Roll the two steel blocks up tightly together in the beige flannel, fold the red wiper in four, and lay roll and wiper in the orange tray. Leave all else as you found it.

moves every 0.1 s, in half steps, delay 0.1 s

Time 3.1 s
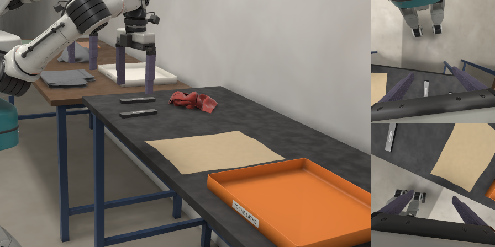C519 R465600612500600500568500427128e444537540 L413600681500600500432500573128e343544708

hold
B500500497
B500500489
B500500478
B500500466
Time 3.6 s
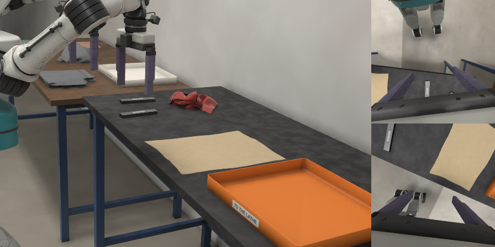C519 R466600608500600500565500424128e442537537 L415600678500600500434500575128e347544708

R500500498 L502500498 B500500456
B500500447
R500500498 B500500439
R500500498 B500500432
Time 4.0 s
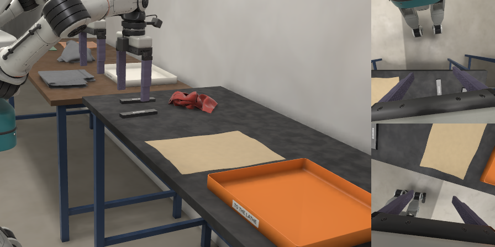C519 R465600588500600500553500415128e430537521 L426600665500600500447500585128e364544704

B500500428
R500500498 B500500425
B500500423
L500500498 B500500422
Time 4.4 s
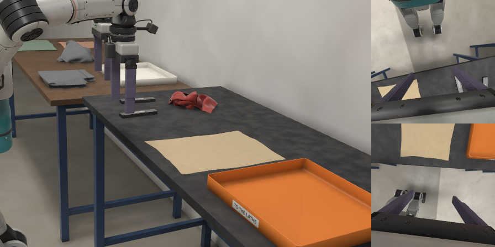C519 R459600558500600500532500405128e410537502 L439600643500600500468500595128e387544696

B500500424
B500500427
B500500432
B500500439
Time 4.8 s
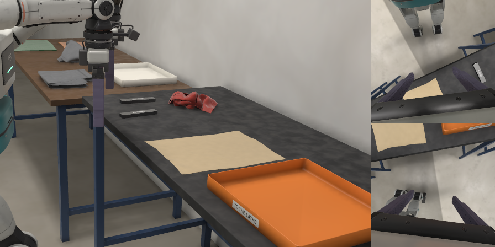C519 R446600532500600500510500401128e385537488 L445600619500600500490500599128e407544682

L500500502 B500500447
B500500456
B500500466
R502500502 B500500476
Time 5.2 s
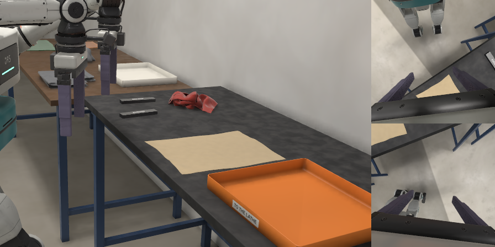C519 R436600518500600500496500400128e369537482 L447600603500600500504500600128e417544671

L500500502 B500500487
R502500504 B503500494
B514500492
L502500502 B528500483
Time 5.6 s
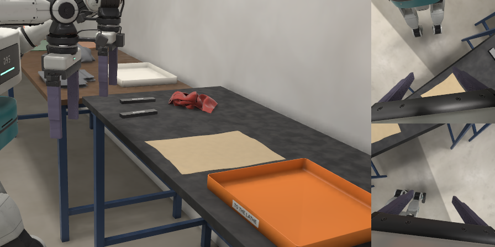C519 R435600515501600500493500400128e368537481 L448599600500600500507500600128e422544669

B541499473
R504504496 L506502497 B551498467
B558498463
R500500498 L500502498 B560498462
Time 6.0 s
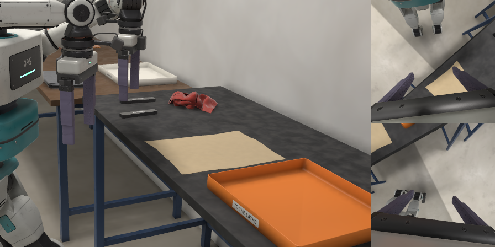C519 R448600503500600500483500401128e377537476 L470599587500600500516500599128e449544658

B557498463
B550498467
B540499473
B527500481
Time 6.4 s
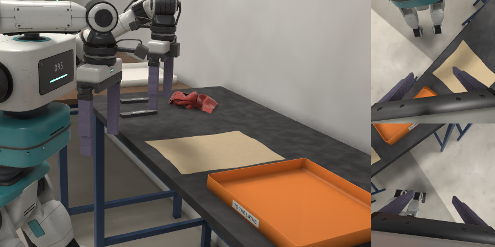C519 R460601490500600500473500404128e387537471 L490600571500600500526500597128e476544644

R498498504 L498498502 B513500491
B504500503
B505500516
R500500500 B512500530
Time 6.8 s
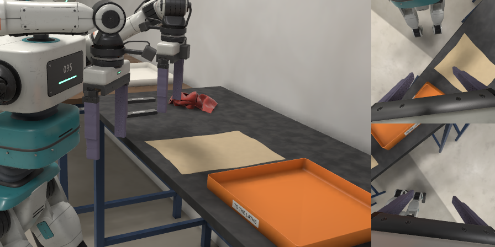C519 R464600489500600500474500403128e392537470 L494599570500600500526500597128e480544643

R506502499 L506502501 B519500542
L504502502 B524501553
R502500502 B528502562
L500500504 B531502568
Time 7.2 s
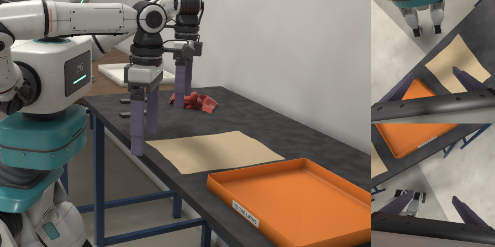C519 R489600501500600500489500401128e420537470 L506599586500600500511500599128e481544656

B533502572
B533502573
R500500502 B532502572
B530502567
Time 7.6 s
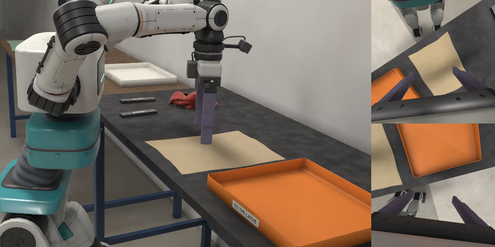C519 R521601524500600500511500401128e461537479 L519600610500600500488500599128e479544673

B526502560
B522501550
B517501539
R498500496 L498500496 B512500527
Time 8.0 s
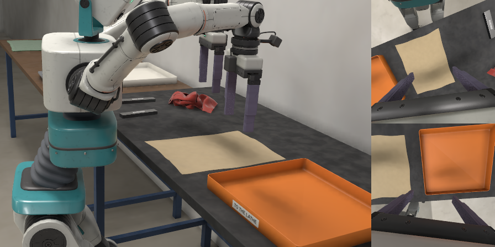C519 R540601544500600500527500404128e488537490 L524600629500600500473500596128e475544685

L500500496 B506500513
R498498496
hold
hold
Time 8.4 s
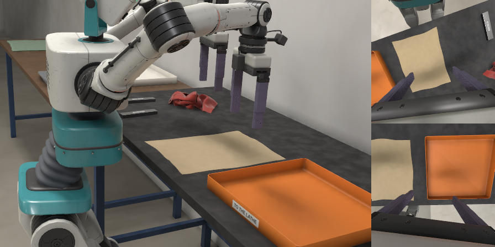C519 R542600547500600500529500404128e491537492 L524600631500600500471500596128e474544686

hold
L489506511
L475512527500498500460
L455522549500494500460
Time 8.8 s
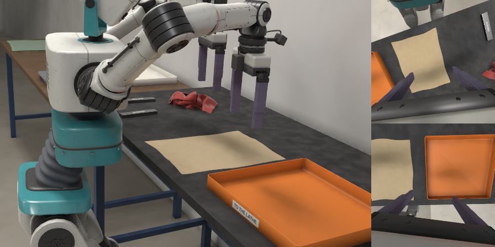C519 R542600547500600500529500404128e491537492 L522601634500600500470500595128e472545690

L439532567500492500460
L430538576500492500460e437516583
L426538579500492502460e428520580
L424536579500492502466e424526575
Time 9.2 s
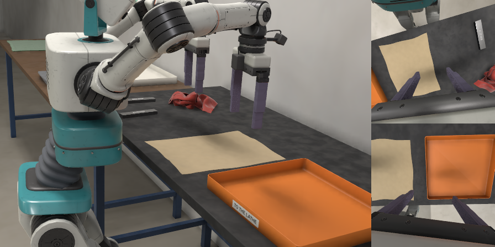C519 R542600547500600500529500404128e491537492 L508609650501600500464500593088e459548708

L426538579500492502500e419534571
L426538581500492502500e415538566
L424538581500492502500
L424538581502492502500
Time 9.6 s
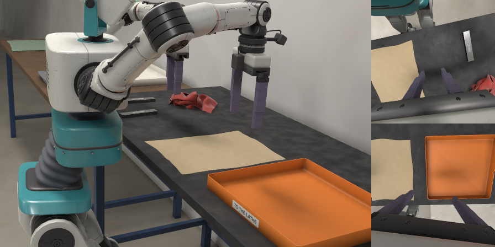C519 R542600547500600500529500404128e491537492 L491617668501600499459501591054e440557723

L426538579502492502500
L426538581500490502500
L426538581500490502500
L426540579502492502500
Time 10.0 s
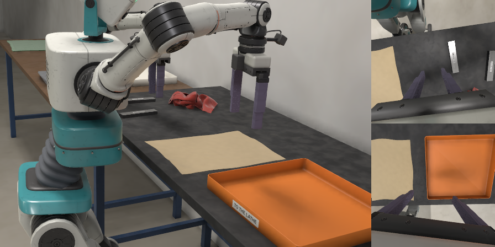C519 R542600547500600500529500404128e491537492 L475626685501600499452501588054e416571731

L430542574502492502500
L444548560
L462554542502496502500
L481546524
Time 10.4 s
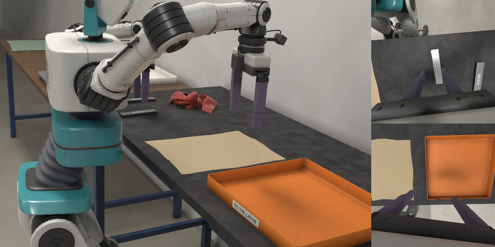C519 R542600547500600500529500404128e491537492 L463636698500600500449500586054e396584729

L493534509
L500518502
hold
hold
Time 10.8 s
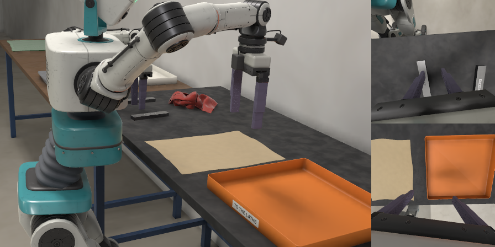C519 R542600547500600500529500404128e491537492 L462641700500600500448500586054e394585728

hold
L511500495
L527500489
L544500483
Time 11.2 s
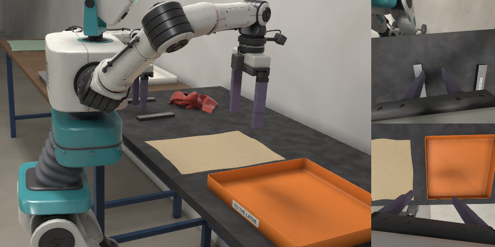C519 R542600547500600500529500404128e491537492 L465641698500600501448499586054e398583729

L556502480
L550502480
L535500486e535478504
L517498494
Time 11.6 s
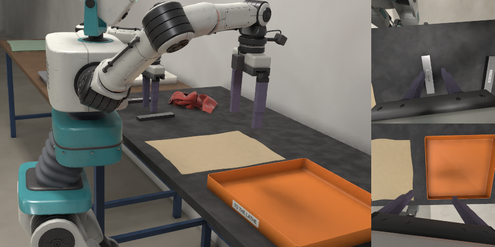C519 R542600547500600500529500404128e491537492 L475641695499600501448499586054e410578731

hold
hold
L510506497
L519512492500504498500
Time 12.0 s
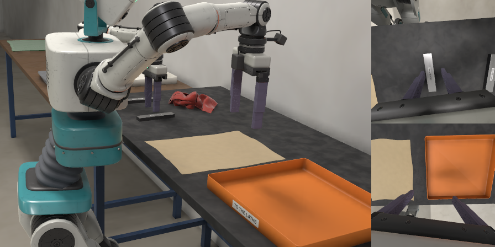C519 R542600547500600500529500404128e491537492 L476642694500600500448499586054e412577731

L521520492
L517528494500504500500
L512526497
L504518500
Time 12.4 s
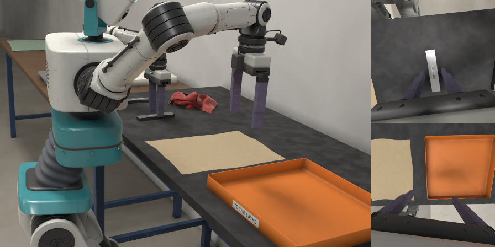C519 R542600547500600500529500404128e491537492 L480647693500600500451500587054e416576731

L500510500
hold
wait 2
L498502500
L498506502
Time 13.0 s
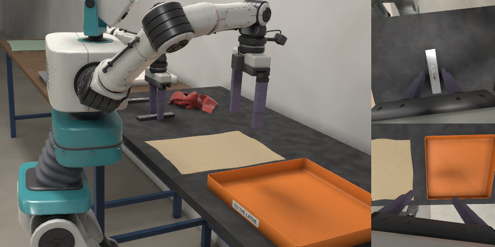C519 R542600547500600500529500404128e491537492 L480648693500600500451500587054e416577731

L496510502
L496510502
L498510500
L500512500
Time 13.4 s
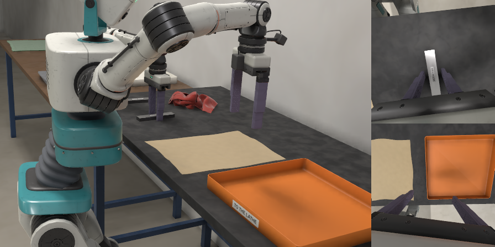C519 R542600547500600500529500404128e491537492 L480650693500600500451500587054e415577731

L500500500
hold
hold
hold
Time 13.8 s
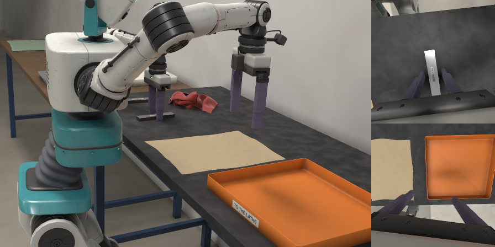C519 R542600547500600500529500404128e491537492 L480650693500600500451500587054e415577731

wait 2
L500498500
L500496500500500500460
L500496500500500500460
L500498500500500500460
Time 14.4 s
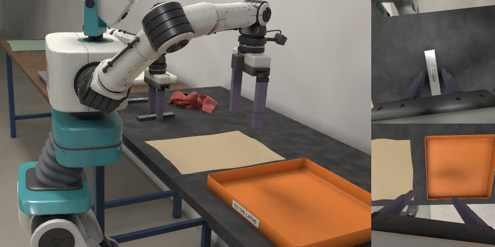C519 R542600547500600500529500404128e491537492 L479649693500600500451500587052e415577731

L500498500500500500460
hold
hold
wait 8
L500484500
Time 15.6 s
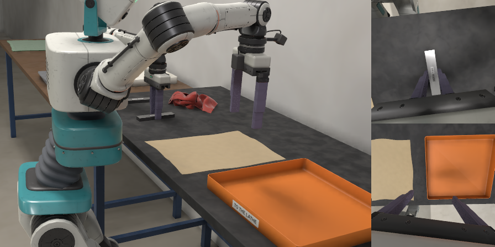C519 R542600547500600500529500404128e491537492 L479649693500600500451500587029e415577731

L500470500
L502450500
L502434500
L500440500
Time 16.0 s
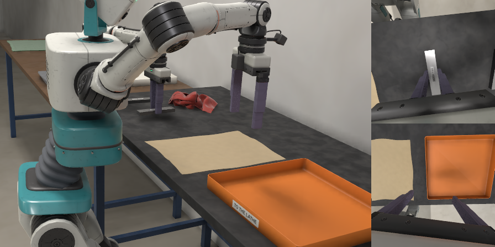C519 R542600547500600500529500404128e491537492 L480639693500600500451500587029e415575731

L500460500
L500480500
hold
hold
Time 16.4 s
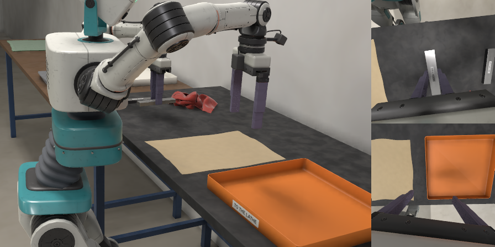C519 R542600547500600500529500404128e491537492 L480634693500600500451500587029e415574731

hold
hold
hold
L500500500
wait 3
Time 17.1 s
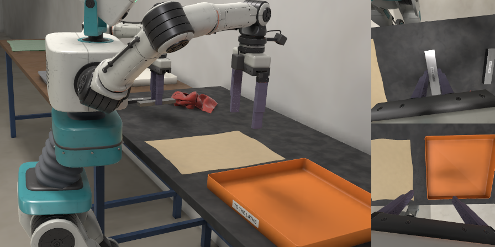C519 R542600547500600500529500404128e491537492 L480635693500600500451500587029e415574731

L510496485500508500500
L523494467500520500500
L542492443500538500500e569466490
L558490423500554500500e597458481
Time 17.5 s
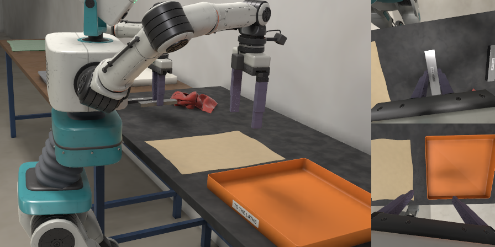C519 R542600547500600500529500404128e491537492 L483634688500600500461500592029e424571730

L567488410500562500500e610460472
L570488404500564500500e614464459
L570488402500566500500e613472449
L572488404500566498500e606478440
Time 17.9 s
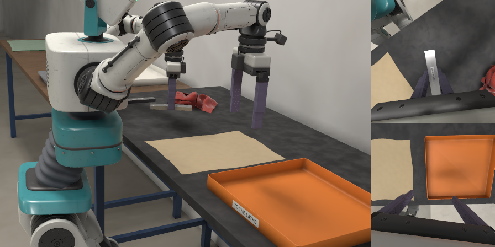C519 R542600547500600500529500404128e491537492 L497633669499600501507499600029e449563721

L572494402498564498500e599488435
L572502402498562498500e595498427
L572512404500558500500e590508422
L572520404500556500500e583512414
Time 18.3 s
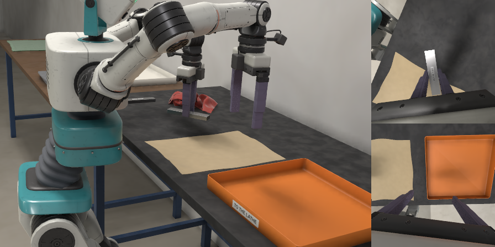C519 R542600547500600500529500404128e491537492 L513633647499600501553500585029e471562704

L572524402500556498500e575516409
L572526406498554498500e564522408
L563528417498546498500
L553530434500538498500
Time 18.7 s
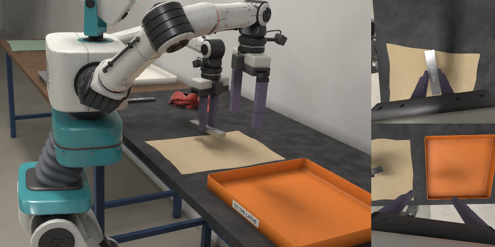C519 R542600547500600500529500404128e491537492 L528639626499600501582501557029e486567684

L534534460500524498500
L516536482500510498500
L506528497500504498500
L502518500500500498516
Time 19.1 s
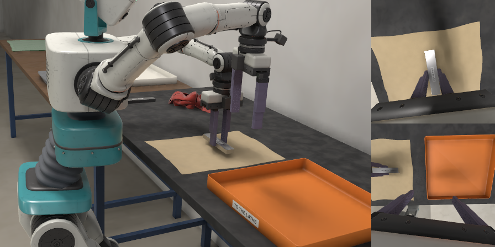C519 R542600547500600500529500404128e491537492 L534647618500600501590500543029e489572677

L500508502
L500502502500500500500
hold
hold
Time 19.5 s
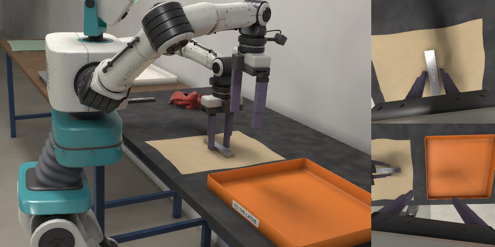C519 R542600547500600500529500404128e491537492 L534649618500600501590500543045e489573677

hold
L498484502
L497466506500498500500
L486450524500488500500e485468526
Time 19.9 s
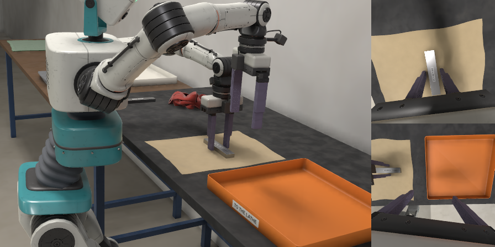C519 R542600547500600500529500404128e491537492 L534646618500600501590500543045e489571678

L471446547500478500508e473462549
L452454580500466500500e455468581
L439470603500458502500e438476599
L432478614500452502500e423480605
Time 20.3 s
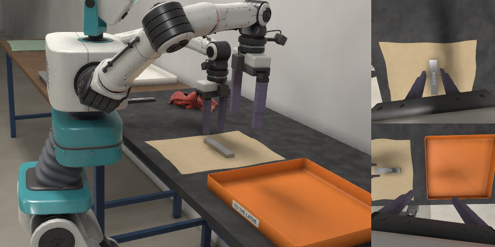C519 R542601547500600500529500404128e491537492 L526636631501600501580499560051e479564694

L430480616500450502500e414488600
L428480617500450502500e406496593
L428482618500450502500e395500586
L429488620500452502500e388508577
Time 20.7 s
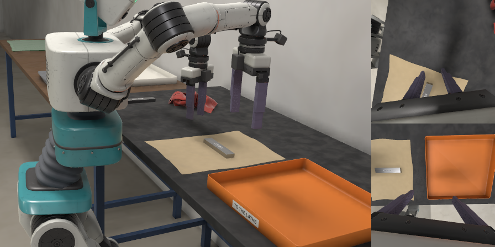C519 R542600547500600500529500404128e491537492 L511632657501600500552500585053e458563716

L429492620500456502500e384516565
L429496620500460502500e381524553
L431502620502464502500e380532543
L429504620502466502500e381538531
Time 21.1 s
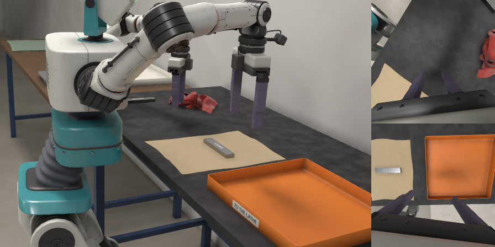C519 R542600547500600500529500404128e491537492 L496630683501600499522500597053e432568728

L429504620500466502500
L429506620500466502500
L429506620502466502500
L429504622502466502500
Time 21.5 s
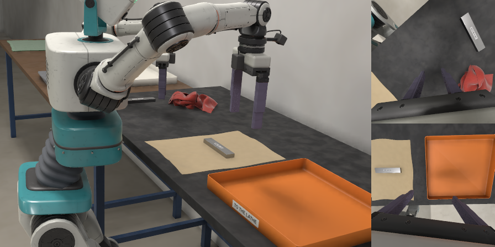C519 R542600547500600500529500404128e491537492 L481631709501600499497501600053e407578731

L429504622502466502500
L431508620502466502500
L434512614502468502500
L446524592502474502500
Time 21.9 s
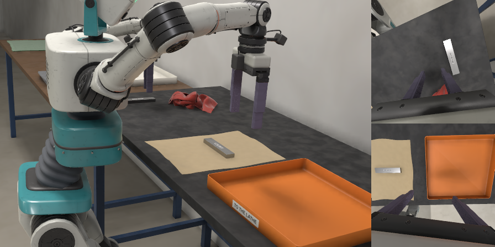C519 R542600547500600500529500404128e491537492 L466632734501600499471501596053e392585728

L461536565502482502500e477518488
L480538536e489514495
L496532515502496502500
L498520502
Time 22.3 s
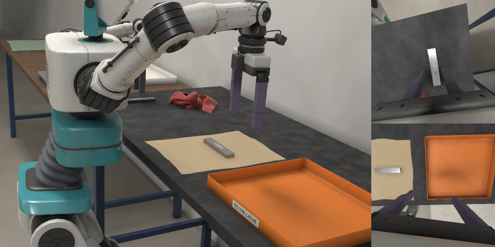C519 R542600547500600500529500404128e491537492 L459639746500600500461500592053e388588726

hold
hold
hold
L496516500
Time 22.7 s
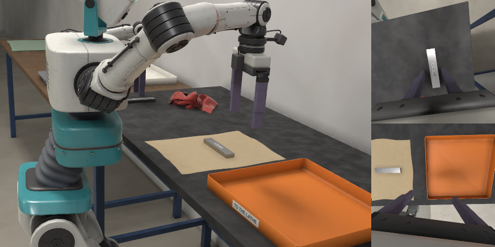C519 R542600547500600500529500404128e491537492 L459641746500600500460500592053e388588726

L492532501500498500500
L494538501
L498534502
L500522500
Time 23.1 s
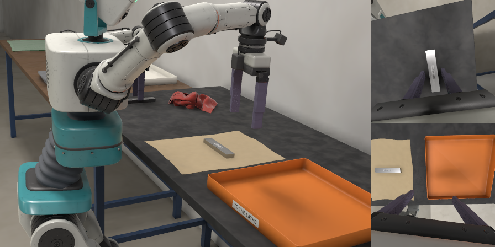C519 R542600547500600500529500404128e491537492 L458647746500600500459500591053e386589726

L500506500
hold
L500498500500498500460
L500500500500498500460
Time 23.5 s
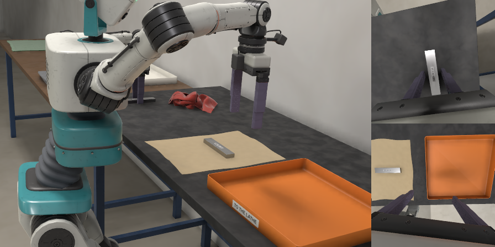C519 R542600547500600500529500404128e491537492 L458649746500600500459500591053e386589726

L500500500500500500460
hold
L500500500500500500463
hold
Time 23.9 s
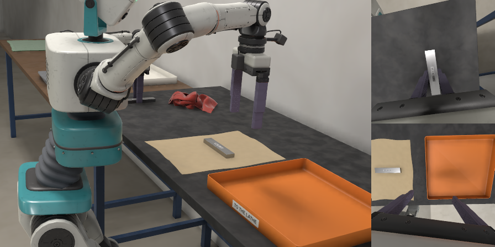C519 R542600547500600500529500404128e491537492 L458649746500600500459500591029e386589726

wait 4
L500484500
L500466500
L502440500
L502424500
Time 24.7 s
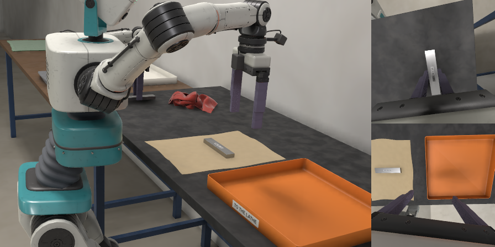C519 R542600547500600500529500404128e491537492 L458642746500600500459500591029e387588726

L502432500
L500454500
L500476500
hold
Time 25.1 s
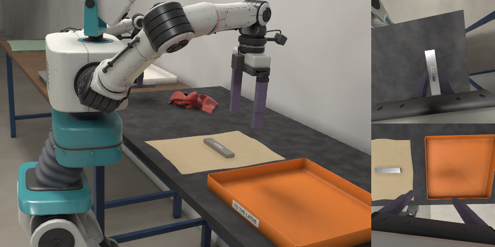C519 R542600547500600500529500404128e491537492 L458632746500600500459500591029e389587727

hold
hold
L508496483500506500500
L520496464500514500500
L537496438500524500500
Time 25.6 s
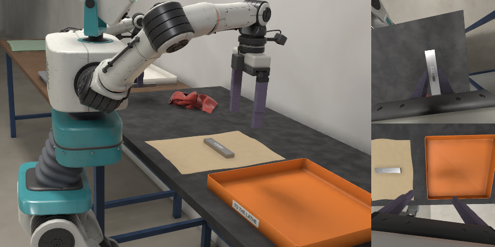C519 R542600547500600500529500404128e491537492 L459632744500600500462500592029e390586727

L551496416500532500500
L560494401500536500500
L563494397498538500500
L565496394498540500500e568466511
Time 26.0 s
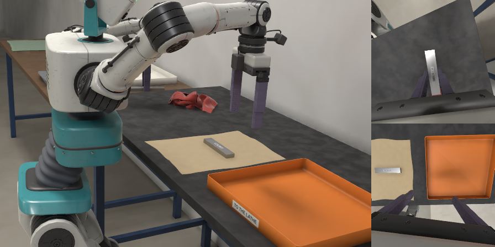C519 R542600547500600500529500404128e491537492 L471632725499600501485499599029e400582730

L563496393500542500500e576460510
L563494395500540498500e585456503
L565494392498540498500
L565494394498540500500
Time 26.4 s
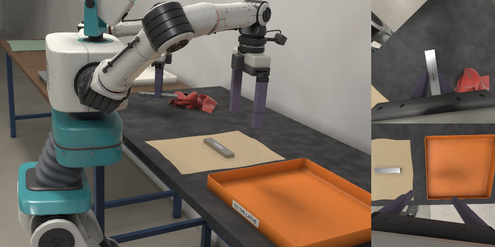C519 R542600547500600500529500404128e491537492 L484632702500600501516499599029e419573731

L565494394500540500500
L567496392500538498500
L567498392498538498500e608470462
L565502394498536500500e607474452
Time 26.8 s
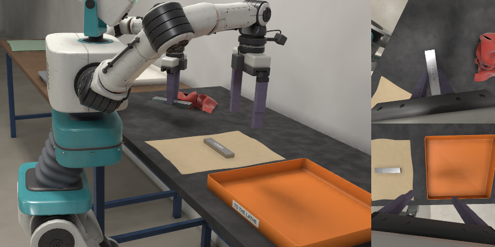C519 R542600547500600500529500404128e491537492 L498631678499600501545499590029e443566724

L567504396500534498500e606478440
L567508394500534498500e601490435
L567508394498532498500e595496427
L567508394498532498500e588498420
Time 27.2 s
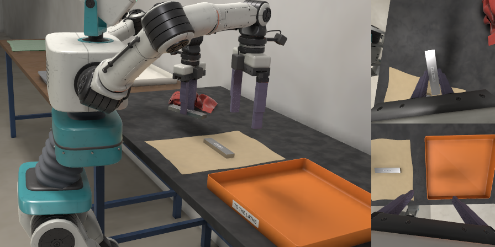C519 R542600547500600500529500404128e491537492 L511634655499600501567500575029e466563709

L569506394500532498500e583506412
L569506394500532498500e576508405
L567508398500532498500e564512404
L559512411500528498500e550512410
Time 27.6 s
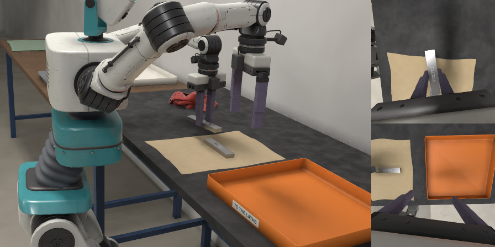C519 R542600547500600500529500404128e491537492 L525636632499600501583501556029e483565688

L546520427498522498500e536518428
L531526454498514496500e521520457
L518530480500506496500e512518479
L508526497500502498500e505512493
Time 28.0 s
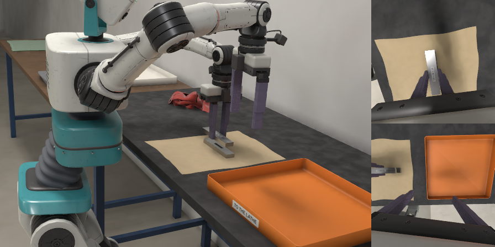C519 R542600547500600500529500404128e491537492 L533642618500600501590500543029e489569677

L504518502500500500516
L502508502
hold
hold
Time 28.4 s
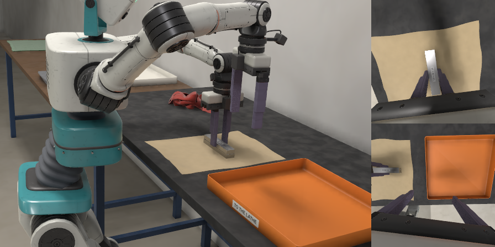C519 R542600547500600500529500404128e491537492 L534645618500600501590500543029e489570677

hold
hold
hold
hold
hold
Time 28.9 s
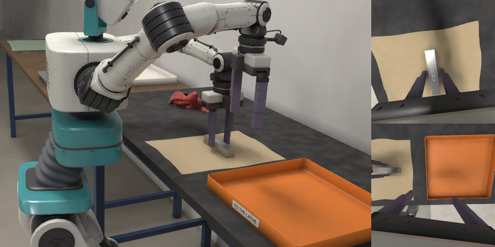C519 R542600547500600500529500404128e491537492 L534645618500600501590500543045e489570677

L500486502
L503470506
L511460523
L521460544
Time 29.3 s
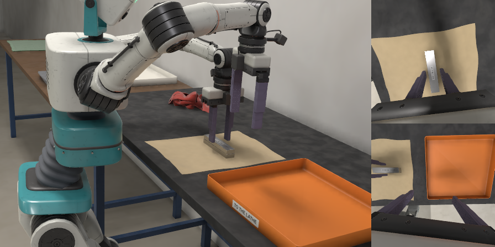C519 R542600547500600500529500404128e491537492 L535640620500600501590500543045e488568678

L534474571
L542492592e486502536
L545502602e486508536
L547506601500500500500e489508527
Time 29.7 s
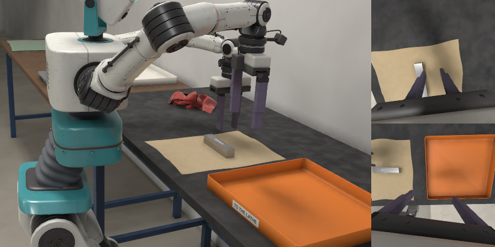C519 R542600547500600500529500404128e491537492 L544636638500600500590500543045e485568685

L544510592
L537514578
L524518556
L513518531
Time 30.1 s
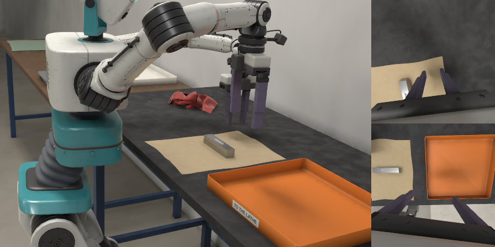C519 R542600547500600500529500404128e491537492 L552639655499600500590501543045e485571688

L507510511
hold
hold
hold
hold
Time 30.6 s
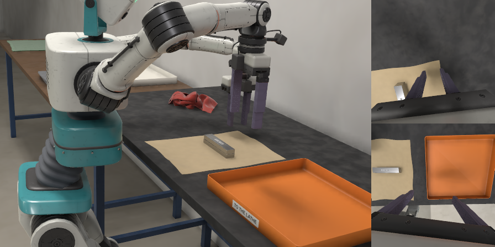C519 R542600547500600500529500404128e491537492 L553641657500600501590500543045e485572688

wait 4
R502498498502502500500
R505496493504504498500
R511496487508506497500
R514496482511510495500e483512476
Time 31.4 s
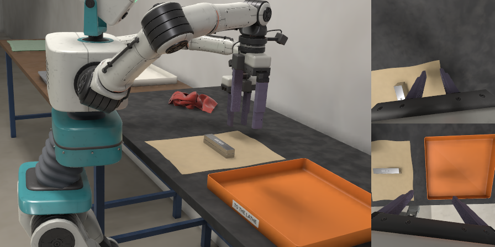C519 R543600546501600502527502404128e490538489 L553641657500600501590500543045e485572688

R518494478513512493500e479516470
R519492474517514492500e476522466
R525492471521516492500e476530460 L500498500
R527494469523518491500e473536459
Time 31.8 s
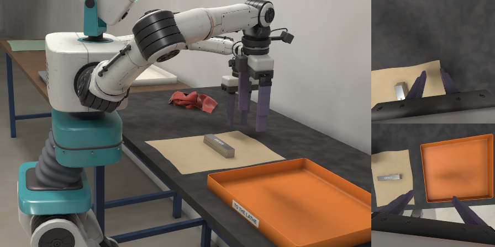C519 R547598541507599514518512402128e485543482 L553641657500600500590500543045e485572688

R529496467525520491500e473544457
R531498468529520491500e473554455
R533502472533518490500e475562456
R534506476535518492500e478572460
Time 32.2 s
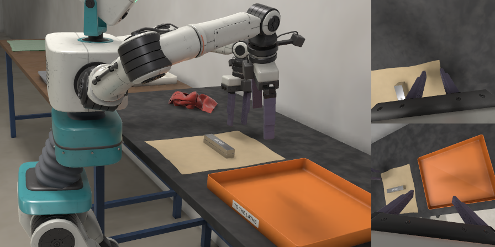C519 R553598534517593533505532406128e479555472 L553640657500600500590500543045e485572688

R534510484537518492500e482578466
R538512496539516492500e489588471
R539514510541514491500e498594480
R543516525542510493500e507598491
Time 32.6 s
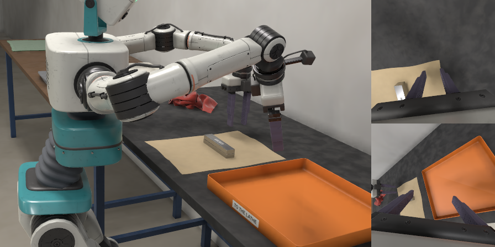C519 R561600531528578556497559419128e477574466 L553640657500600500590500543045e485572688

R545514543542506493500e522600502
R543510562544504495500e530602515 L500500500
R544500586544500495500e543600529
R541500600540496500500e553590542
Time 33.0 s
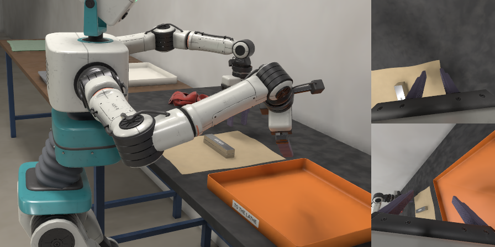C519 R571602542534554577497582443128e483596469 L553640657500600501590500543045e485572688

R535498619537494504500e562578556
R527502632532492515500e570566569
R515514641525488525500e575550580
R506534644512486537500e578528586
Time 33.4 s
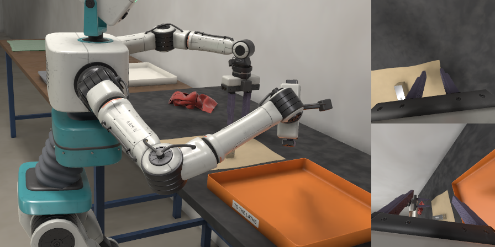C519 R578603569526535590493594466128e499611484 L553640657500600501590500543045e485572688

R493552642499486548500
R480566631484488556500
R472576614472492555500e564478590
R468576594461496551500e556464584
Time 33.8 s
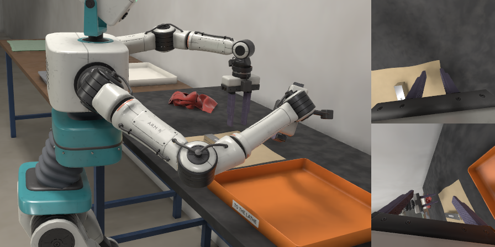C519 R576615600501544590463584460128e516610505 L553641657500600501590500543045e485572688

R468570574453500545500e550456585
R470562558448504538500e541450584
R478552541447510530500e533446579
R486540522446514522500e527442578
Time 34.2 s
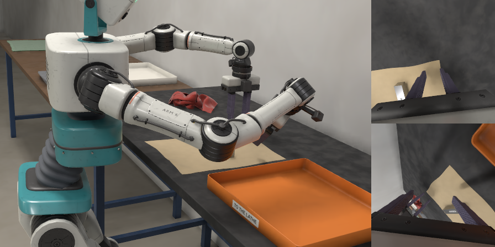C519 R569630616483570570440549437128e526599524 L553641657500600501590500543045e485572688

R495528507445518514500e518442572
R504516496446522506500e511436563
R511506489452524501500e507438560
R516494482455524497500e500446554 Le500498500
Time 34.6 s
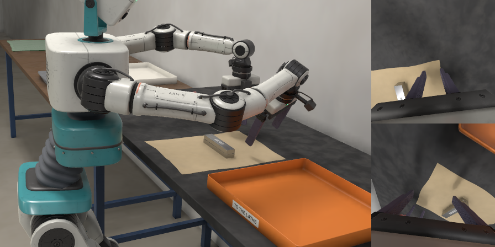C519 R569635617483591539427515434128e529586539 L553641657500600501590500543045e485572688

R518488478459524492500e497450551
R519482476465524492500e495454543
R519476476471522491500
R518476478477520488500
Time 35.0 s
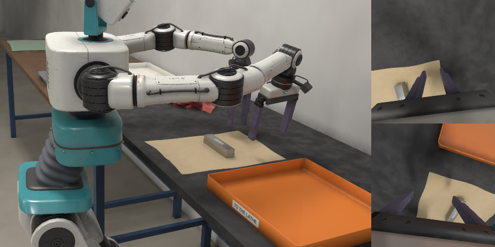C519 R573632612492599514416501446128e528576549 L553641657500600501590500543045e485572688

R514478484481516490500
R511484487485512494500
R507488491491508495500
R504494496
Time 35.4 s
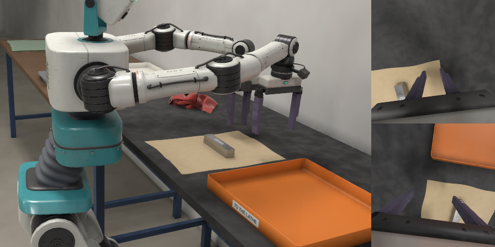C519 R575628608499600501410499456128e527572552 L553641657500600501590500543045e485572688

hold
hold
hold
R500510502
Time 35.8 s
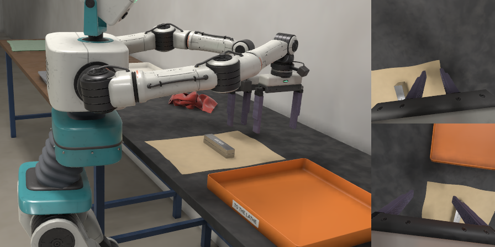C519 R576627608500600500410500457128e527572552 L553641657500600501590500543045e485572688

R500520500500500500460
R500530500498500500460
R500538500500500500460
R498542502500500500500
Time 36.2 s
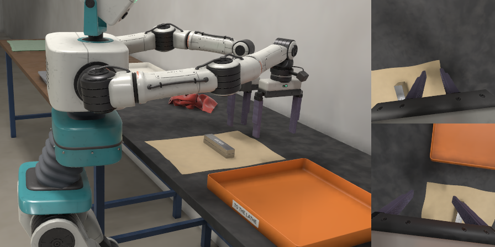C519 R576633608500600500410500457128e527575552 L553641657500600501590500543045e485572688

R500540500
R500532500
R500522500500500500460
R500512500500500500460
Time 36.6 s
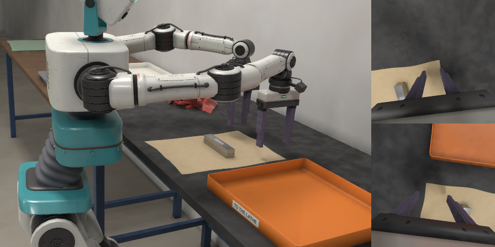C519 R576640608500600500410500457088e528579551 L553641657500600501590500543045e485572688

R500504500500500500460
R500500500500500500460
R500498500500500500460
R500498500500500500473
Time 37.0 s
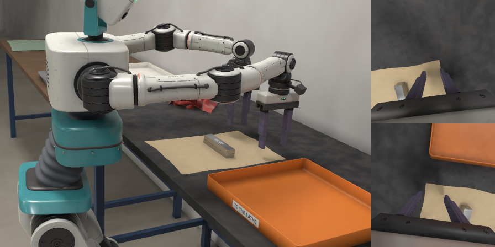C519 R576641608500600500410500457052e528579551 L553641657500600501590500543045e485572688

hold
hold
hold
R502512502 L500512500
R504526502 L502526500
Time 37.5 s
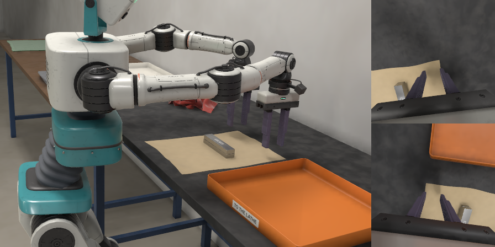C519 R576641608500600500410500457047e528579551 L553641657500600501590500543045e485572688

R504538502 L502538502
R504542502 L502542502
R502532502 L500532502
R502516502 L500516500
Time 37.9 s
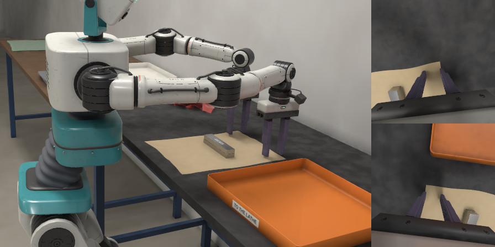C519 R577649608500600500410500457047e528583552 L553649657500600501590500543045e485577688

L500506500
hold
R500506500500500500500
hold
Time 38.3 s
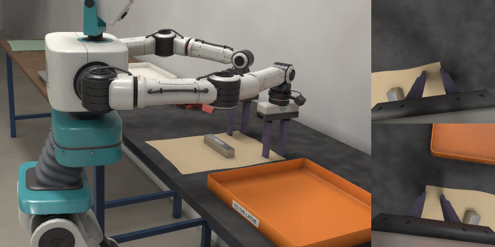C519 R577649609500600500410500457047e528583552 L553649657500600500590500543045e485577688

hold
R491506495500500500490 L491506495500500500490
R483506492500500500490 L483506492500500500490
R479506488500500502490 L479506490500500500490
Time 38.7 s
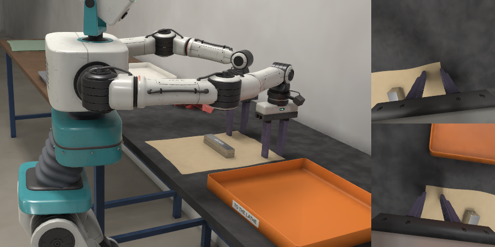C519 R575649608501600500410501457047e528583549 L551649656500600500590500543045e485576690

R479508490 L479506490
R487506493500500500490e502494484 L485506494e497492506
R496506496498502500490 L496506498500500502490
R500506498500502502490 L500506500500500502490
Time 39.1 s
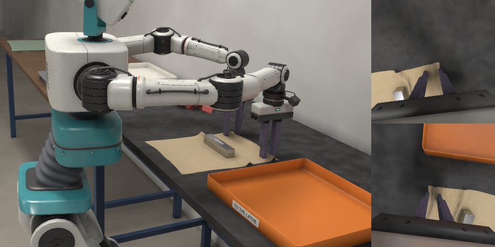C519 R572649607501600500410501457026e528582546 L548649655500600501590500543025e484575691

R500506498500500502490 L500506502500500500490
R500506498500500500492 L500506502500500500490
R500506498498500500492 L500506502500500500490
R502506498498500500495
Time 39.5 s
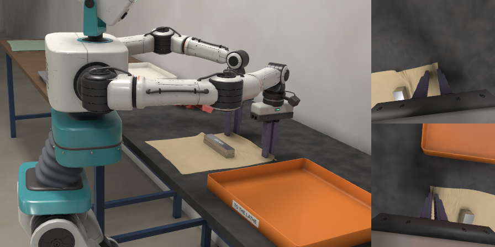C519 R572649607500600500410500457007e528582545 L548649655500600500590500543025e483575691

hold
R502506500500500500500 L500506502500500502492
L500506502500500502492
L500506502500500500492
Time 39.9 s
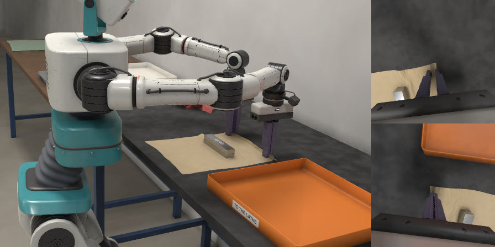C519 R572649607500600500410500457002e528582546 L548649655500600500590500543015e484575691

hold
L500506500500500500495
hold
hold
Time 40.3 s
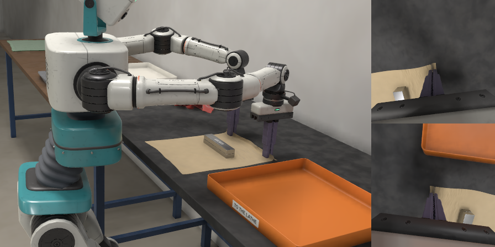C519 R572649607500600500410500457002e528582546 L548649655500600500590499543002e483575691

R496498496 L494496499
R487486491 L487484495
R474462487 L477462488
R464444482 L466446482
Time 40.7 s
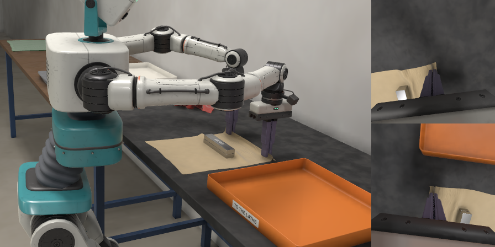C519 R569646605501600500410501457002e529580542 L546646653500600500590500543002e482573693

R457436479 L458438481
R455436477 L455438479
R449440475 L451444477e481462512
R443450472 L445452474
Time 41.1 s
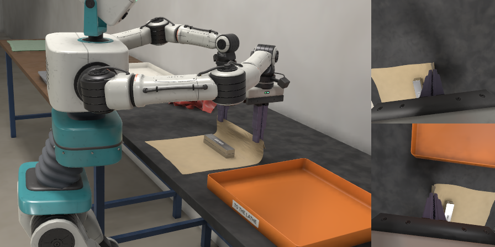C519 R559632600501600500410501457002e528574532 L536632649501600500590499543002e478565697

R438466469 L438466471
R434482469 L434482467
R432506467 L434504467
R436524469 L438522469e491498511
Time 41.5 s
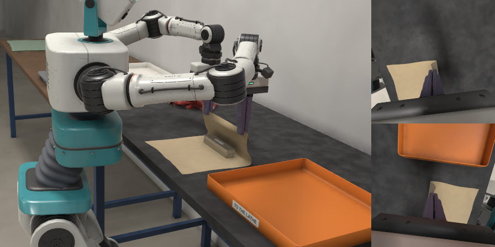C519 R545628593501600500410501457002e526572521 L522628642501600501590499543002e474562700

R445544472 L445542474e495504509
R453558477 L455554479
R466564486 L468564485
R479564490 L481562490
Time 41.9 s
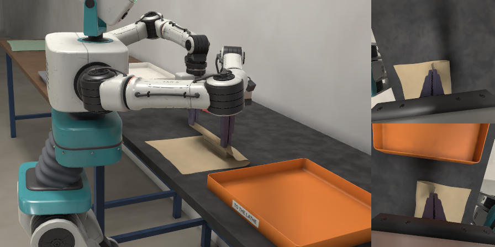C519 R535639588501600500410501457002e525578514 L512639637501600501590499543002e474565702

R491552495 L491552495
R500538500500500500520 L500538498500500502520
R500522500 L502522502
R500510500 L498510500
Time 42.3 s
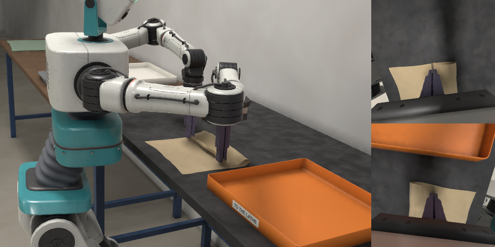C519 R534648588501600500410500457002e524582513 L511648637499600501590500543012e476569701

R498504498
R496500498 L498498498
R496488498 L498488498
R494476497 L492476497
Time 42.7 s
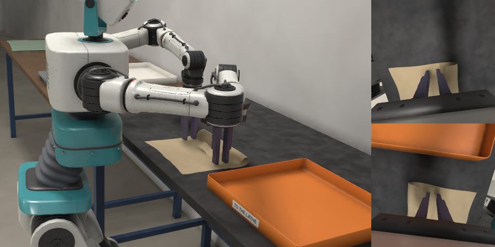C519 R533647588501600500410500457022e524582513 L510647636500600501590500543022e476569701

R479466488 L477466490
R462460480500500500524 L462462480500500500524
R438470471 L438470469e494472499
R421484462 L419484461498500500500e497474492
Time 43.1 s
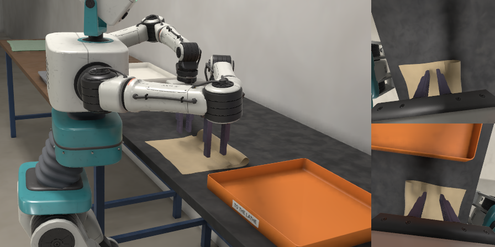C519 R524640584501600500410501457046e523579509 L502640632500600500590500543032e474564701

R415496459500500502500 L413496457e503482488
R421502460e482494466 L419504461e510488481
R443506472 L443508472
R466508484 L466506484
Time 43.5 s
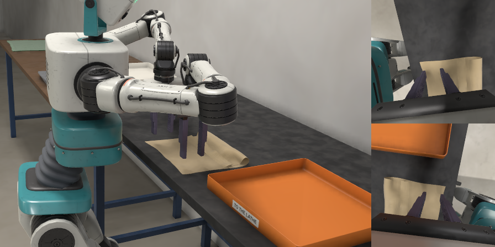C519 R508640576501600500410501457046e519577501 L485640624500600500590500543046e476561698

R485506494 L485504492
R496502498 L496502496
hold
hold
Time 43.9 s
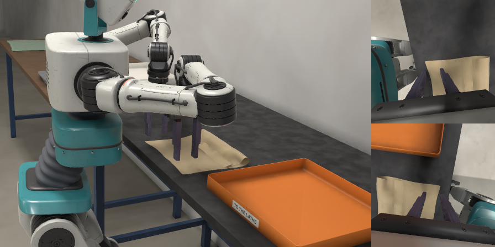C519 R506641575500600500410500457046e519578501 L483641623500600500590500543046e476561697

hold
R504512502 L502512502
R508526503 L506526503
R511538505 L508538503
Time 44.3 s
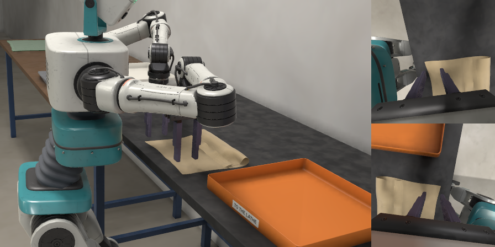C519 R507643575500600500410500457046e519579501 L484643624500600500590501543046e477563698

R511540505 L508540503
R506530503 L504530504
R502516502 L502516502
hold
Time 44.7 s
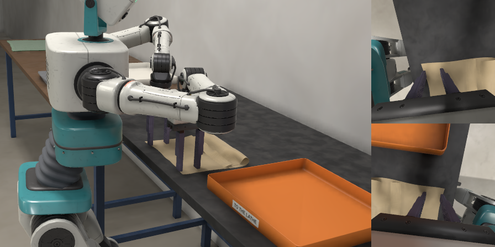C519 R509649576500600500410500457046e519582502 L485649624500600500590500543046e478566698

R500506500
hold
hold
R509506505500500500490 L509506505500500500490
R517506508500500500490 L517506510500500500490
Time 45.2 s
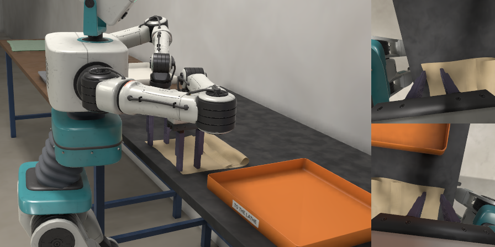C519 R509649576500600500410500457046e519583502 L485649624500600500590500543046e478566698

R521506510500500500490 L521506512500500500490
R521506510 L521506512500500500490
R515506506500500500490 L515506508500500500490
R506506503500500500490 L506506503500500500490
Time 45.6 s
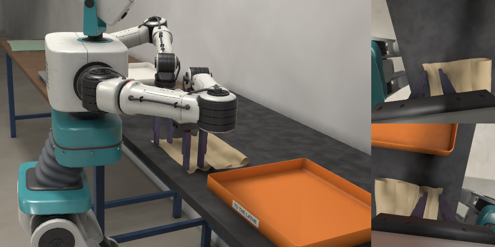C519 R513649578500600500410500457036e520583503 L489649626500600499590500543036e477567699

R502506500500500500490 L502506502500500500490
R502506500500500500490
L500506502500500500490
R500506500500500500490 L500506502500500500490
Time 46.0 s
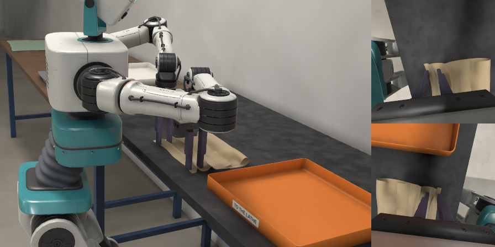C519 R513649578500600500410500457026e520583503 L489649626500600499590500543026e477567699

R500506500500500500490 L500506502500500500490
R500506500500500500490 L500506502500500502492
L500506502500500502492
R500506500500500500490 L500506502500500500492
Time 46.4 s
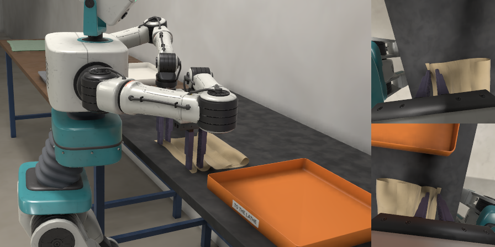C519 R513649578500600500410500457017e520583503 L489649626500600499590501543016e477567699

R500506500500500500492
R500506500500500500492 L500506502500498500495
R500506500500500500492
R500506500500500500495
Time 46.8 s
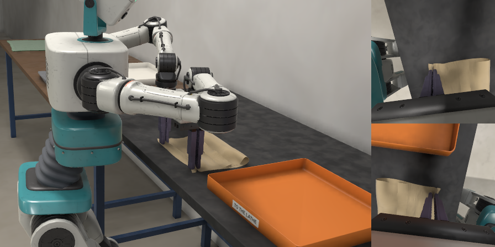C519 R513649578500600500410500457008e520583503 L489649626500600499590500543002e477567699

hold
hold
hold
R506494503 L507494505
R517478506 L515478508
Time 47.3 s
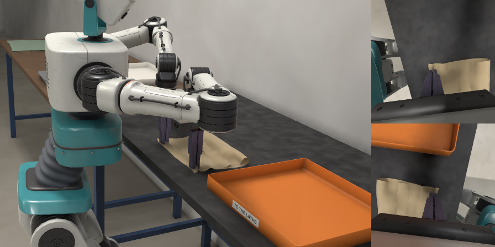C519 R514649578500600500410500457002e520583504 L490649627500600499590500543002e476567700

R530452513 L528452515e486472504
R538432518e506460519 L538430520
R545422523 L547420523
R549420525 L551420525
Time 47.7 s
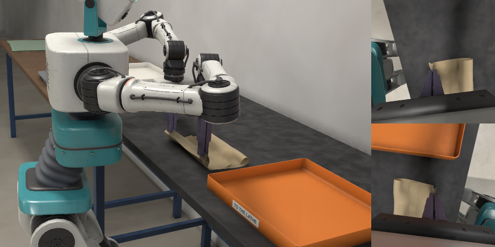C519 R522635582500600500410500457002e522576507 L498635631500600499590500543002e473561702

R555428526 L555426528
R562436529 L562434531
R570450535 L572450534
R579466538 L579466538e507492487
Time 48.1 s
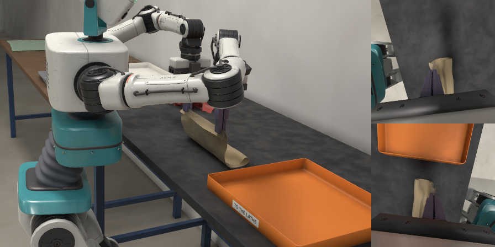C519 R535621589499600500410499457002e524570516 L512621637499600499590501543002e472558701

R583490539 L583488541e512500485
R581510539 L583510541
R577534538 L579534538
R570552533 L570552535
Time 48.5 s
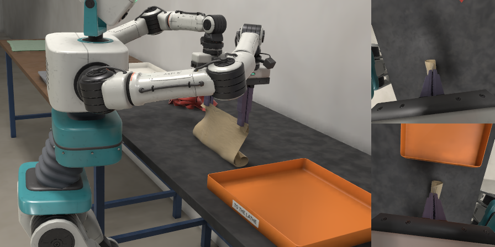C519 R552622597499600500410499457002e527570529 L529622646499600499590501543002e476560698

R559570528 L560570530502500498500
R549580523 L547582523e519538490
R532582515 L532582515e513536494
R519576506 L519576508e508532499
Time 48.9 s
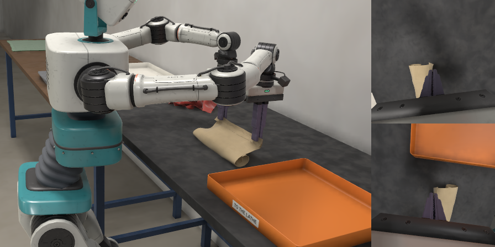C519 R563638602499600500410499457002e528578536 L540638651499600500590501543002e480569695

R508560501 L506560503
R502542500500500498520 L502542502500500498520
R500522500 L500524502
R502510500 L500510502
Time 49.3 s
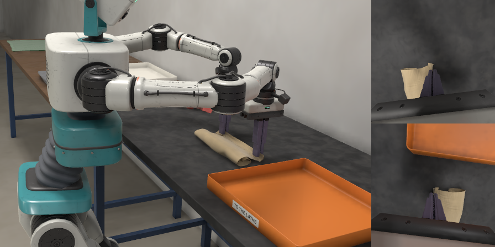C519 R563648602500600500410500457002e529582536 L541648651500600499590500543002e481573696

L502502502
R502498502 L504498502
R504484504 L504484502
R505468506 L502468502
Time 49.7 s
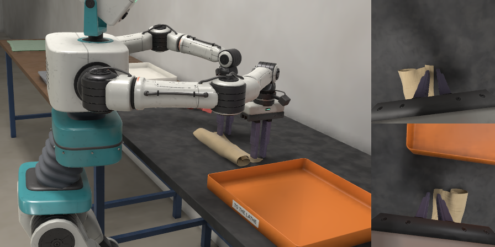C519 R564647602500600500410500457022e529582536 L541647651500600499590500543022e481573696

R495454509 L493452509
R481448514500500500540 L480444520500500500524
R458456525500500500540 L453450533
R437472533500500500540 L427462546e440474563
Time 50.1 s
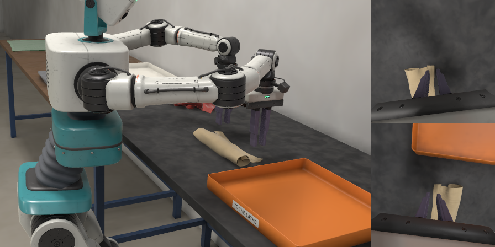C519 R560637606501600500410500457022e528577538 L536636656500600500590500543022e476568701

R424484537500500500540 L412468556
R418488539500500502537 L406472557
R420490537 L407476554
R427490534e498488520 L415480552
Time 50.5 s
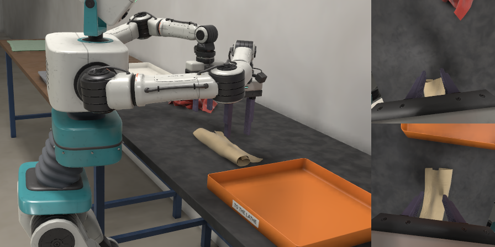C519 R543634614500600500410500457074e528575541 L517630668501600499590499543046e459565716

R447492526e498488516 L436484539
R466496518 L458490525
R483500508 L481496512
hold
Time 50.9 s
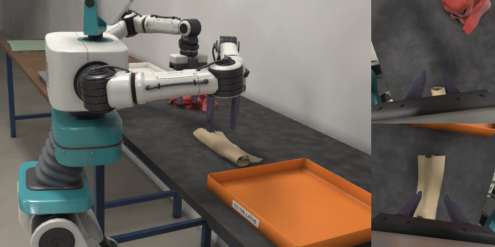C519 R534633618500600500410500457074e528573544 L507627674501600499590500543046e449566722

L498500500
hold
R502504500
R502520500
R502540500
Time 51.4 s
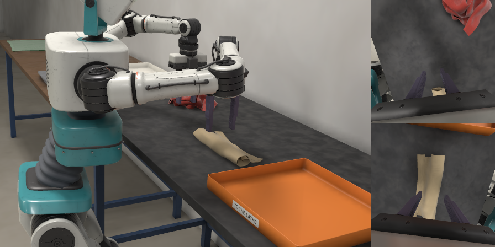C519 R535633618500600500410500457074e528574544 L507627674500600500590500543046e449566722

R502556500
R502562502
R502550500
R500532500
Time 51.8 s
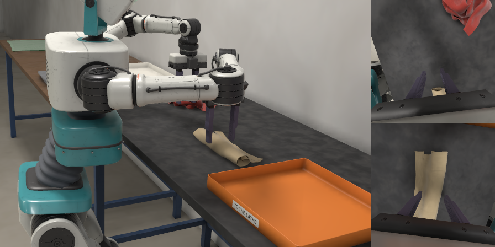C519 R535645618500600500410500457074e528580544 L507627674500600500590500543046e449566722

R500514500
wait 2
R500500500500500500460
R500500500500500500460
R500500500500500500460
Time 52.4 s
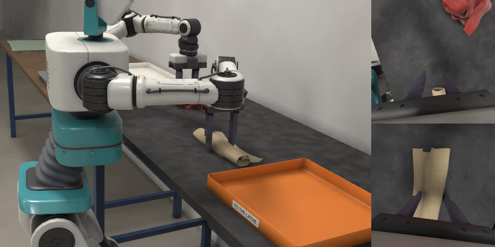C519 R535648618500600500410500457074e528581544 L507627674500600500590500543046e449566722

hold
R500500500500500500460
R500500500500500500490
R500500500500500500490
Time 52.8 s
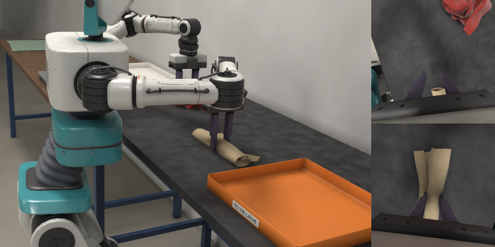C519 R535648618500600500410500457035e528581544 L507627674500600500590500543046e449566722

R500500500500500500490
R500500500500500500490
R500500500500500500490
R500500500500500500490
R500500500500500500490
hold
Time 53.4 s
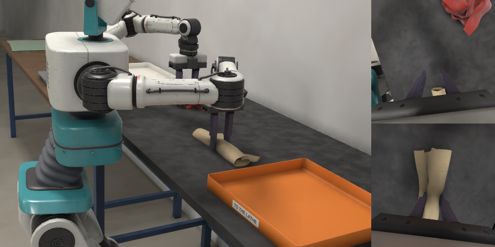C519 R535648618500600500410500457038e528581544 L507627674500600500590500543046e449566722

R500500500500500500490
R500500500500500500490
R500500500500500500490
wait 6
R500488500
R500474500
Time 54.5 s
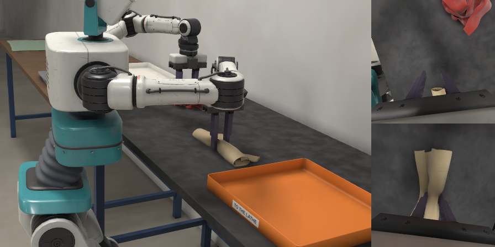C519 R535648618500600500410500457034e528581544 L507627674500600500590500543046e449566722

R498448502
R494428499
R483418492
R470428485
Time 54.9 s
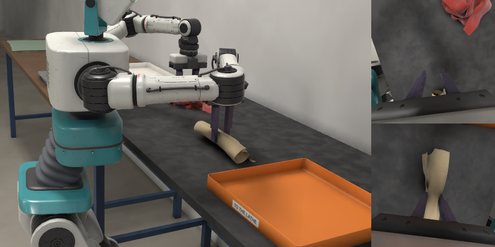C519 R534638618500600500410500457034e528575543 L507627674500600499590500543046e449566722

R457448479
R451470477
R470496485
R498520500
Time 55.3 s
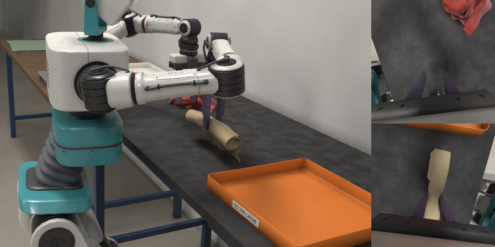C519 R525629614500600500410500457034e528572539 L507627674500600499590500543046e449566722

R528538513
R547546523
R553544528
R553538526
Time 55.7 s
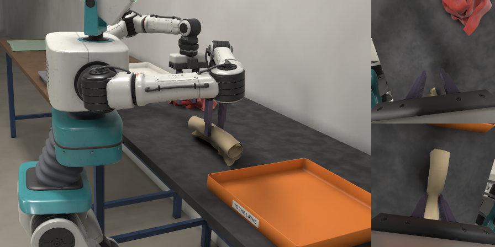C519 R532639617499600499410499457034e528578543 L507627674500600500590500543046e449566722

R545530523
R532526517
R521516510
R511508505
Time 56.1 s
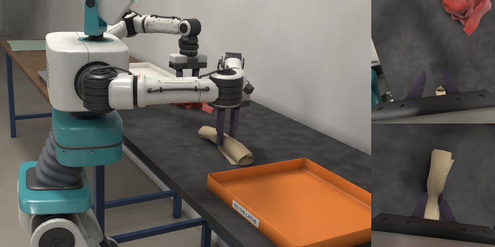C519 R541646621500600500410500457034e528581548 L507627674500600500590500543046e449565722

hold
hold
hold
hold
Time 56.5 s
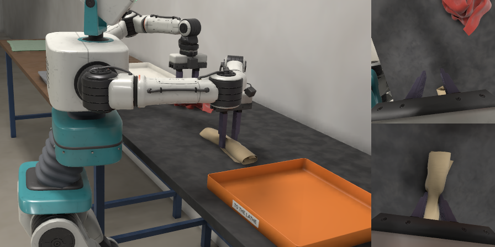C519 R542648622500600500410500457034e528582548 L507627674500600500590500543046e449566722

R500500500500500500524
hold
hold
hold
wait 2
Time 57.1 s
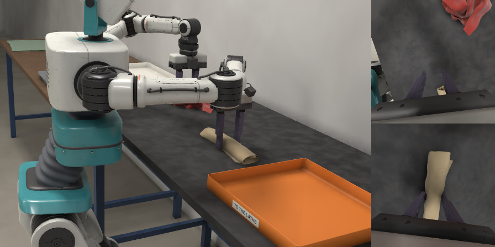C519 R542648622500600500410500457058e528582548 L507627674500600500590500543046e449566722

R498500498
R498490500
R500474500
R500454500
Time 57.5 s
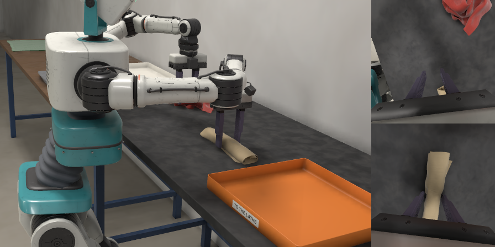C519 R542645622500600500410500457058e528580548 L507627674500600500590500543046e449566722

R500436500
R500428500
R498430500
R500448500
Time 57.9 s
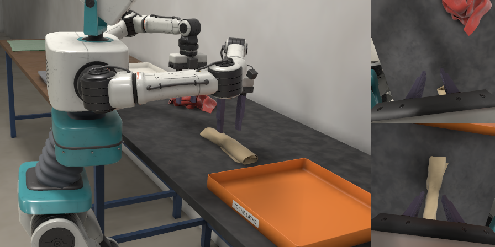C519 R542630622500600500410500457058e527573549 L507627674500600500590500543046e449566722

R500466500
hold
R500496500
hold
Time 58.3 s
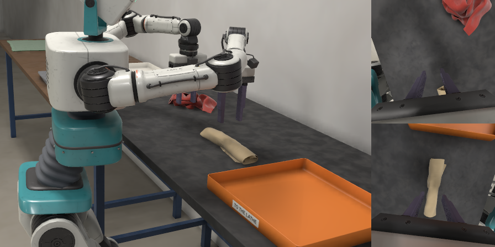C519 R542626622500600500410500457058e527571549 L507627674500600500590500543046e449566722

hold
B497500503
B490500512
B479500525
B468499538
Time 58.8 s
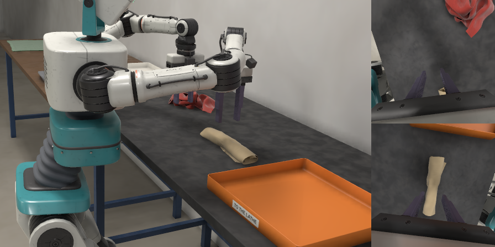C519 R537626625500600500411499454058e524571552 L500627676500600500589500546046e440566722

B458498549
R496498500 L496498500 B450497558
B444497566
R498498502 B440496572
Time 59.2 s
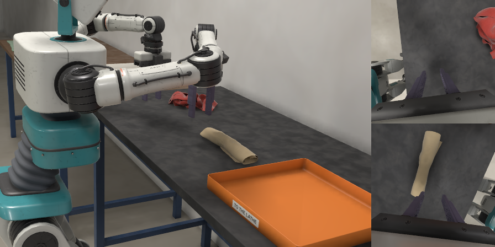C519 R509626637500600499421499439058e510571563 L465627681500600499579500561046e398566715

B437496574
L500500500 B436495575
B438495573
B443496569
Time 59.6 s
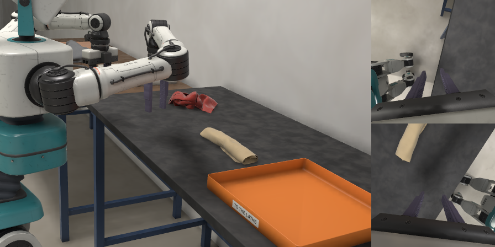C519 R471626644500600499437500423058e489571573 L418627677501600500564500577046e345566695

B448497562
R502502500 B455498553
B464498543
L504500500 B474499531
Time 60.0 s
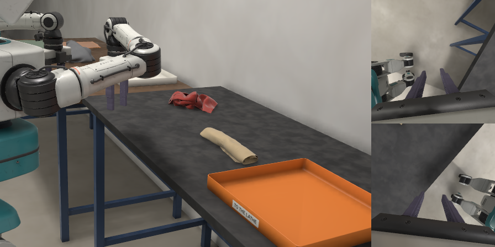C519 R443626644501600500451500413058e473571576 L385627667501600500550500587046e310566674

R504502502 B485500519
R504502500 B496500508
R504502500 L502502502 B508500507
B519500516
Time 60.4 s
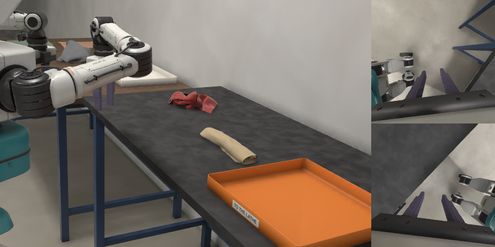C519 R438626645500600500454500411058e470571578 L379627666501600500546500589046e304566669

L502502502 B530501529
R496502504 L498502502 B540502540
B548502548
B555503554
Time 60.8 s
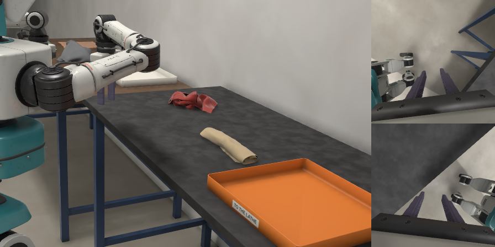C519 R436626667500600500464500407058e475571605 L374627681500600500536500593046e300566676

L500500502 B561503559
B564504563
B565504564
B564504563
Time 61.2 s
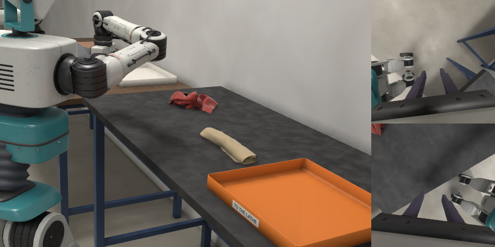C519 R427626704500600500483500402058e477571649 L364627706501600500518500598046e291566686

B561504560
B556503555
B549502549
B540502541
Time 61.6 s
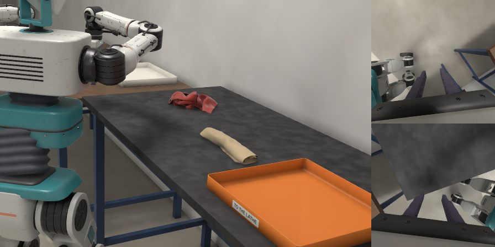C519 R412626734500600499500499400058e471571689 L350627726501600500501500600046e282566694

B531501531
R500498498 B520500520
B509500509
R504498498 L504498498 B502500497
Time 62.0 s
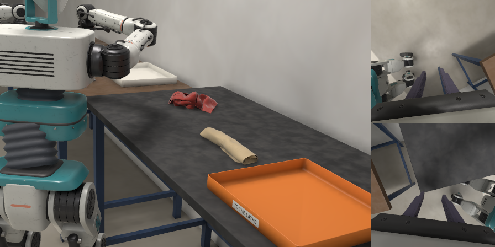C519 R405626746500600499506499400058e467571705 L343627733501600500494500600046e277566696

B502500487
B505500477
B509500467
B511500457
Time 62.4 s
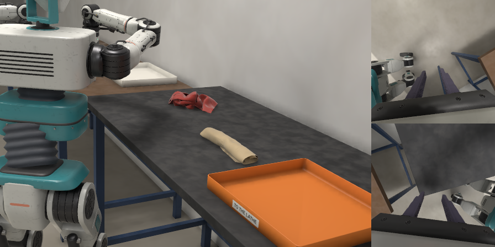C519 R413626746500600500500500400058e472571701 L351627737501600500500500600046e283566706

R502500500 B513499449
L502500500 B515499442
B517499435
L502500502 B518499429
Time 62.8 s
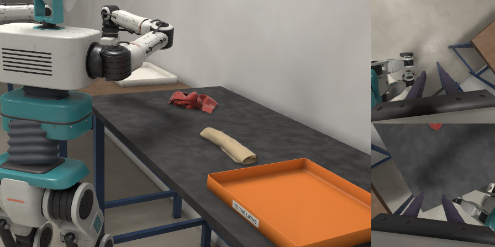C519 R436626745500600500482500402058e486571691 L373627748500600500518500598046e300566729

R502500500 B518499425
R502500498 B519499423
B519498421
R500500500500502500500 B519498421
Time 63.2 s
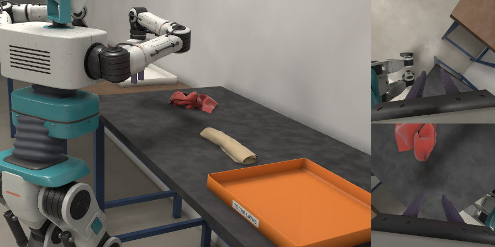C519 R465626739500600500460500408058e501571674 L405627756500600500540500591046e330566754

B519499423
B518499426
B517499430
B516499435
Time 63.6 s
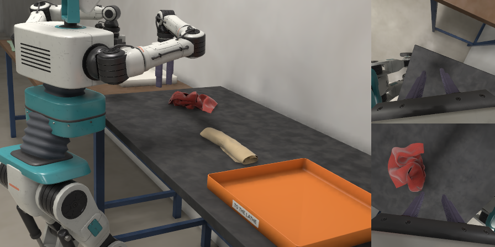C519 R491626726500600500439500420058e512571655 L436627757500600499560500580046e363566772

B514499442
B512499449
R498500500 L498500500 B510500458
B508500467
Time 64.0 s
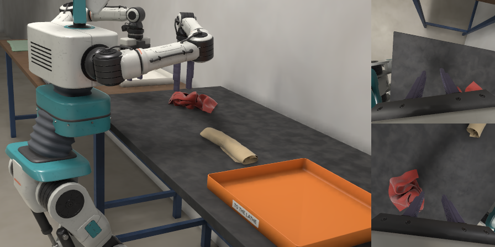C519 R507626713500600500427500431058e516571640 L458627752500600500572500569046e388566779

R498500502 B506500477
L498500500 B503500488
R498500502500498500500
hold
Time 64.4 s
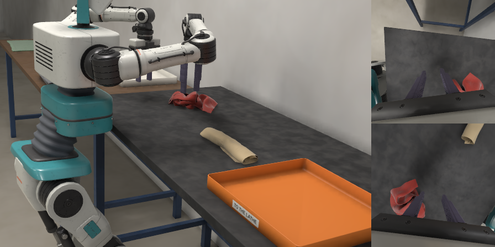C519 R511626710500600500425500434058e517571636 L463627751500600500575500566046e395566781

hold
L500500500
hold
hold
R506500503500496500500 L515500504500506500500
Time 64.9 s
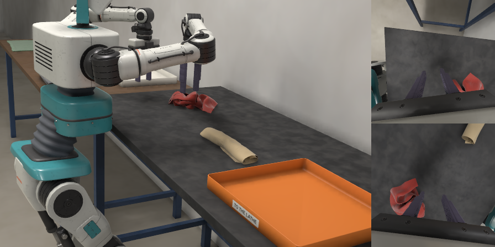C519 R511626710500600500425500434058e517571636 L463627751500600500575500566046e394566781

R515500508500492500470 L531500511500514500486
R528500513502486500500 L557498520500526500500
R538500518502482500500 L577498528500536500500
R547500523502478498500 L590498530500542500500
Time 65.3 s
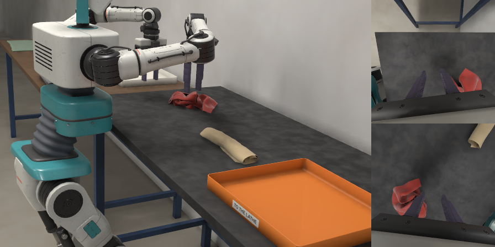C519 R516626713500600501432500427033e516571638 L475627755500600499586501551032e404566779

R549500525502476498500 L596498534502544498500e581496469
R549500525502476498500 L600498535502546498500
R549502525502476498500 L600498535502546498500
R547508523502476498500 L594506532502544498500
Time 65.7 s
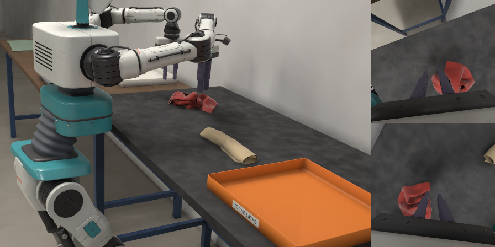C519 R527626718500600502446502416028e512571644 L496626762499600499598501519032e422567770

R541516522502480498500 L584514531504540498500
R530534515502486498500 L561534522502528498500
R519550510502490498500 L538550514502516498500
R509550505 L519550508502508498500
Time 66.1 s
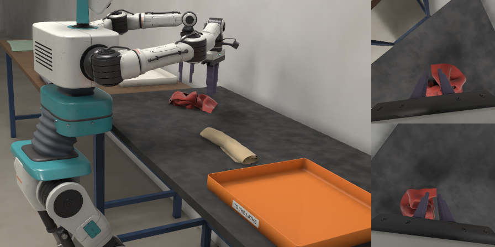C519 R534633721501600503457503410028e510575649 L509633767499600499600501498032e435572761

R502538502 L506538503
R500520500 L500518502e496502504
L500506500
hold
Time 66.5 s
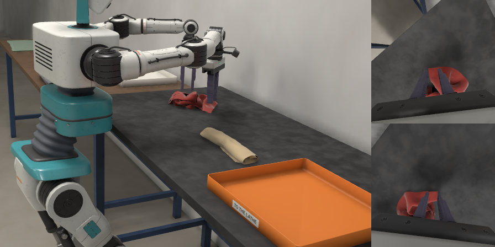C519 R534638722501600503457503410028e511577648 L510638767500600500600500496032e436574761

hold
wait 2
R502514498 L500514500
R502530498 L504532500
R504546498 L506546501
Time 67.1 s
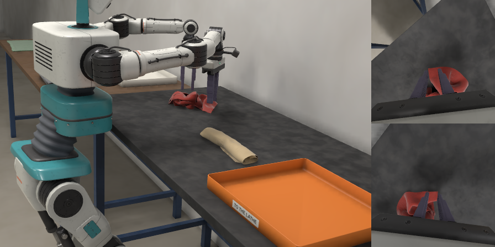C519 R534640721501600503457503410028e511579648 L510641767500600500600500496032e436576761

R504552498 L506550501
R502540498 L504538500
R500520500 L502520498
R500508500 L500508500
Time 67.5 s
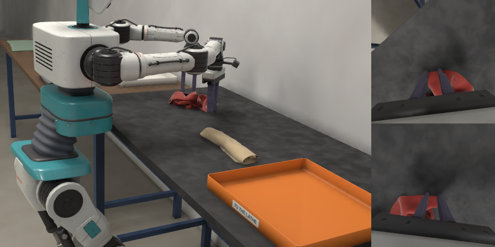C519 R535649721501600503457503410028e512583647 L511649767500600500600500496032e437580761

hold
L500506500
hold
R500508500500500500490 L502506500500500500490
R502508504500500500490 L506506499500500500490
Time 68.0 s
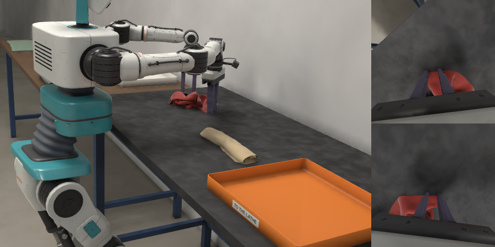C519 R535649721502600504457504410028e512583647 L511649767500600500600500497032e437580761

R505508510498500500490 L512506501500500502490
R506508513 L516506500
R505508511498500500491 L514506500500500500490
R505508508500500500491 L510506499500500500490
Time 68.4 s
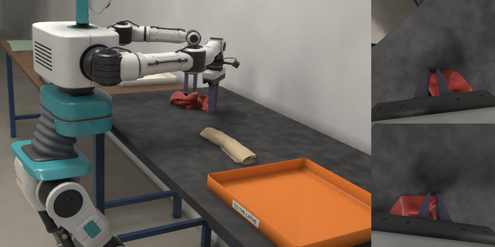C519 R536649723501600503457504410018e510583650 L514649767500600500600500496022e440580757

R502508504500500500491 L504506502500500500490
hold
R500508500498500500493 L500506500500500500494
L500506500500500500494
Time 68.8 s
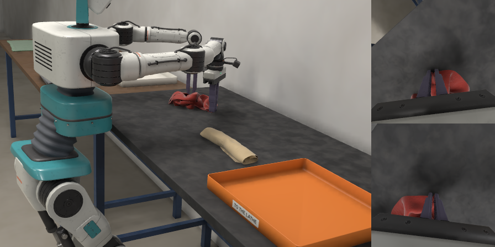C519 R536649724502600504457504410008e509583651 L515649767500600500600500496012e440580757

L500506502500500502494
L500506502500500502495
hold
R500510498498500500495
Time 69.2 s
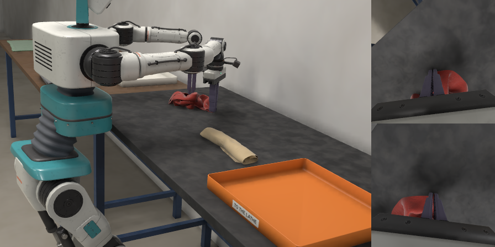C519 R536649724502600504457504410005e509583651 L515649767500600500600500496003e440580756

hold
hold
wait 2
R500498498 L498496500
R498482496 L496480498
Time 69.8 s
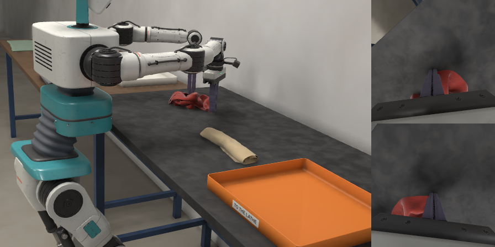C519 R536649724502600504457504410002e509583651 L515649767500600500600500496002e440580757

R493460495 L493458495
R489444493 L489444493e489462507
R491452495 L491452495e489470505
R494468497 L494466497e494482503
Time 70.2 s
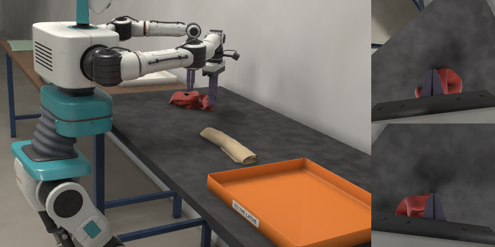C519 R534639723502600503457504410002e510578649 L513639766500600500600500496002e438574758

R498484498 L498486498
L500496500
hold
hold
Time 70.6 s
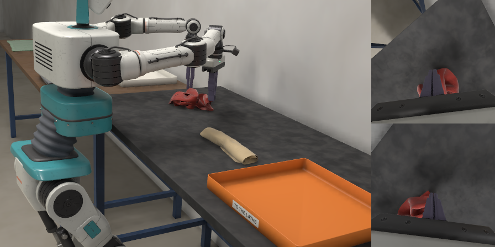C519 R534637722502600503457504410002e510577649 L513637765500600500600500496002e438573758

R505488493502494496500 L502488496504506496500
R513472487503486492500 L503472490505514491500
R523448473506476485500 L506446483511524487500
R532430464508466479500 L508428477516532482500
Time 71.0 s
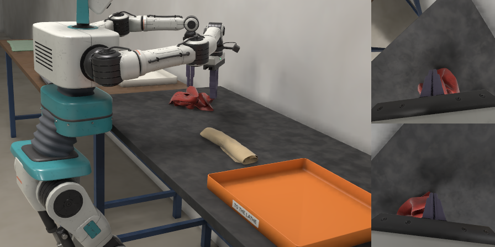C519 R537631719508600506467508406002e514574643 L513631763506600504599495486002e434570761

R537416456507460475500 L509416473520536480500
R539412455505458473500 L511412473522540479500e467452512
R540410461505458471500 L514410478524540481500e470452505
R539406472504460467500 L515408486526538481500e474456503
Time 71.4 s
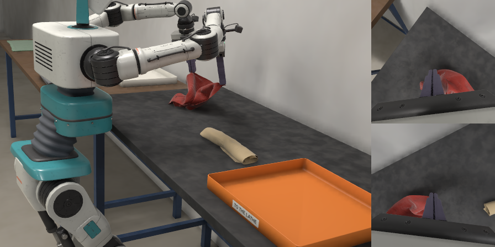C519 R545612710525595516500517401002e519565627 L516612758524596517589485456002e427559764

R537404488504462465500 L518404502528536481500e476460501
R534402502502464464500 L522402514530534483500e479462496
R535400510502466462500 L525400523532532482500e477464496
R536400512502468462500 L525400525534532482500e478468498
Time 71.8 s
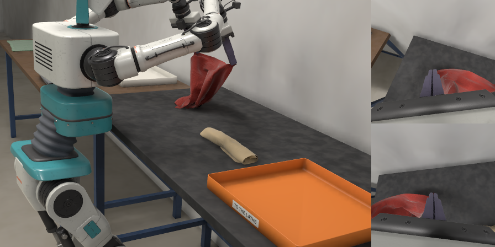C519 R553590709544585528532514406002e518557619 L520590760543586529572487432002e422551764

R533406510500472462500 L525406523534530484500e480474498
R525420507498474466500 L518422520533524486500e482478498
R508460499495480476500 L503460510521518494500
R487500487493486491500 L483498494510512503500
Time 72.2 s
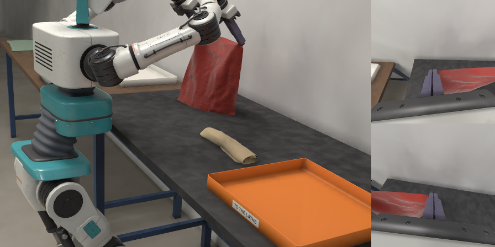C519 R558574710557574537552503415002e516552616 L524574764557574537557498418002e418546764

R459526472490494505500 L457526473499506510500
R435538455488498515500 L433538457490502517500
R418534447486500520500 L418534449486500522500
R413528443484500522500 L411530443485500524500e477490507
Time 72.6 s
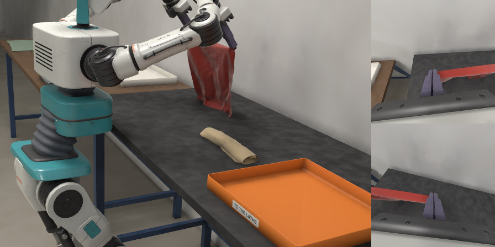C519 R545581702549581532555500416002e517552610 L511580756550581532554500416002e413547767

R411526439485502524500 L411528441485500524500e476488505
R411526439486502522500 L409526442486500524500
R411528441486500522500 L409526442486500522500
R411530441484500522500 L411530441486498522500
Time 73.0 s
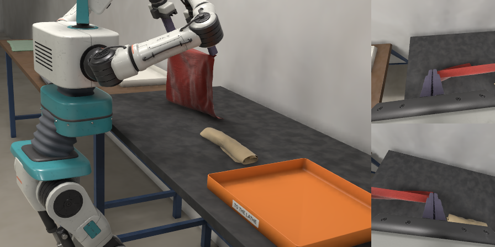C519 R526586690536590524554500416002e517552605 L491586743537590523554500416002e407546769

R415538443485500524500e496492478 L415540445485498524500e487502506
R422550446483500526500e495488476 L420548448483500526500e491506507
R426560450483502526500e502504484 L424558450483500528500e497514510
R429566454481502528500e509520493 L429568454483500528500e501522512
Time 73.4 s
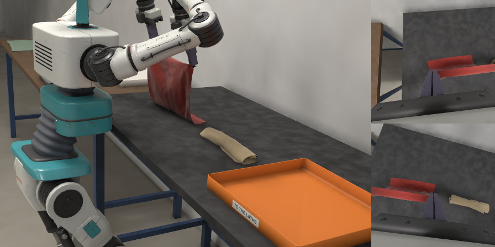C519 R508596678520597513554500416002e517551600 L474596732520597513554500416002e405547771

R433568455481500528500e510526497 L433568455483500528500e503526512
R437562459483500526500 L439562458483500526500e503526512
R452546469486500520500 L454546469486500520500
R470528481491500513500 L470528481491500513500
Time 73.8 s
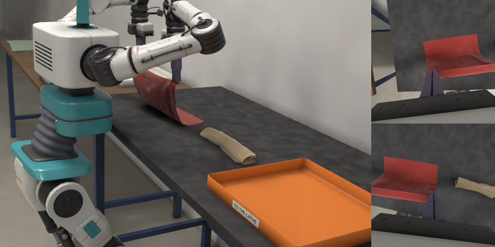C519 R495609670503600502554500416002e519557599 L461609723503600502554500416002e405553774

R485514492 L485514492
hold
hold
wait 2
R509508507 L509506509
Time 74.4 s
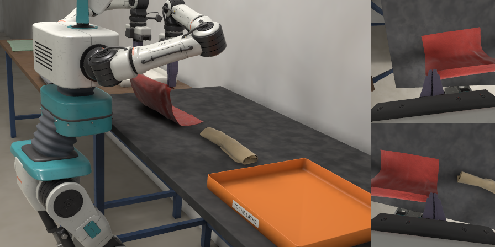C519 R493611669500600500554500416002e519558599 L459611722500600500554500416002e405554774

R520516516 L518516518
R535528528 L532530531
R547538539 L545538543
R553546546 L554546550e513524505
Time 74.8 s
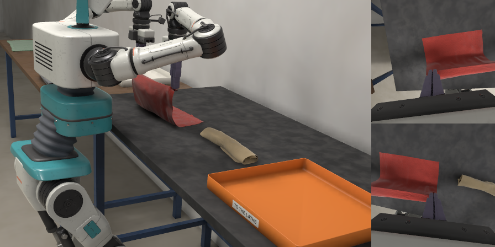C519 R499615673500600500554500416002e521561603 L464615727500600500554500416002e407558775

R558550548 L556550552e514522502
R557554544 L554554548
R555558540 L553558544
R554564536 L551562541
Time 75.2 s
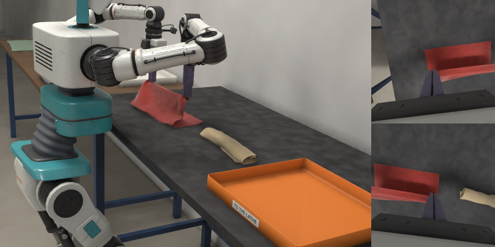C519 R511627683499600500554500416002e522568610 L476627737500600499554500416002e412564775

R552568533 L548566537
R545564527e501522526 L544564531
R539558524e500520520 L537560526
R530548517 L526550519
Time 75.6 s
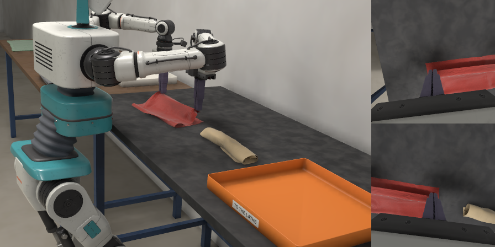C519 R521641690499600500554500416002e523574615 L486641744499600499554500416002e418572774

R521540508500500498529 L516540514502500500528
R514528500 L507526511
R510516495 L501514510
R509508491 L495506511
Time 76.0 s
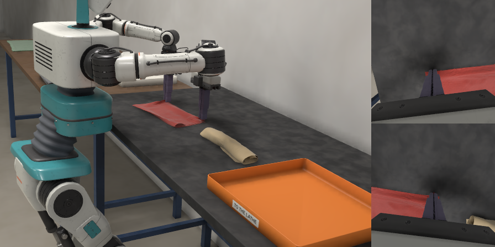C519 R525648692500600500554500416002e523577617 L490648747500600500554500416002e420575773

R509502489 L493502513
R507496491 L495496509e490488503
R505488493 L495488509e490488503
R503470494 L495470507e490488503
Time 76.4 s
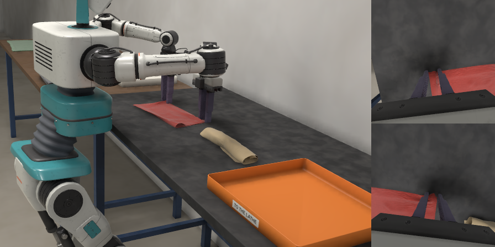C519 R527648690500600500554500416031e523577615 L488648749500600500554500416030e418573774

R501456494 L496456504e492480501
R502456496 L498456502
R502466498 L500466500
R500482500 L500482500
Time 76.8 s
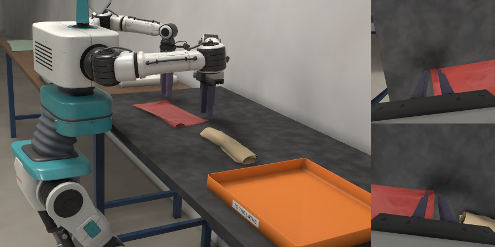C519 R527640689500600500554500416031e523573614 L487640750500600500554500416030e417570774

R500494502
hold
hold
hold
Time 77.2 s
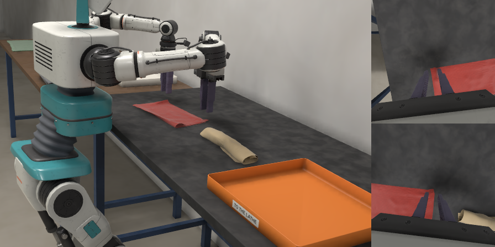C519 R527638689500600500554500416031e523572614 L488638750500600500554500416030e417570774

hold
hold
L498502502
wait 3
R485498496 L502498496
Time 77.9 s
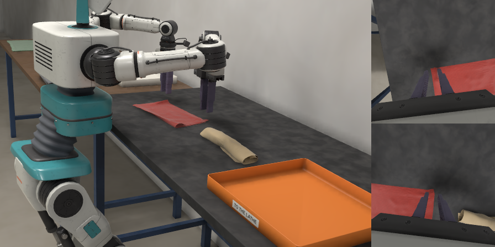C519 R527638689500600500554500416031e523573614 L487639750500600500554500416030e416570774

R467496492502500500540 L503496490500500500540
R442494484502500498540 L504492481498500500540
R421492478500500498540 L507492475498500502540
R407490476500500500540 L507490473498500502540
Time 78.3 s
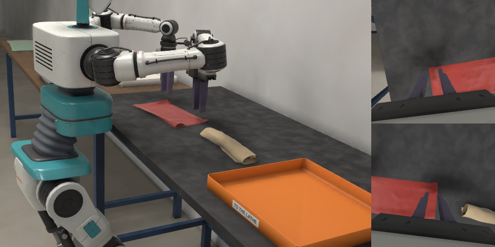C519 R515637686502600501554500416032e523571611 L488637747499600499554500416057e419569773

R401490477502500500540 L509490471
R400490483502500500522e495480509 L510490467
R405492494500500500500 L516492458500500502500
R418496523 L528498443e541490469
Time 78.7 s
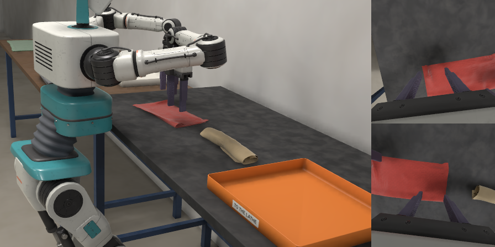C519 R494635683503600502554500416074e522568612 L491635739498600499554500416076e423568770

R431500552 L539502429e552494460
R443504571 L544504423498500500500e557500453
R452504576 L542504423e555500450
R466504560 L534504440
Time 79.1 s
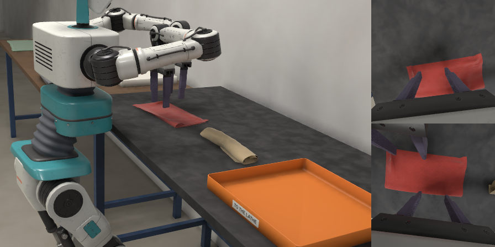C519 R481636696503600501554500416076e518566631 L499636723497600498554500416076e435567760

R480502538 L522502461
R490500519 L510500481
hold
hold
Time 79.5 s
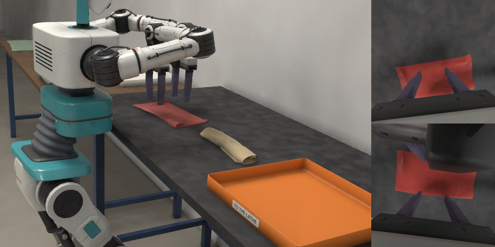C519 R478636702502600501554500416076e515567637 L502636717497600498554500416076e439568756

hold
R506514499500498500500 L502512500500498500500
R510528499500496500500 L502526500500496500500
R514542500500496500500 L504544500500496500500
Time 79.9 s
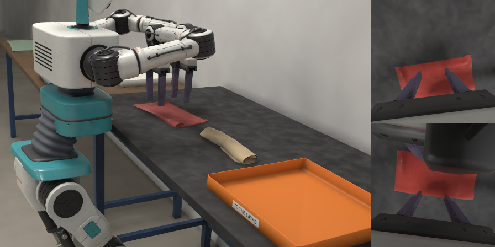C519 R479639701502600501555500417076e516568636 L503639717497600498556500417076e439569756

R514550500500496500500 L504552500500496500500
R508548501 L502548500
R504536500 L500536500e500512502
R500522500 L500522500
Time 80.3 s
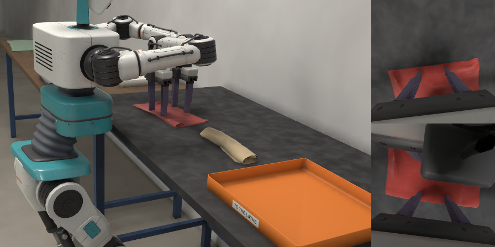C519 R481648702502600501557500418076e517574636 L503649717497600498557500418076e440574756

R500510500 L500512500
R500508500
hold
R500508500500500500490 L500508500500500500490
R500508500500500500490 L500508500500500500490
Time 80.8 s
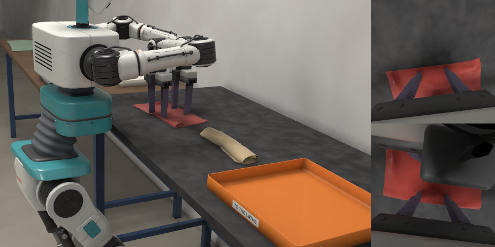C519 R481649702502600501557500418076e517574636 L503649717498600499557500418076e440574756

R500508500500500500490 L500508500498500502490
hold
R500508500500500500490 L498508500500500502490
R500508498500500500490 L498508500500500500490
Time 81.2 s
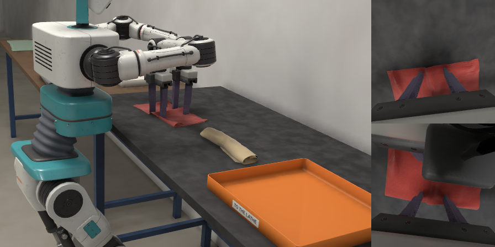C519 R481649702502600502557500418065e517574636 L503649717498600498557500418057e440574756

R500508498500500500490 L498508500500500500490
R500508500500500500490 L498508502498500502490
R500508500500500500490 L500508502498500502490
R500508500500500500490 L500508500500500502490
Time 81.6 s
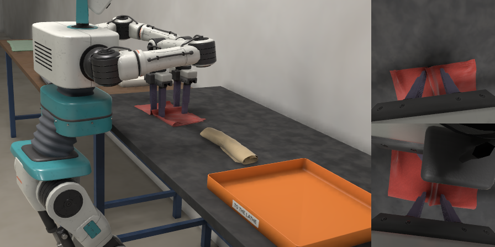C519 R481649702503600502557500418045e517574636 L503649717498600498557500418037e440574756

R500508500500500500490 L500508500500500502490
R500508500500500500490 L498508500500500500490
R500508500500500500490 L498508502500500500490
R500508500500500500490 L498508502498500502490
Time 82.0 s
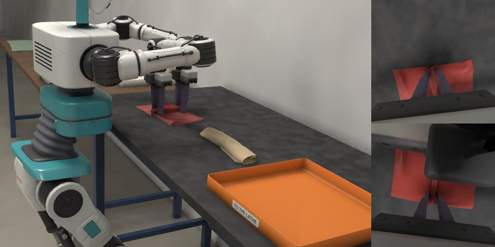C519 R481649702503600502557500418026e517574636 L503649717498600499557500418018e440574756

R502508500500500500490 L500508502498500502491
R502508500500500500492 L500508502500500502491
R502508500500500500492
R500508498498500500495
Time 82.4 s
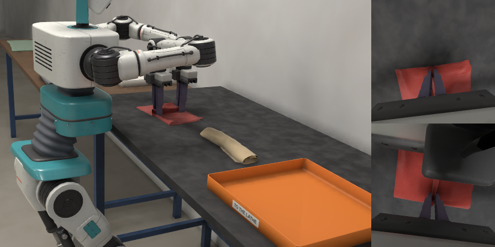C519 R481649702503600502557500418010e517574636 L503649717498600498557500418008e440574756

R500508498498500500495
hold
hold
hold
R500508500500500502490
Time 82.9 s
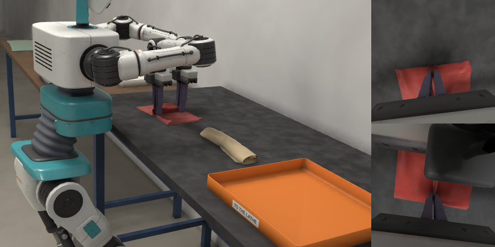C519 R481649702503600502557500418005e517574636 L503649717498600498557500418008e440574756

hold
hold
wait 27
R498494500 L498494502
R498476500 L498478502
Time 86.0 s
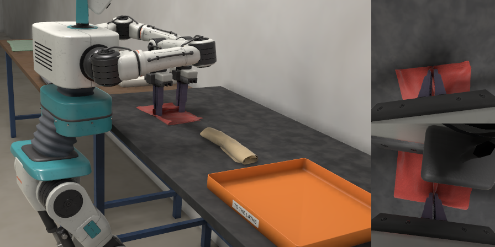C519 R481649702502600502557500418004e517574636 L503649717498600498557500418007e440574756

R500452500 L500452502500500500495
R500436498 L500436500
R500444500 L500442500e496468496
R500462500 L500462500e496474496
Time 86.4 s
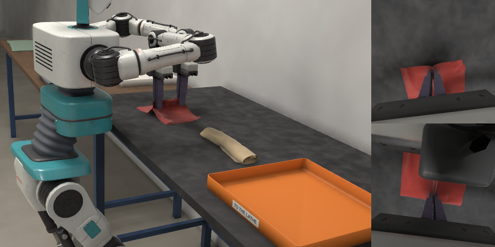C519 R481638702502600502557501418004e517568635 L503638717498600499558500418007e439568756

R500482500 L500482500
R500494500
hold
hold
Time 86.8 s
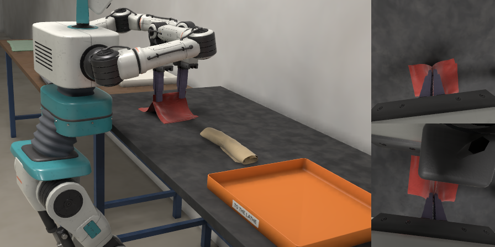C519 R481635702502600502557500418004e516567635 L503635717497600499557500418004e439567755

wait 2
L500500500
R500490500 L500490500
R500472500 L500472500
R500444500 L500444500
R500416500 L500414500
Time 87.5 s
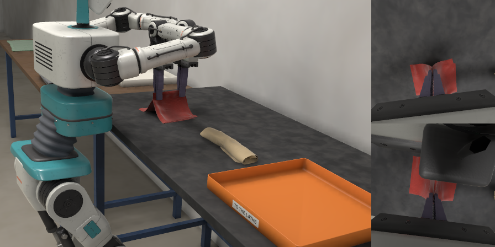C519 R481630702502600502557501418004e516564634 L503630717497600498557500418004e439564755

R500396500e482444498 L500394500e496450480
R500390500 L500390500e497446474
R500404500 L500406498e499456474
R500434500 L500434498e500470480
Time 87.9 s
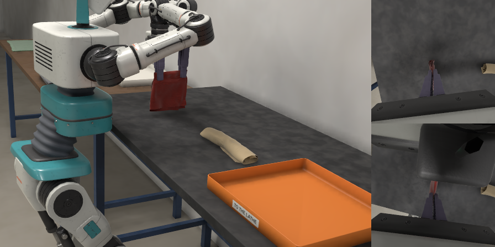C519 R481608702502600502557501418004e512553634 L503608717498600498557500418004e438554750

R500464500 L500464500e499484488
R500486500 L500486502
hold
hold
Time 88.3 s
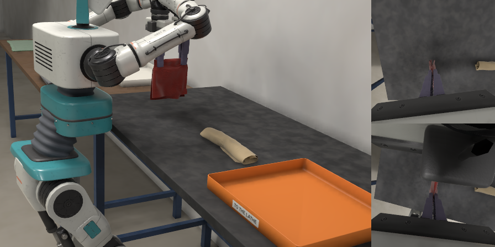C519 R481601701502600502557500418004e510550634 L503601717497600498557500418004e438552748

hold
hold
hold
hold
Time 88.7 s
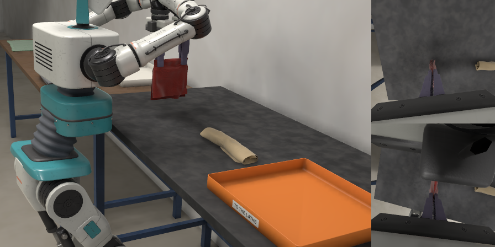C519 R481601702502600502557500418004e511550634 L503601717497600499557500418004e438552748

hold
hold
hold
hold
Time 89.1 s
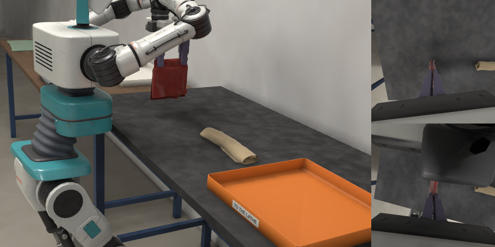C519 R481601702502600502557500418004e511551634 L503601717497600499557500418004e438552748

hold
hold
hold
hold
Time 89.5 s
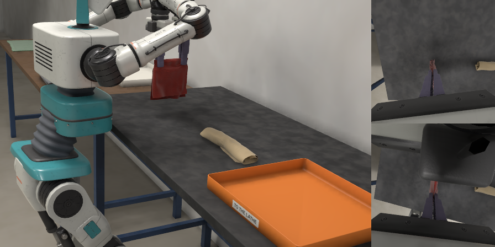C519 R481601702502600502557500418004e511551634 L503601717497600498557500418004e438552748

hold
hold
hold
B499500499
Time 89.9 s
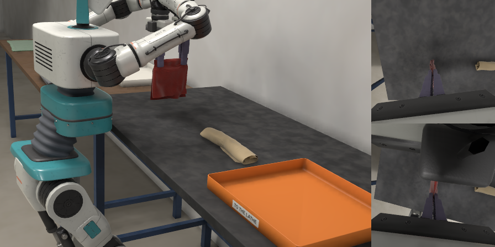C519 R481601702502600502557500418004e511551634 L503601717497600498557500418004e438552748

B495500494
L500500498 B489500484
B482500473
L500498496 B475501463
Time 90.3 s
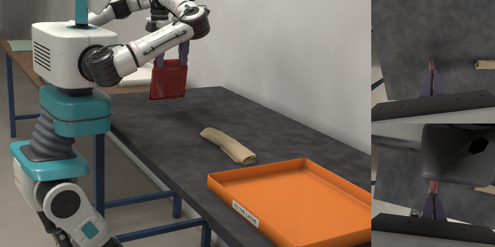C519 R480601698502600502554500416004e506551627 L503601712497600498555500416004e439552744

B469501455
R500498498 B463502447
L500500498 B458502440
R498500498500502498500 L500500498500502498500 B454503433
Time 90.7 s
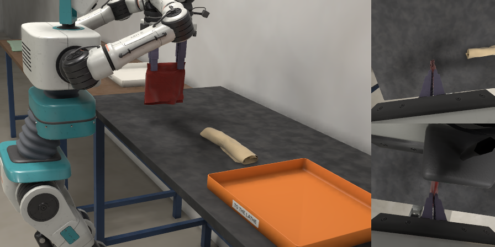C519 R474601679502600501542500409004e487551603 L498601690497600499542500409004e440552729

R498500498 B451503428
B448504424
L500498498 B447504422
B446504421
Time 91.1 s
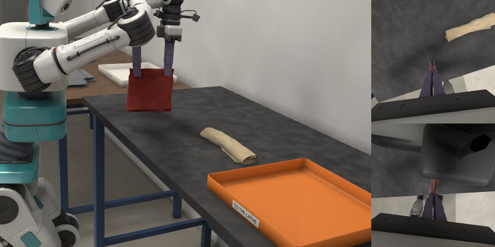C519 R459601652503600501520500402004e454550575 L485601658497600500520500402004e437552709

B446504421
B447504423
B449504426
B452503430
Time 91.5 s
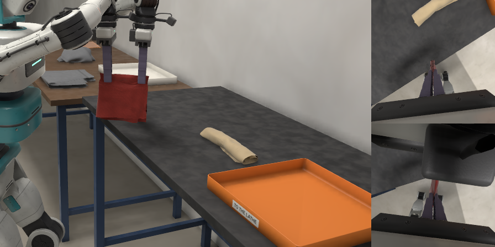C519 R436601628503600500496500400004e414550555 L463601627497600500496500400004e429552689

B456503435
L500500502 B461502442
B466502449
B471501458
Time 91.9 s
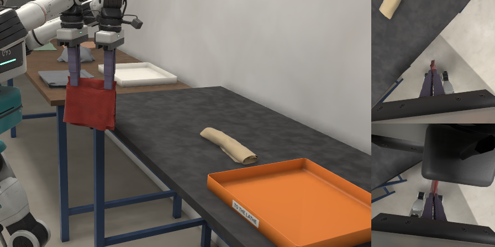C519 R415601614504600499477500403004e381550546 L441601608498600501477500403004e420552676

R502500502 L502502502 B477501467
B484500477
L502502502500500502500 B491500487
R502502502500500502500 L504502502 B499500494
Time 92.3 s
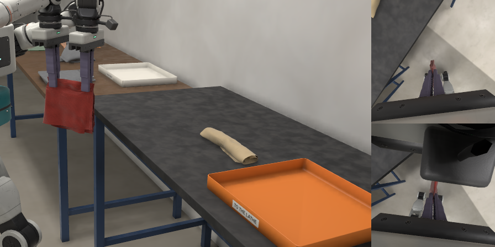C519 R404601609503600499468500405004e367550545 L429601600498600501468500405004e416552671

B509500491
B519500481
R504502496 L502502496 B530499469
R502500496 B539498458
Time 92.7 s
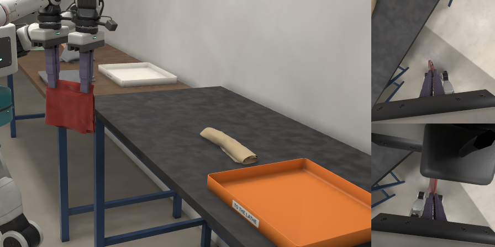C519 R407601604503600499464500407004e369550539 L433601594497600501465500407004e424552662

B548497449
B555497441
B560497435
R500502498 L500500498 B564496432
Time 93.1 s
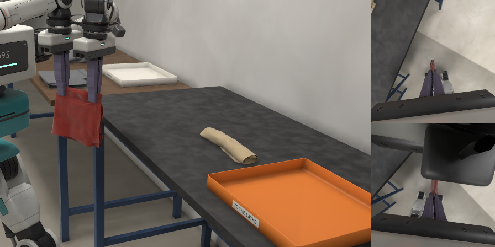C519 R420601579503600499449500414004e372550521 L444601566497600502450500414004e448552633

B566496430
B565496430
R500500498 B563496432
B559496437
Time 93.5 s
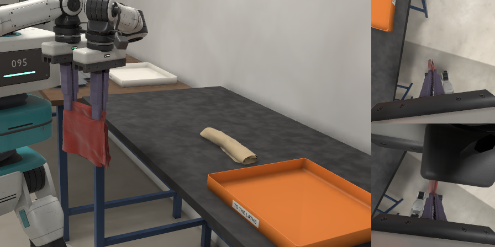C519 R431601545502600498432500426004e371551499 L451601527497600502433500426004e469552592

B554497443
B546497450
B537498459
B528499470
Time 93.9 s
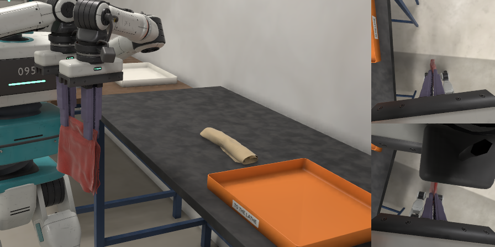C519 R434601517502600498421500439004e367551483 L450601496498600503421500439004e478552560

R500498504 L500498502 B518500481
R500498504498500500500
R500498504 L500498504 B503500505
B508500516
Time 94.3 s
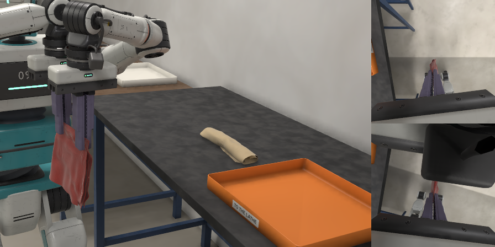C519 R434601509502600498418500442004e367550480 L450601487498600503418500442004e480552553

B516501526
L506504497 B522501536
R502502500 B528501546
L502500502 B533501555
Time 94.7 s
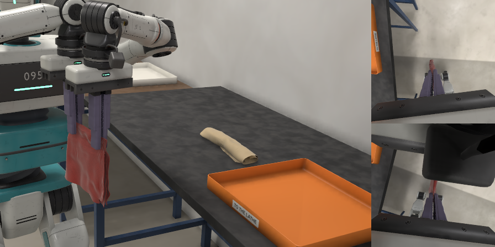C519 R445601509502600498424500435004e384550472 L463601489498600502424500435004e489552557

L502500500500500500500 B537502562
B540503568
R502500502 B543503573
L502500502 B545503576
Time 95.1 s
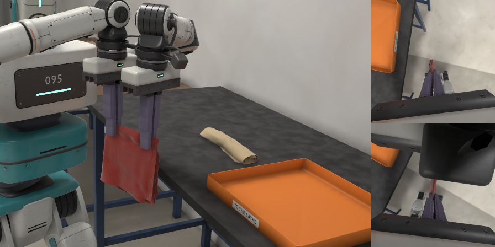C519 R470601510502600498438500422004e419550461 L491601494498600502438500422004e504552566

R500500500500498500500 B546503578
R500500500 B546503578
R500500502 L500500502500498500500 B545503577
B543503574
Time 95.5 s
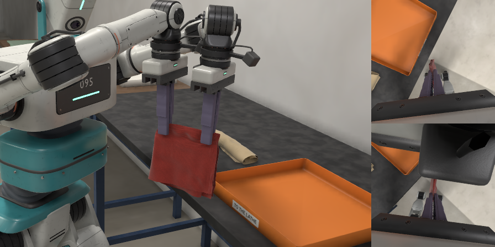C519 R499601518503600499459500409004e461550458 L523601507497600501458500409004e519552581

L498500500 B541503570
B538503564
B534502557
B529501549
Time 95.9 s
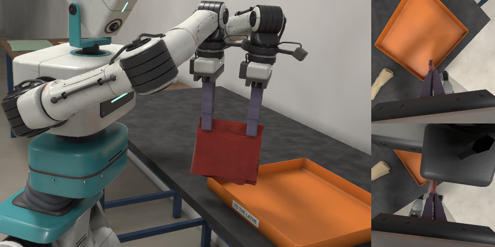C519 R522601530503600499478500402004e495550464 L548601525497600500479500402004e528552595

B523501540
L498498498 B517501530
R498498498 B511500519
B505500509
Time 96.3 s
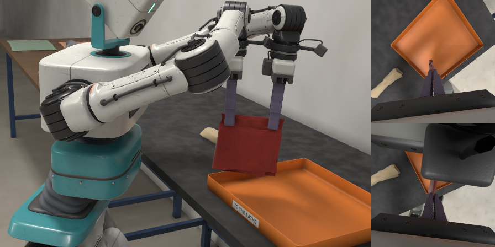C519 R533601539503600499490500401004e511550469 L560601536497600500490500401004e531552603

R498500496 L500500496
hold
R500500500 L500500500
L500500500500500500500
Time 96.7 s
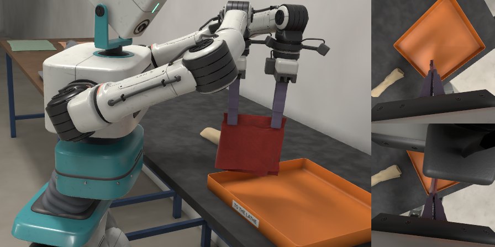C519 R533601539503600500490500400004e512550469 L560601537497600500490500400004e531552602

hold
hold
L500500500
hold
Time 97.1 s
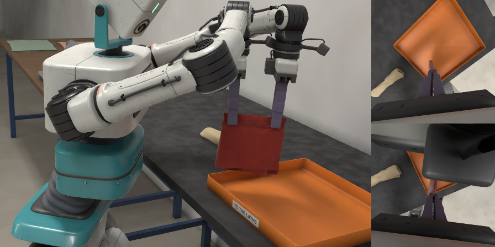C519 R533601539503600500490500400004e512550469 L560601537497600500490500400004e531552602

hold
hold
hold
hold
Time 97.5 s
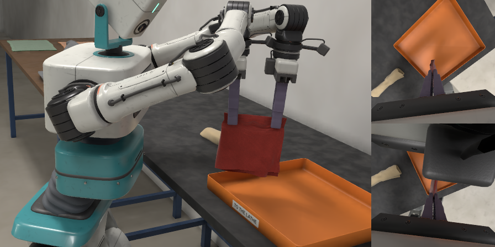C519 R533601539503600500490500400004e512550469 L560601537497600500490500400004e531552602

hold
hold
hold
hold
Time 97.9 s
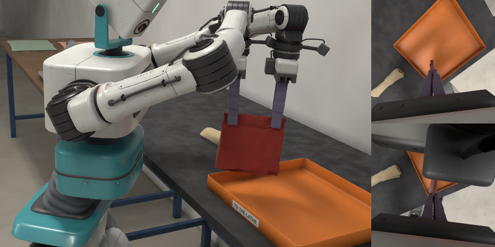C519 R533601539503600500490500400004e512550469 L560601537497600500490500400004e531552602

hold
hold
hold
hold
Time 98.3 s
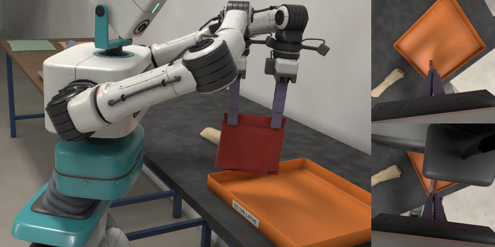C519 R533601539503600500490500400004e512550469 L560601537497600500490500400004e531552602

hold
hold
hold
hold
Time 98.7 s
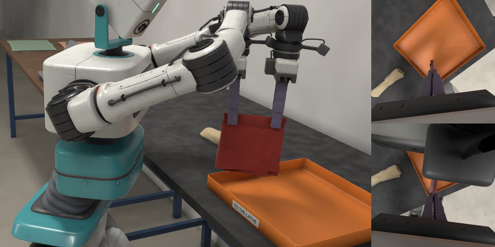C519 R533601539503600500490500400004e512550469 L560601537497600500490500400004e531552602

hold
hold
R511500487496496498500 L509500491496494498500
R523502467489490495500e491486493 L522502478489490495500
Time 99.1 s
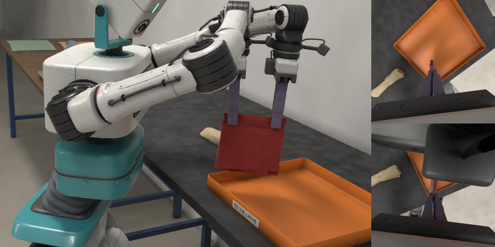C519 R534601539503600499491500400004e512550469 L560601536497600500491500400004e531552602

R540504443481482492500e483474488 L538504460481482492500
R554504424475476489500e476464486 L550504444475476489500
R563506413469474489500e479470488 L557506435468472487500
R566506408467472490500e479472492 L561506433466470488500
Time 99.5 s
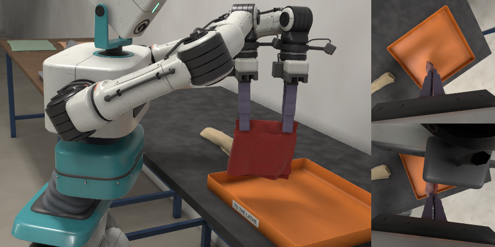C519 R543602525511598485505484401004e508544466 L569602527504599485505485401004e532554601

R568506406465472490500e483482492 L563506433465470490500
R568504406465472492500e493494489 L563504431463472492500
R568504406463472494500e499502488 L563506431463472494500
R566506406463474494500e499506488 L563506433463472494500
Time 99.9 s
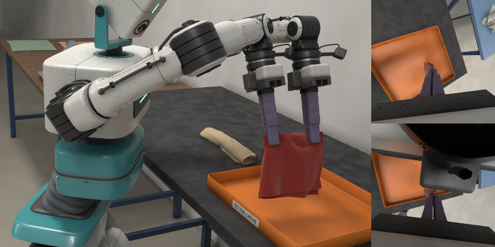C519 R558603504521591464523459412004e506542464 L583603512516591462524459412004e534560599

R561516413467478496500 L558516437465476496500
R552526426472482497500 L548526442472482497500
R535542450482488498500 L534542460482488498500
R516556480492494499500 L516554482490494499500
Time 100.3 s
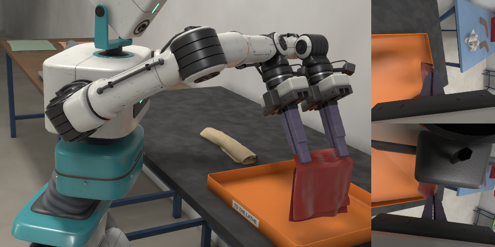C519 R570608487530580448534440427004e506546461 L594608499525581446536441428004e536568596

R494552517 L494550517
R475546549 L477544549e508514576
R465542566498500500500 L467542566e502506592
R463544568 L463544570
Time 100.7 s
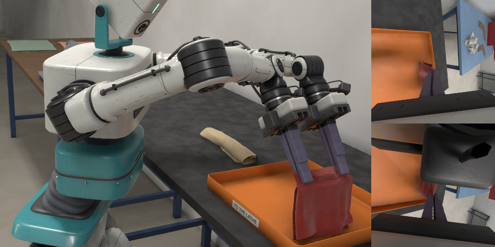C519 R568619492531579447535439429004e511550466 L592619504526579444537438430004e537572610

R465550566 L465552566
R467558562 L467558562
R470562554 L470562556
R475562547 L475560547
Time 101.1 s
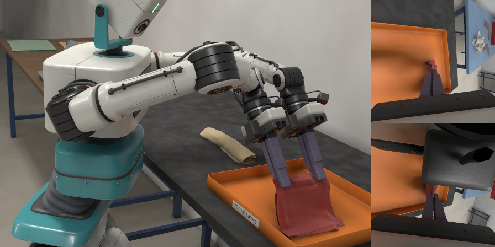C519 R560630506531579446535438430004e516555476 L584630518526579444537438430004e536577626

R480558538 L480560538e490520539
R485554530 L485554530e493516527
R490540519 L490542521
R493526511 L493526513
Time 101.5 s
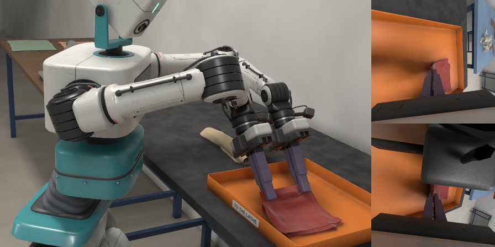C519 R556643514530579446535438430004e519561483 L580642526526579444537439430004e534581633

R496514504 L497514506
R498504502
hold
hold
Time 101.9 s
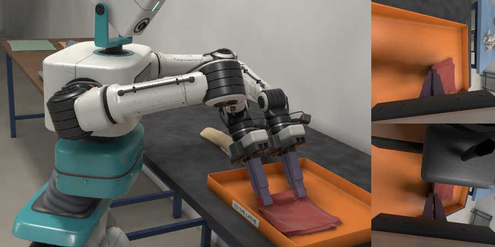C519 R556645515531579447535439429004e519562484 L580645527526579444537439430004e534582634

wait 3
R500498500500500500520 L500500500500500500520
hold
R500500500
hold
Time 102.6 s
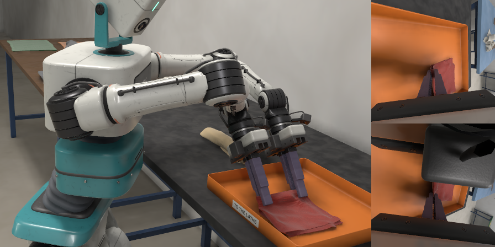C519 R556645515531579447535439429004e519562484 L580645527526579444537439430024e534582634

hold
hold
hold
L500498500
R498496502 L498496502
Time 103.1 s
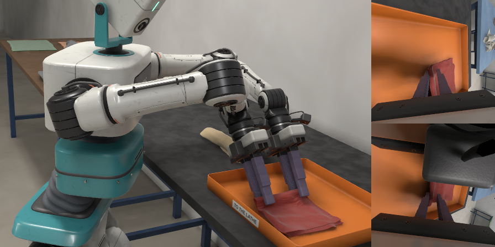C519 R556645515531579447535439429024e519562484 L580645527526579444537439430024e534582634

R495486511 L495486511
R492474519 L490474519
R487460526504500502500 L487460528504500502500
R483448530511500505500 L485450530511500505500
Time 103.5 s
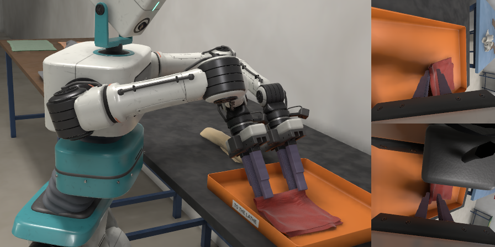C519 R554640519530580448536440429024e518559485 L578640531525580445537440430024e532579637

R485440526519500512500 L487440526519500512500
R488438521528500515500 L488438521528500515500
R494450515528500513500 L489450513528502515500e507446453
R495468509519500512500 L493466509521502512500
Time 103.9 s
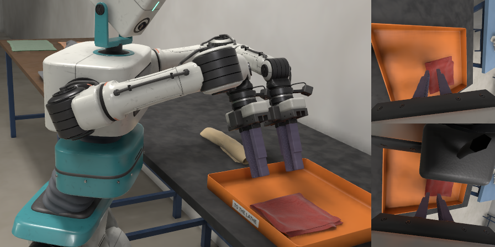C519 R551627524523590463540457419024e516554477 L575627536517590460542456420024e533569632

R498484504511500507500 L499484506
hold
hold
hold
hold
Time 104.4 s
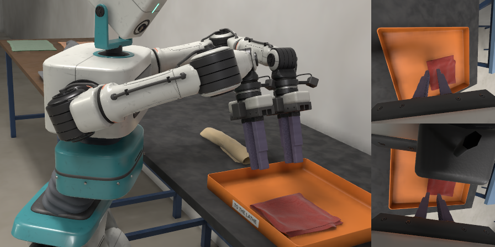C519 R551625524520592468542462417024e515554475 L575625537515592464542461418024e533567629

hold
R497498492502502500500 L494500517502492504500
R492496481504506500526 L486500536503482510540
R488494465510514501500 L473498565504468516540
R485492451514518502500e479494434 L464498592504454520540
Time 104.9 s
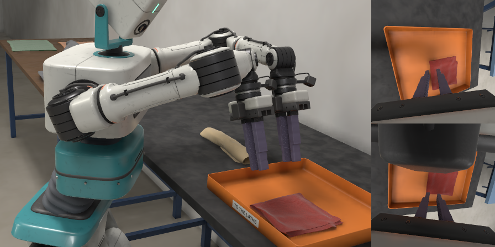C519 R550624521519593469539464415024e514554469 L573625542514593467552464422024e531566635

R482490442516520502500 L457498607506446521540
R481488438516522502500 L454498614507444523540e456486573
R481490438517524504500 L454498616508444521520e451486570
R481490438515524504500 L454498616510442521500e449494568
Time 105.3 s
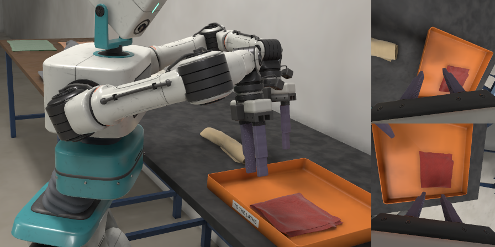C519 R546622509514597479525476406050e506554452 L564624566511596476583478449071e522563651

R481490440515524504500 L455498618510440519500e446498562
R481488440515524504500 L455498618510440519500
R479488438513524507500 L454498616512442517500
R481490438513524507500 L454498616512442515500
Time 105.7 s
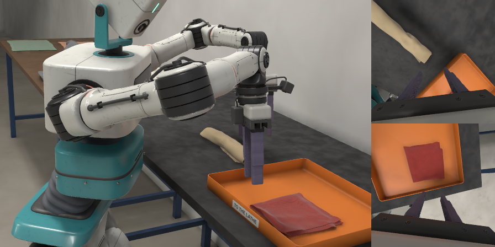C519 R542620495508599488508488401050e496557437 L554624591506599486599492489071e509565666

R481490440513524507500 L454500616513440513500
R482490442513522507500 L456504611513442511500
R485492453511518507500 L466518590511454509500
R490496465507512505500 L475534567509466507500
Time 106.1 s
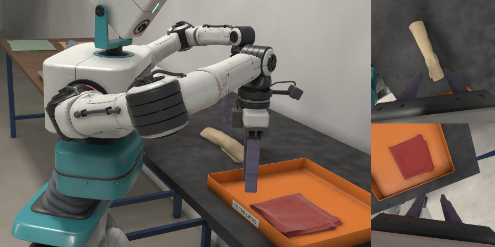C519 R538618482502600498491498400050e486561427 L545625615502600496595499531071e496571676

R496498480502506504500 L486538540507480505500
L494532515e490504505
R500500498 L498520502
L500506500502500500500
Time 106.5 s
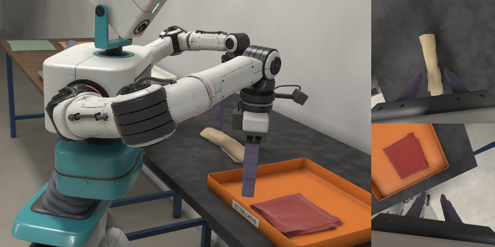C519 R536617479500600500487500401050e485562426 L542632622500600499590501543071e493573678

hold
hold
R500500500500502500500 L500520500
L500542500
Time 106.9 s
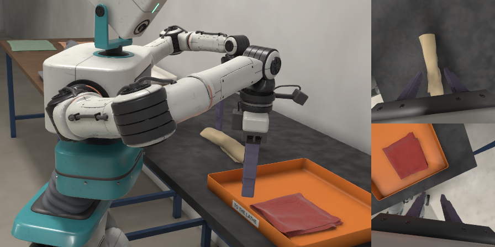C519 R536617479500600500487500401050e485562426 L542633622500600500590500543071e493573678

L500560500
L500564500
L498550500
L500532500
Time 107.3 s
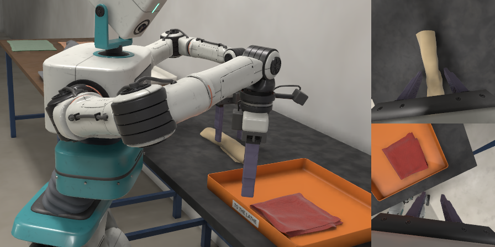C519 R536617479500600500486500401050e485562426 L542645622499600500590500543071e493576678

L500516500
hold
hold
L500498500500500500460
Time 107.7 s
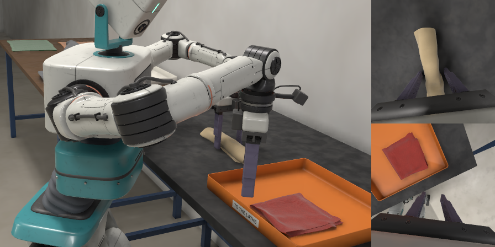C519 R536617479500600500486500401050e485562426 L542648622500600500590500543071e493577678

L500498500500500500460
L500500500500500500460
hold
L500500500500500500460
L500500500500500500460
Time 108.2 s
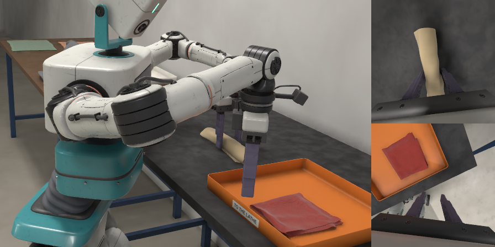C519 R536617479500600500486500401050e485562426 L542648622500600500590500543036e493577678

L500500500500500500490
L500500500500500500490
L500500500500500500490
L500500500500500500490
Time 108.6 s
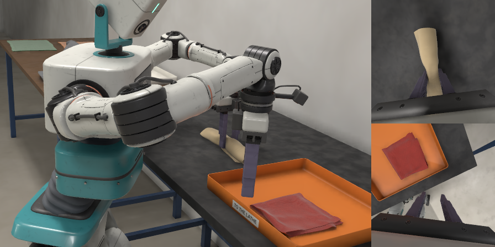C519 R536617479500600500486500401050e485562426 L542648622500600500590500543033e493577678

L500500500500500500490
L500500500500500500490
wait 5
L500488500
L500474500
L502450500
L502434498
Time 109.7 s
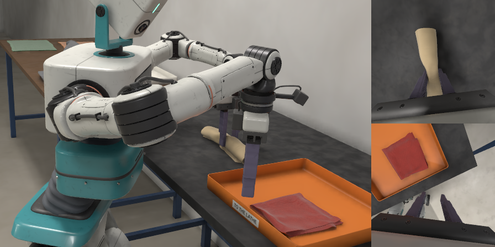C519 R537617479500600500486500401050e485562426 L542644622500600500590500543033e493576678

L500434498
L500452498
L500474500e500486498
hold
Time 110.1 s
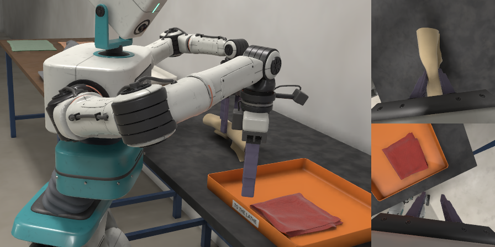C519 R537617479500600500486500401050e485562426 L542635622500600500590500543033e493574678

hold
hold
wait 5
L503488490500510500500
L505482475500520500500
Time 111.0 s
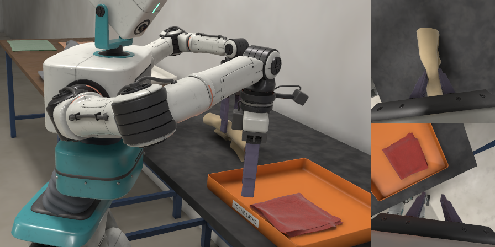C519 R537617479500600500486500401050e485562426 L542635622500600500591500542033e493573678

L511472457500536500500
L514466444500552498500
L517462434500560498500
L518460430500564500500
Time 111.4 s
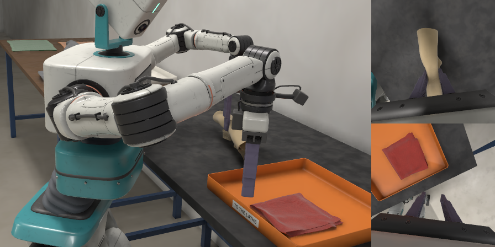C519 R537617479500600500486500401050e485562426 L545630612500600500599500512033e503568671

L518462426498566500500e553466450
L520468425498564498500e549468448
L522478421498564498500e550476444
L521486417500564500500e553482436
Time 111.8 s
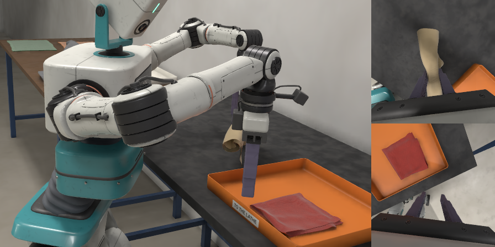C519 R537617479500600500486500401050e485562426 L549623596500600500593500463033e515561659

L521492415500566500500e551486432
L523496415498564498500e547492430
L523502417498558498500e543498433
L524510423498550498500e539504433
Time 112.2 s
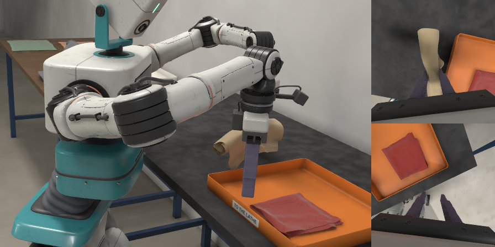C519 R537617479500600500486500401050e485562426 L554623577500600500565500424033e525560644

L523528433500534500500e534512440
L522544443500520500500e528518447
L526550447e527524449
L528550447e524524447
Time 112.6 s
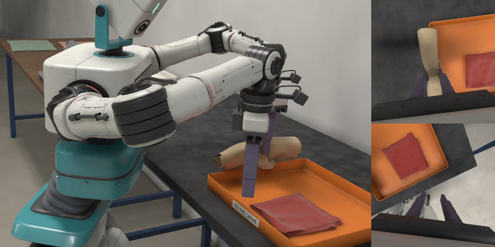C519 R537617479500600500486500401050e485562426 L559632563499600500546501411033e532564631

L528544447e520520445
L527538449e516518446
L521532457e513518452
L516526466e508516465
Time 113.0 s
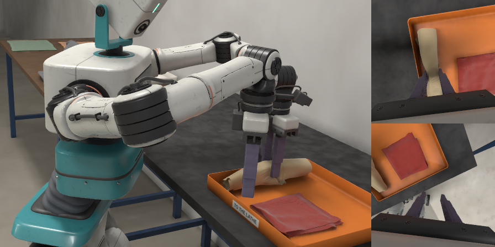C519 R537617479500600500486500401050e485562426 L565643551499600500546501411033e536569619

L510516479e506512477
L505508491e503506490
L502500498
hold
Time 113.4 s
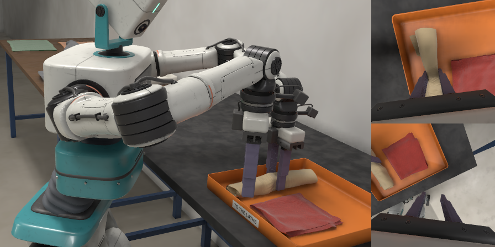C519 R537617479500600500486500401050e485562426 L567647547500600500546500411033e537571616

R500500500
hold
L500494500
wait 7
L500494500500500500524
L500500500
hold
hold
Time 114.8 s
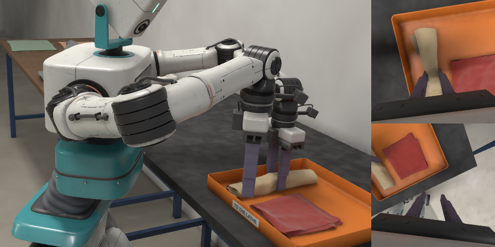C519 R536617479500600500486500401050e485562426 L567647547500600500546500411045e537571616

hold
hold
hold
L498492500
L498480500
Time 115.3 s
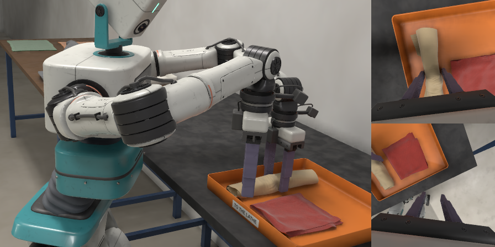C519 R536617479500600500486500401050e485562426 L567647547500600500546500411057e537571616

L498458502
L495436509
L485428526
L473434551e480462557
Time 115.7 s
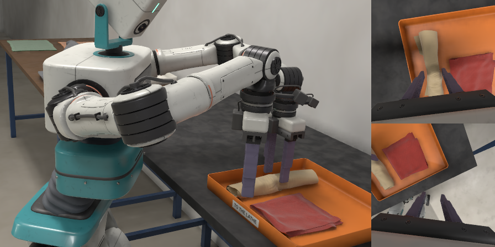C519 R536617479500600500486500401050e485562426 L566636549500600500546500411057e535566619

L462444575e472464577
L453452590500500500500
L450456592
L452458592
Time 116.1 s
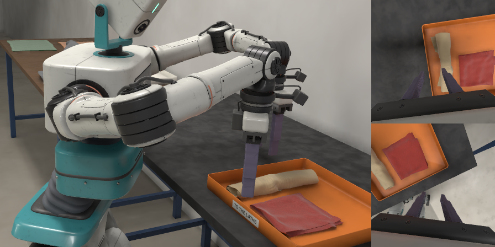C519 R536617479500600500486500401050e485562426 L558624566501600499546499411057e528560638

L460466577
L472478553
L485488528
L493496511
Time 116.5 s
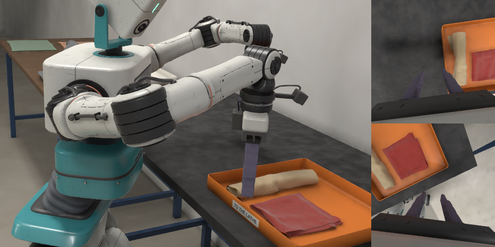C519 R536617479500600500486500401050e485562426 L550617580501600499546499411057e522560650

L498500502
hold
hold
hold
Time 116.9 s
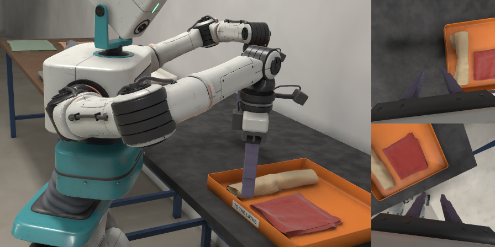C519 R536617479500600500486500401050e485562426 L550617581500600500546500411057e522560650

hold
hold
hold
hold
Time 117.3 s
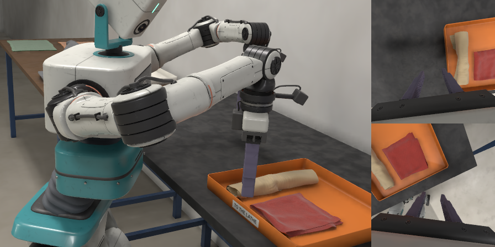C519 R536617479500600500486500401050e485562426 L550617581500600500546500411057e522560650

hold
hold
hold
hold
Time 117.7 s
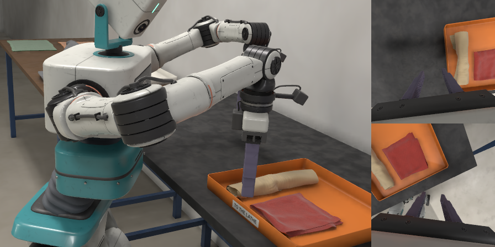C519 R536617479500600500486500401050e485562426 L550617581500600500546500411057e522560650

done
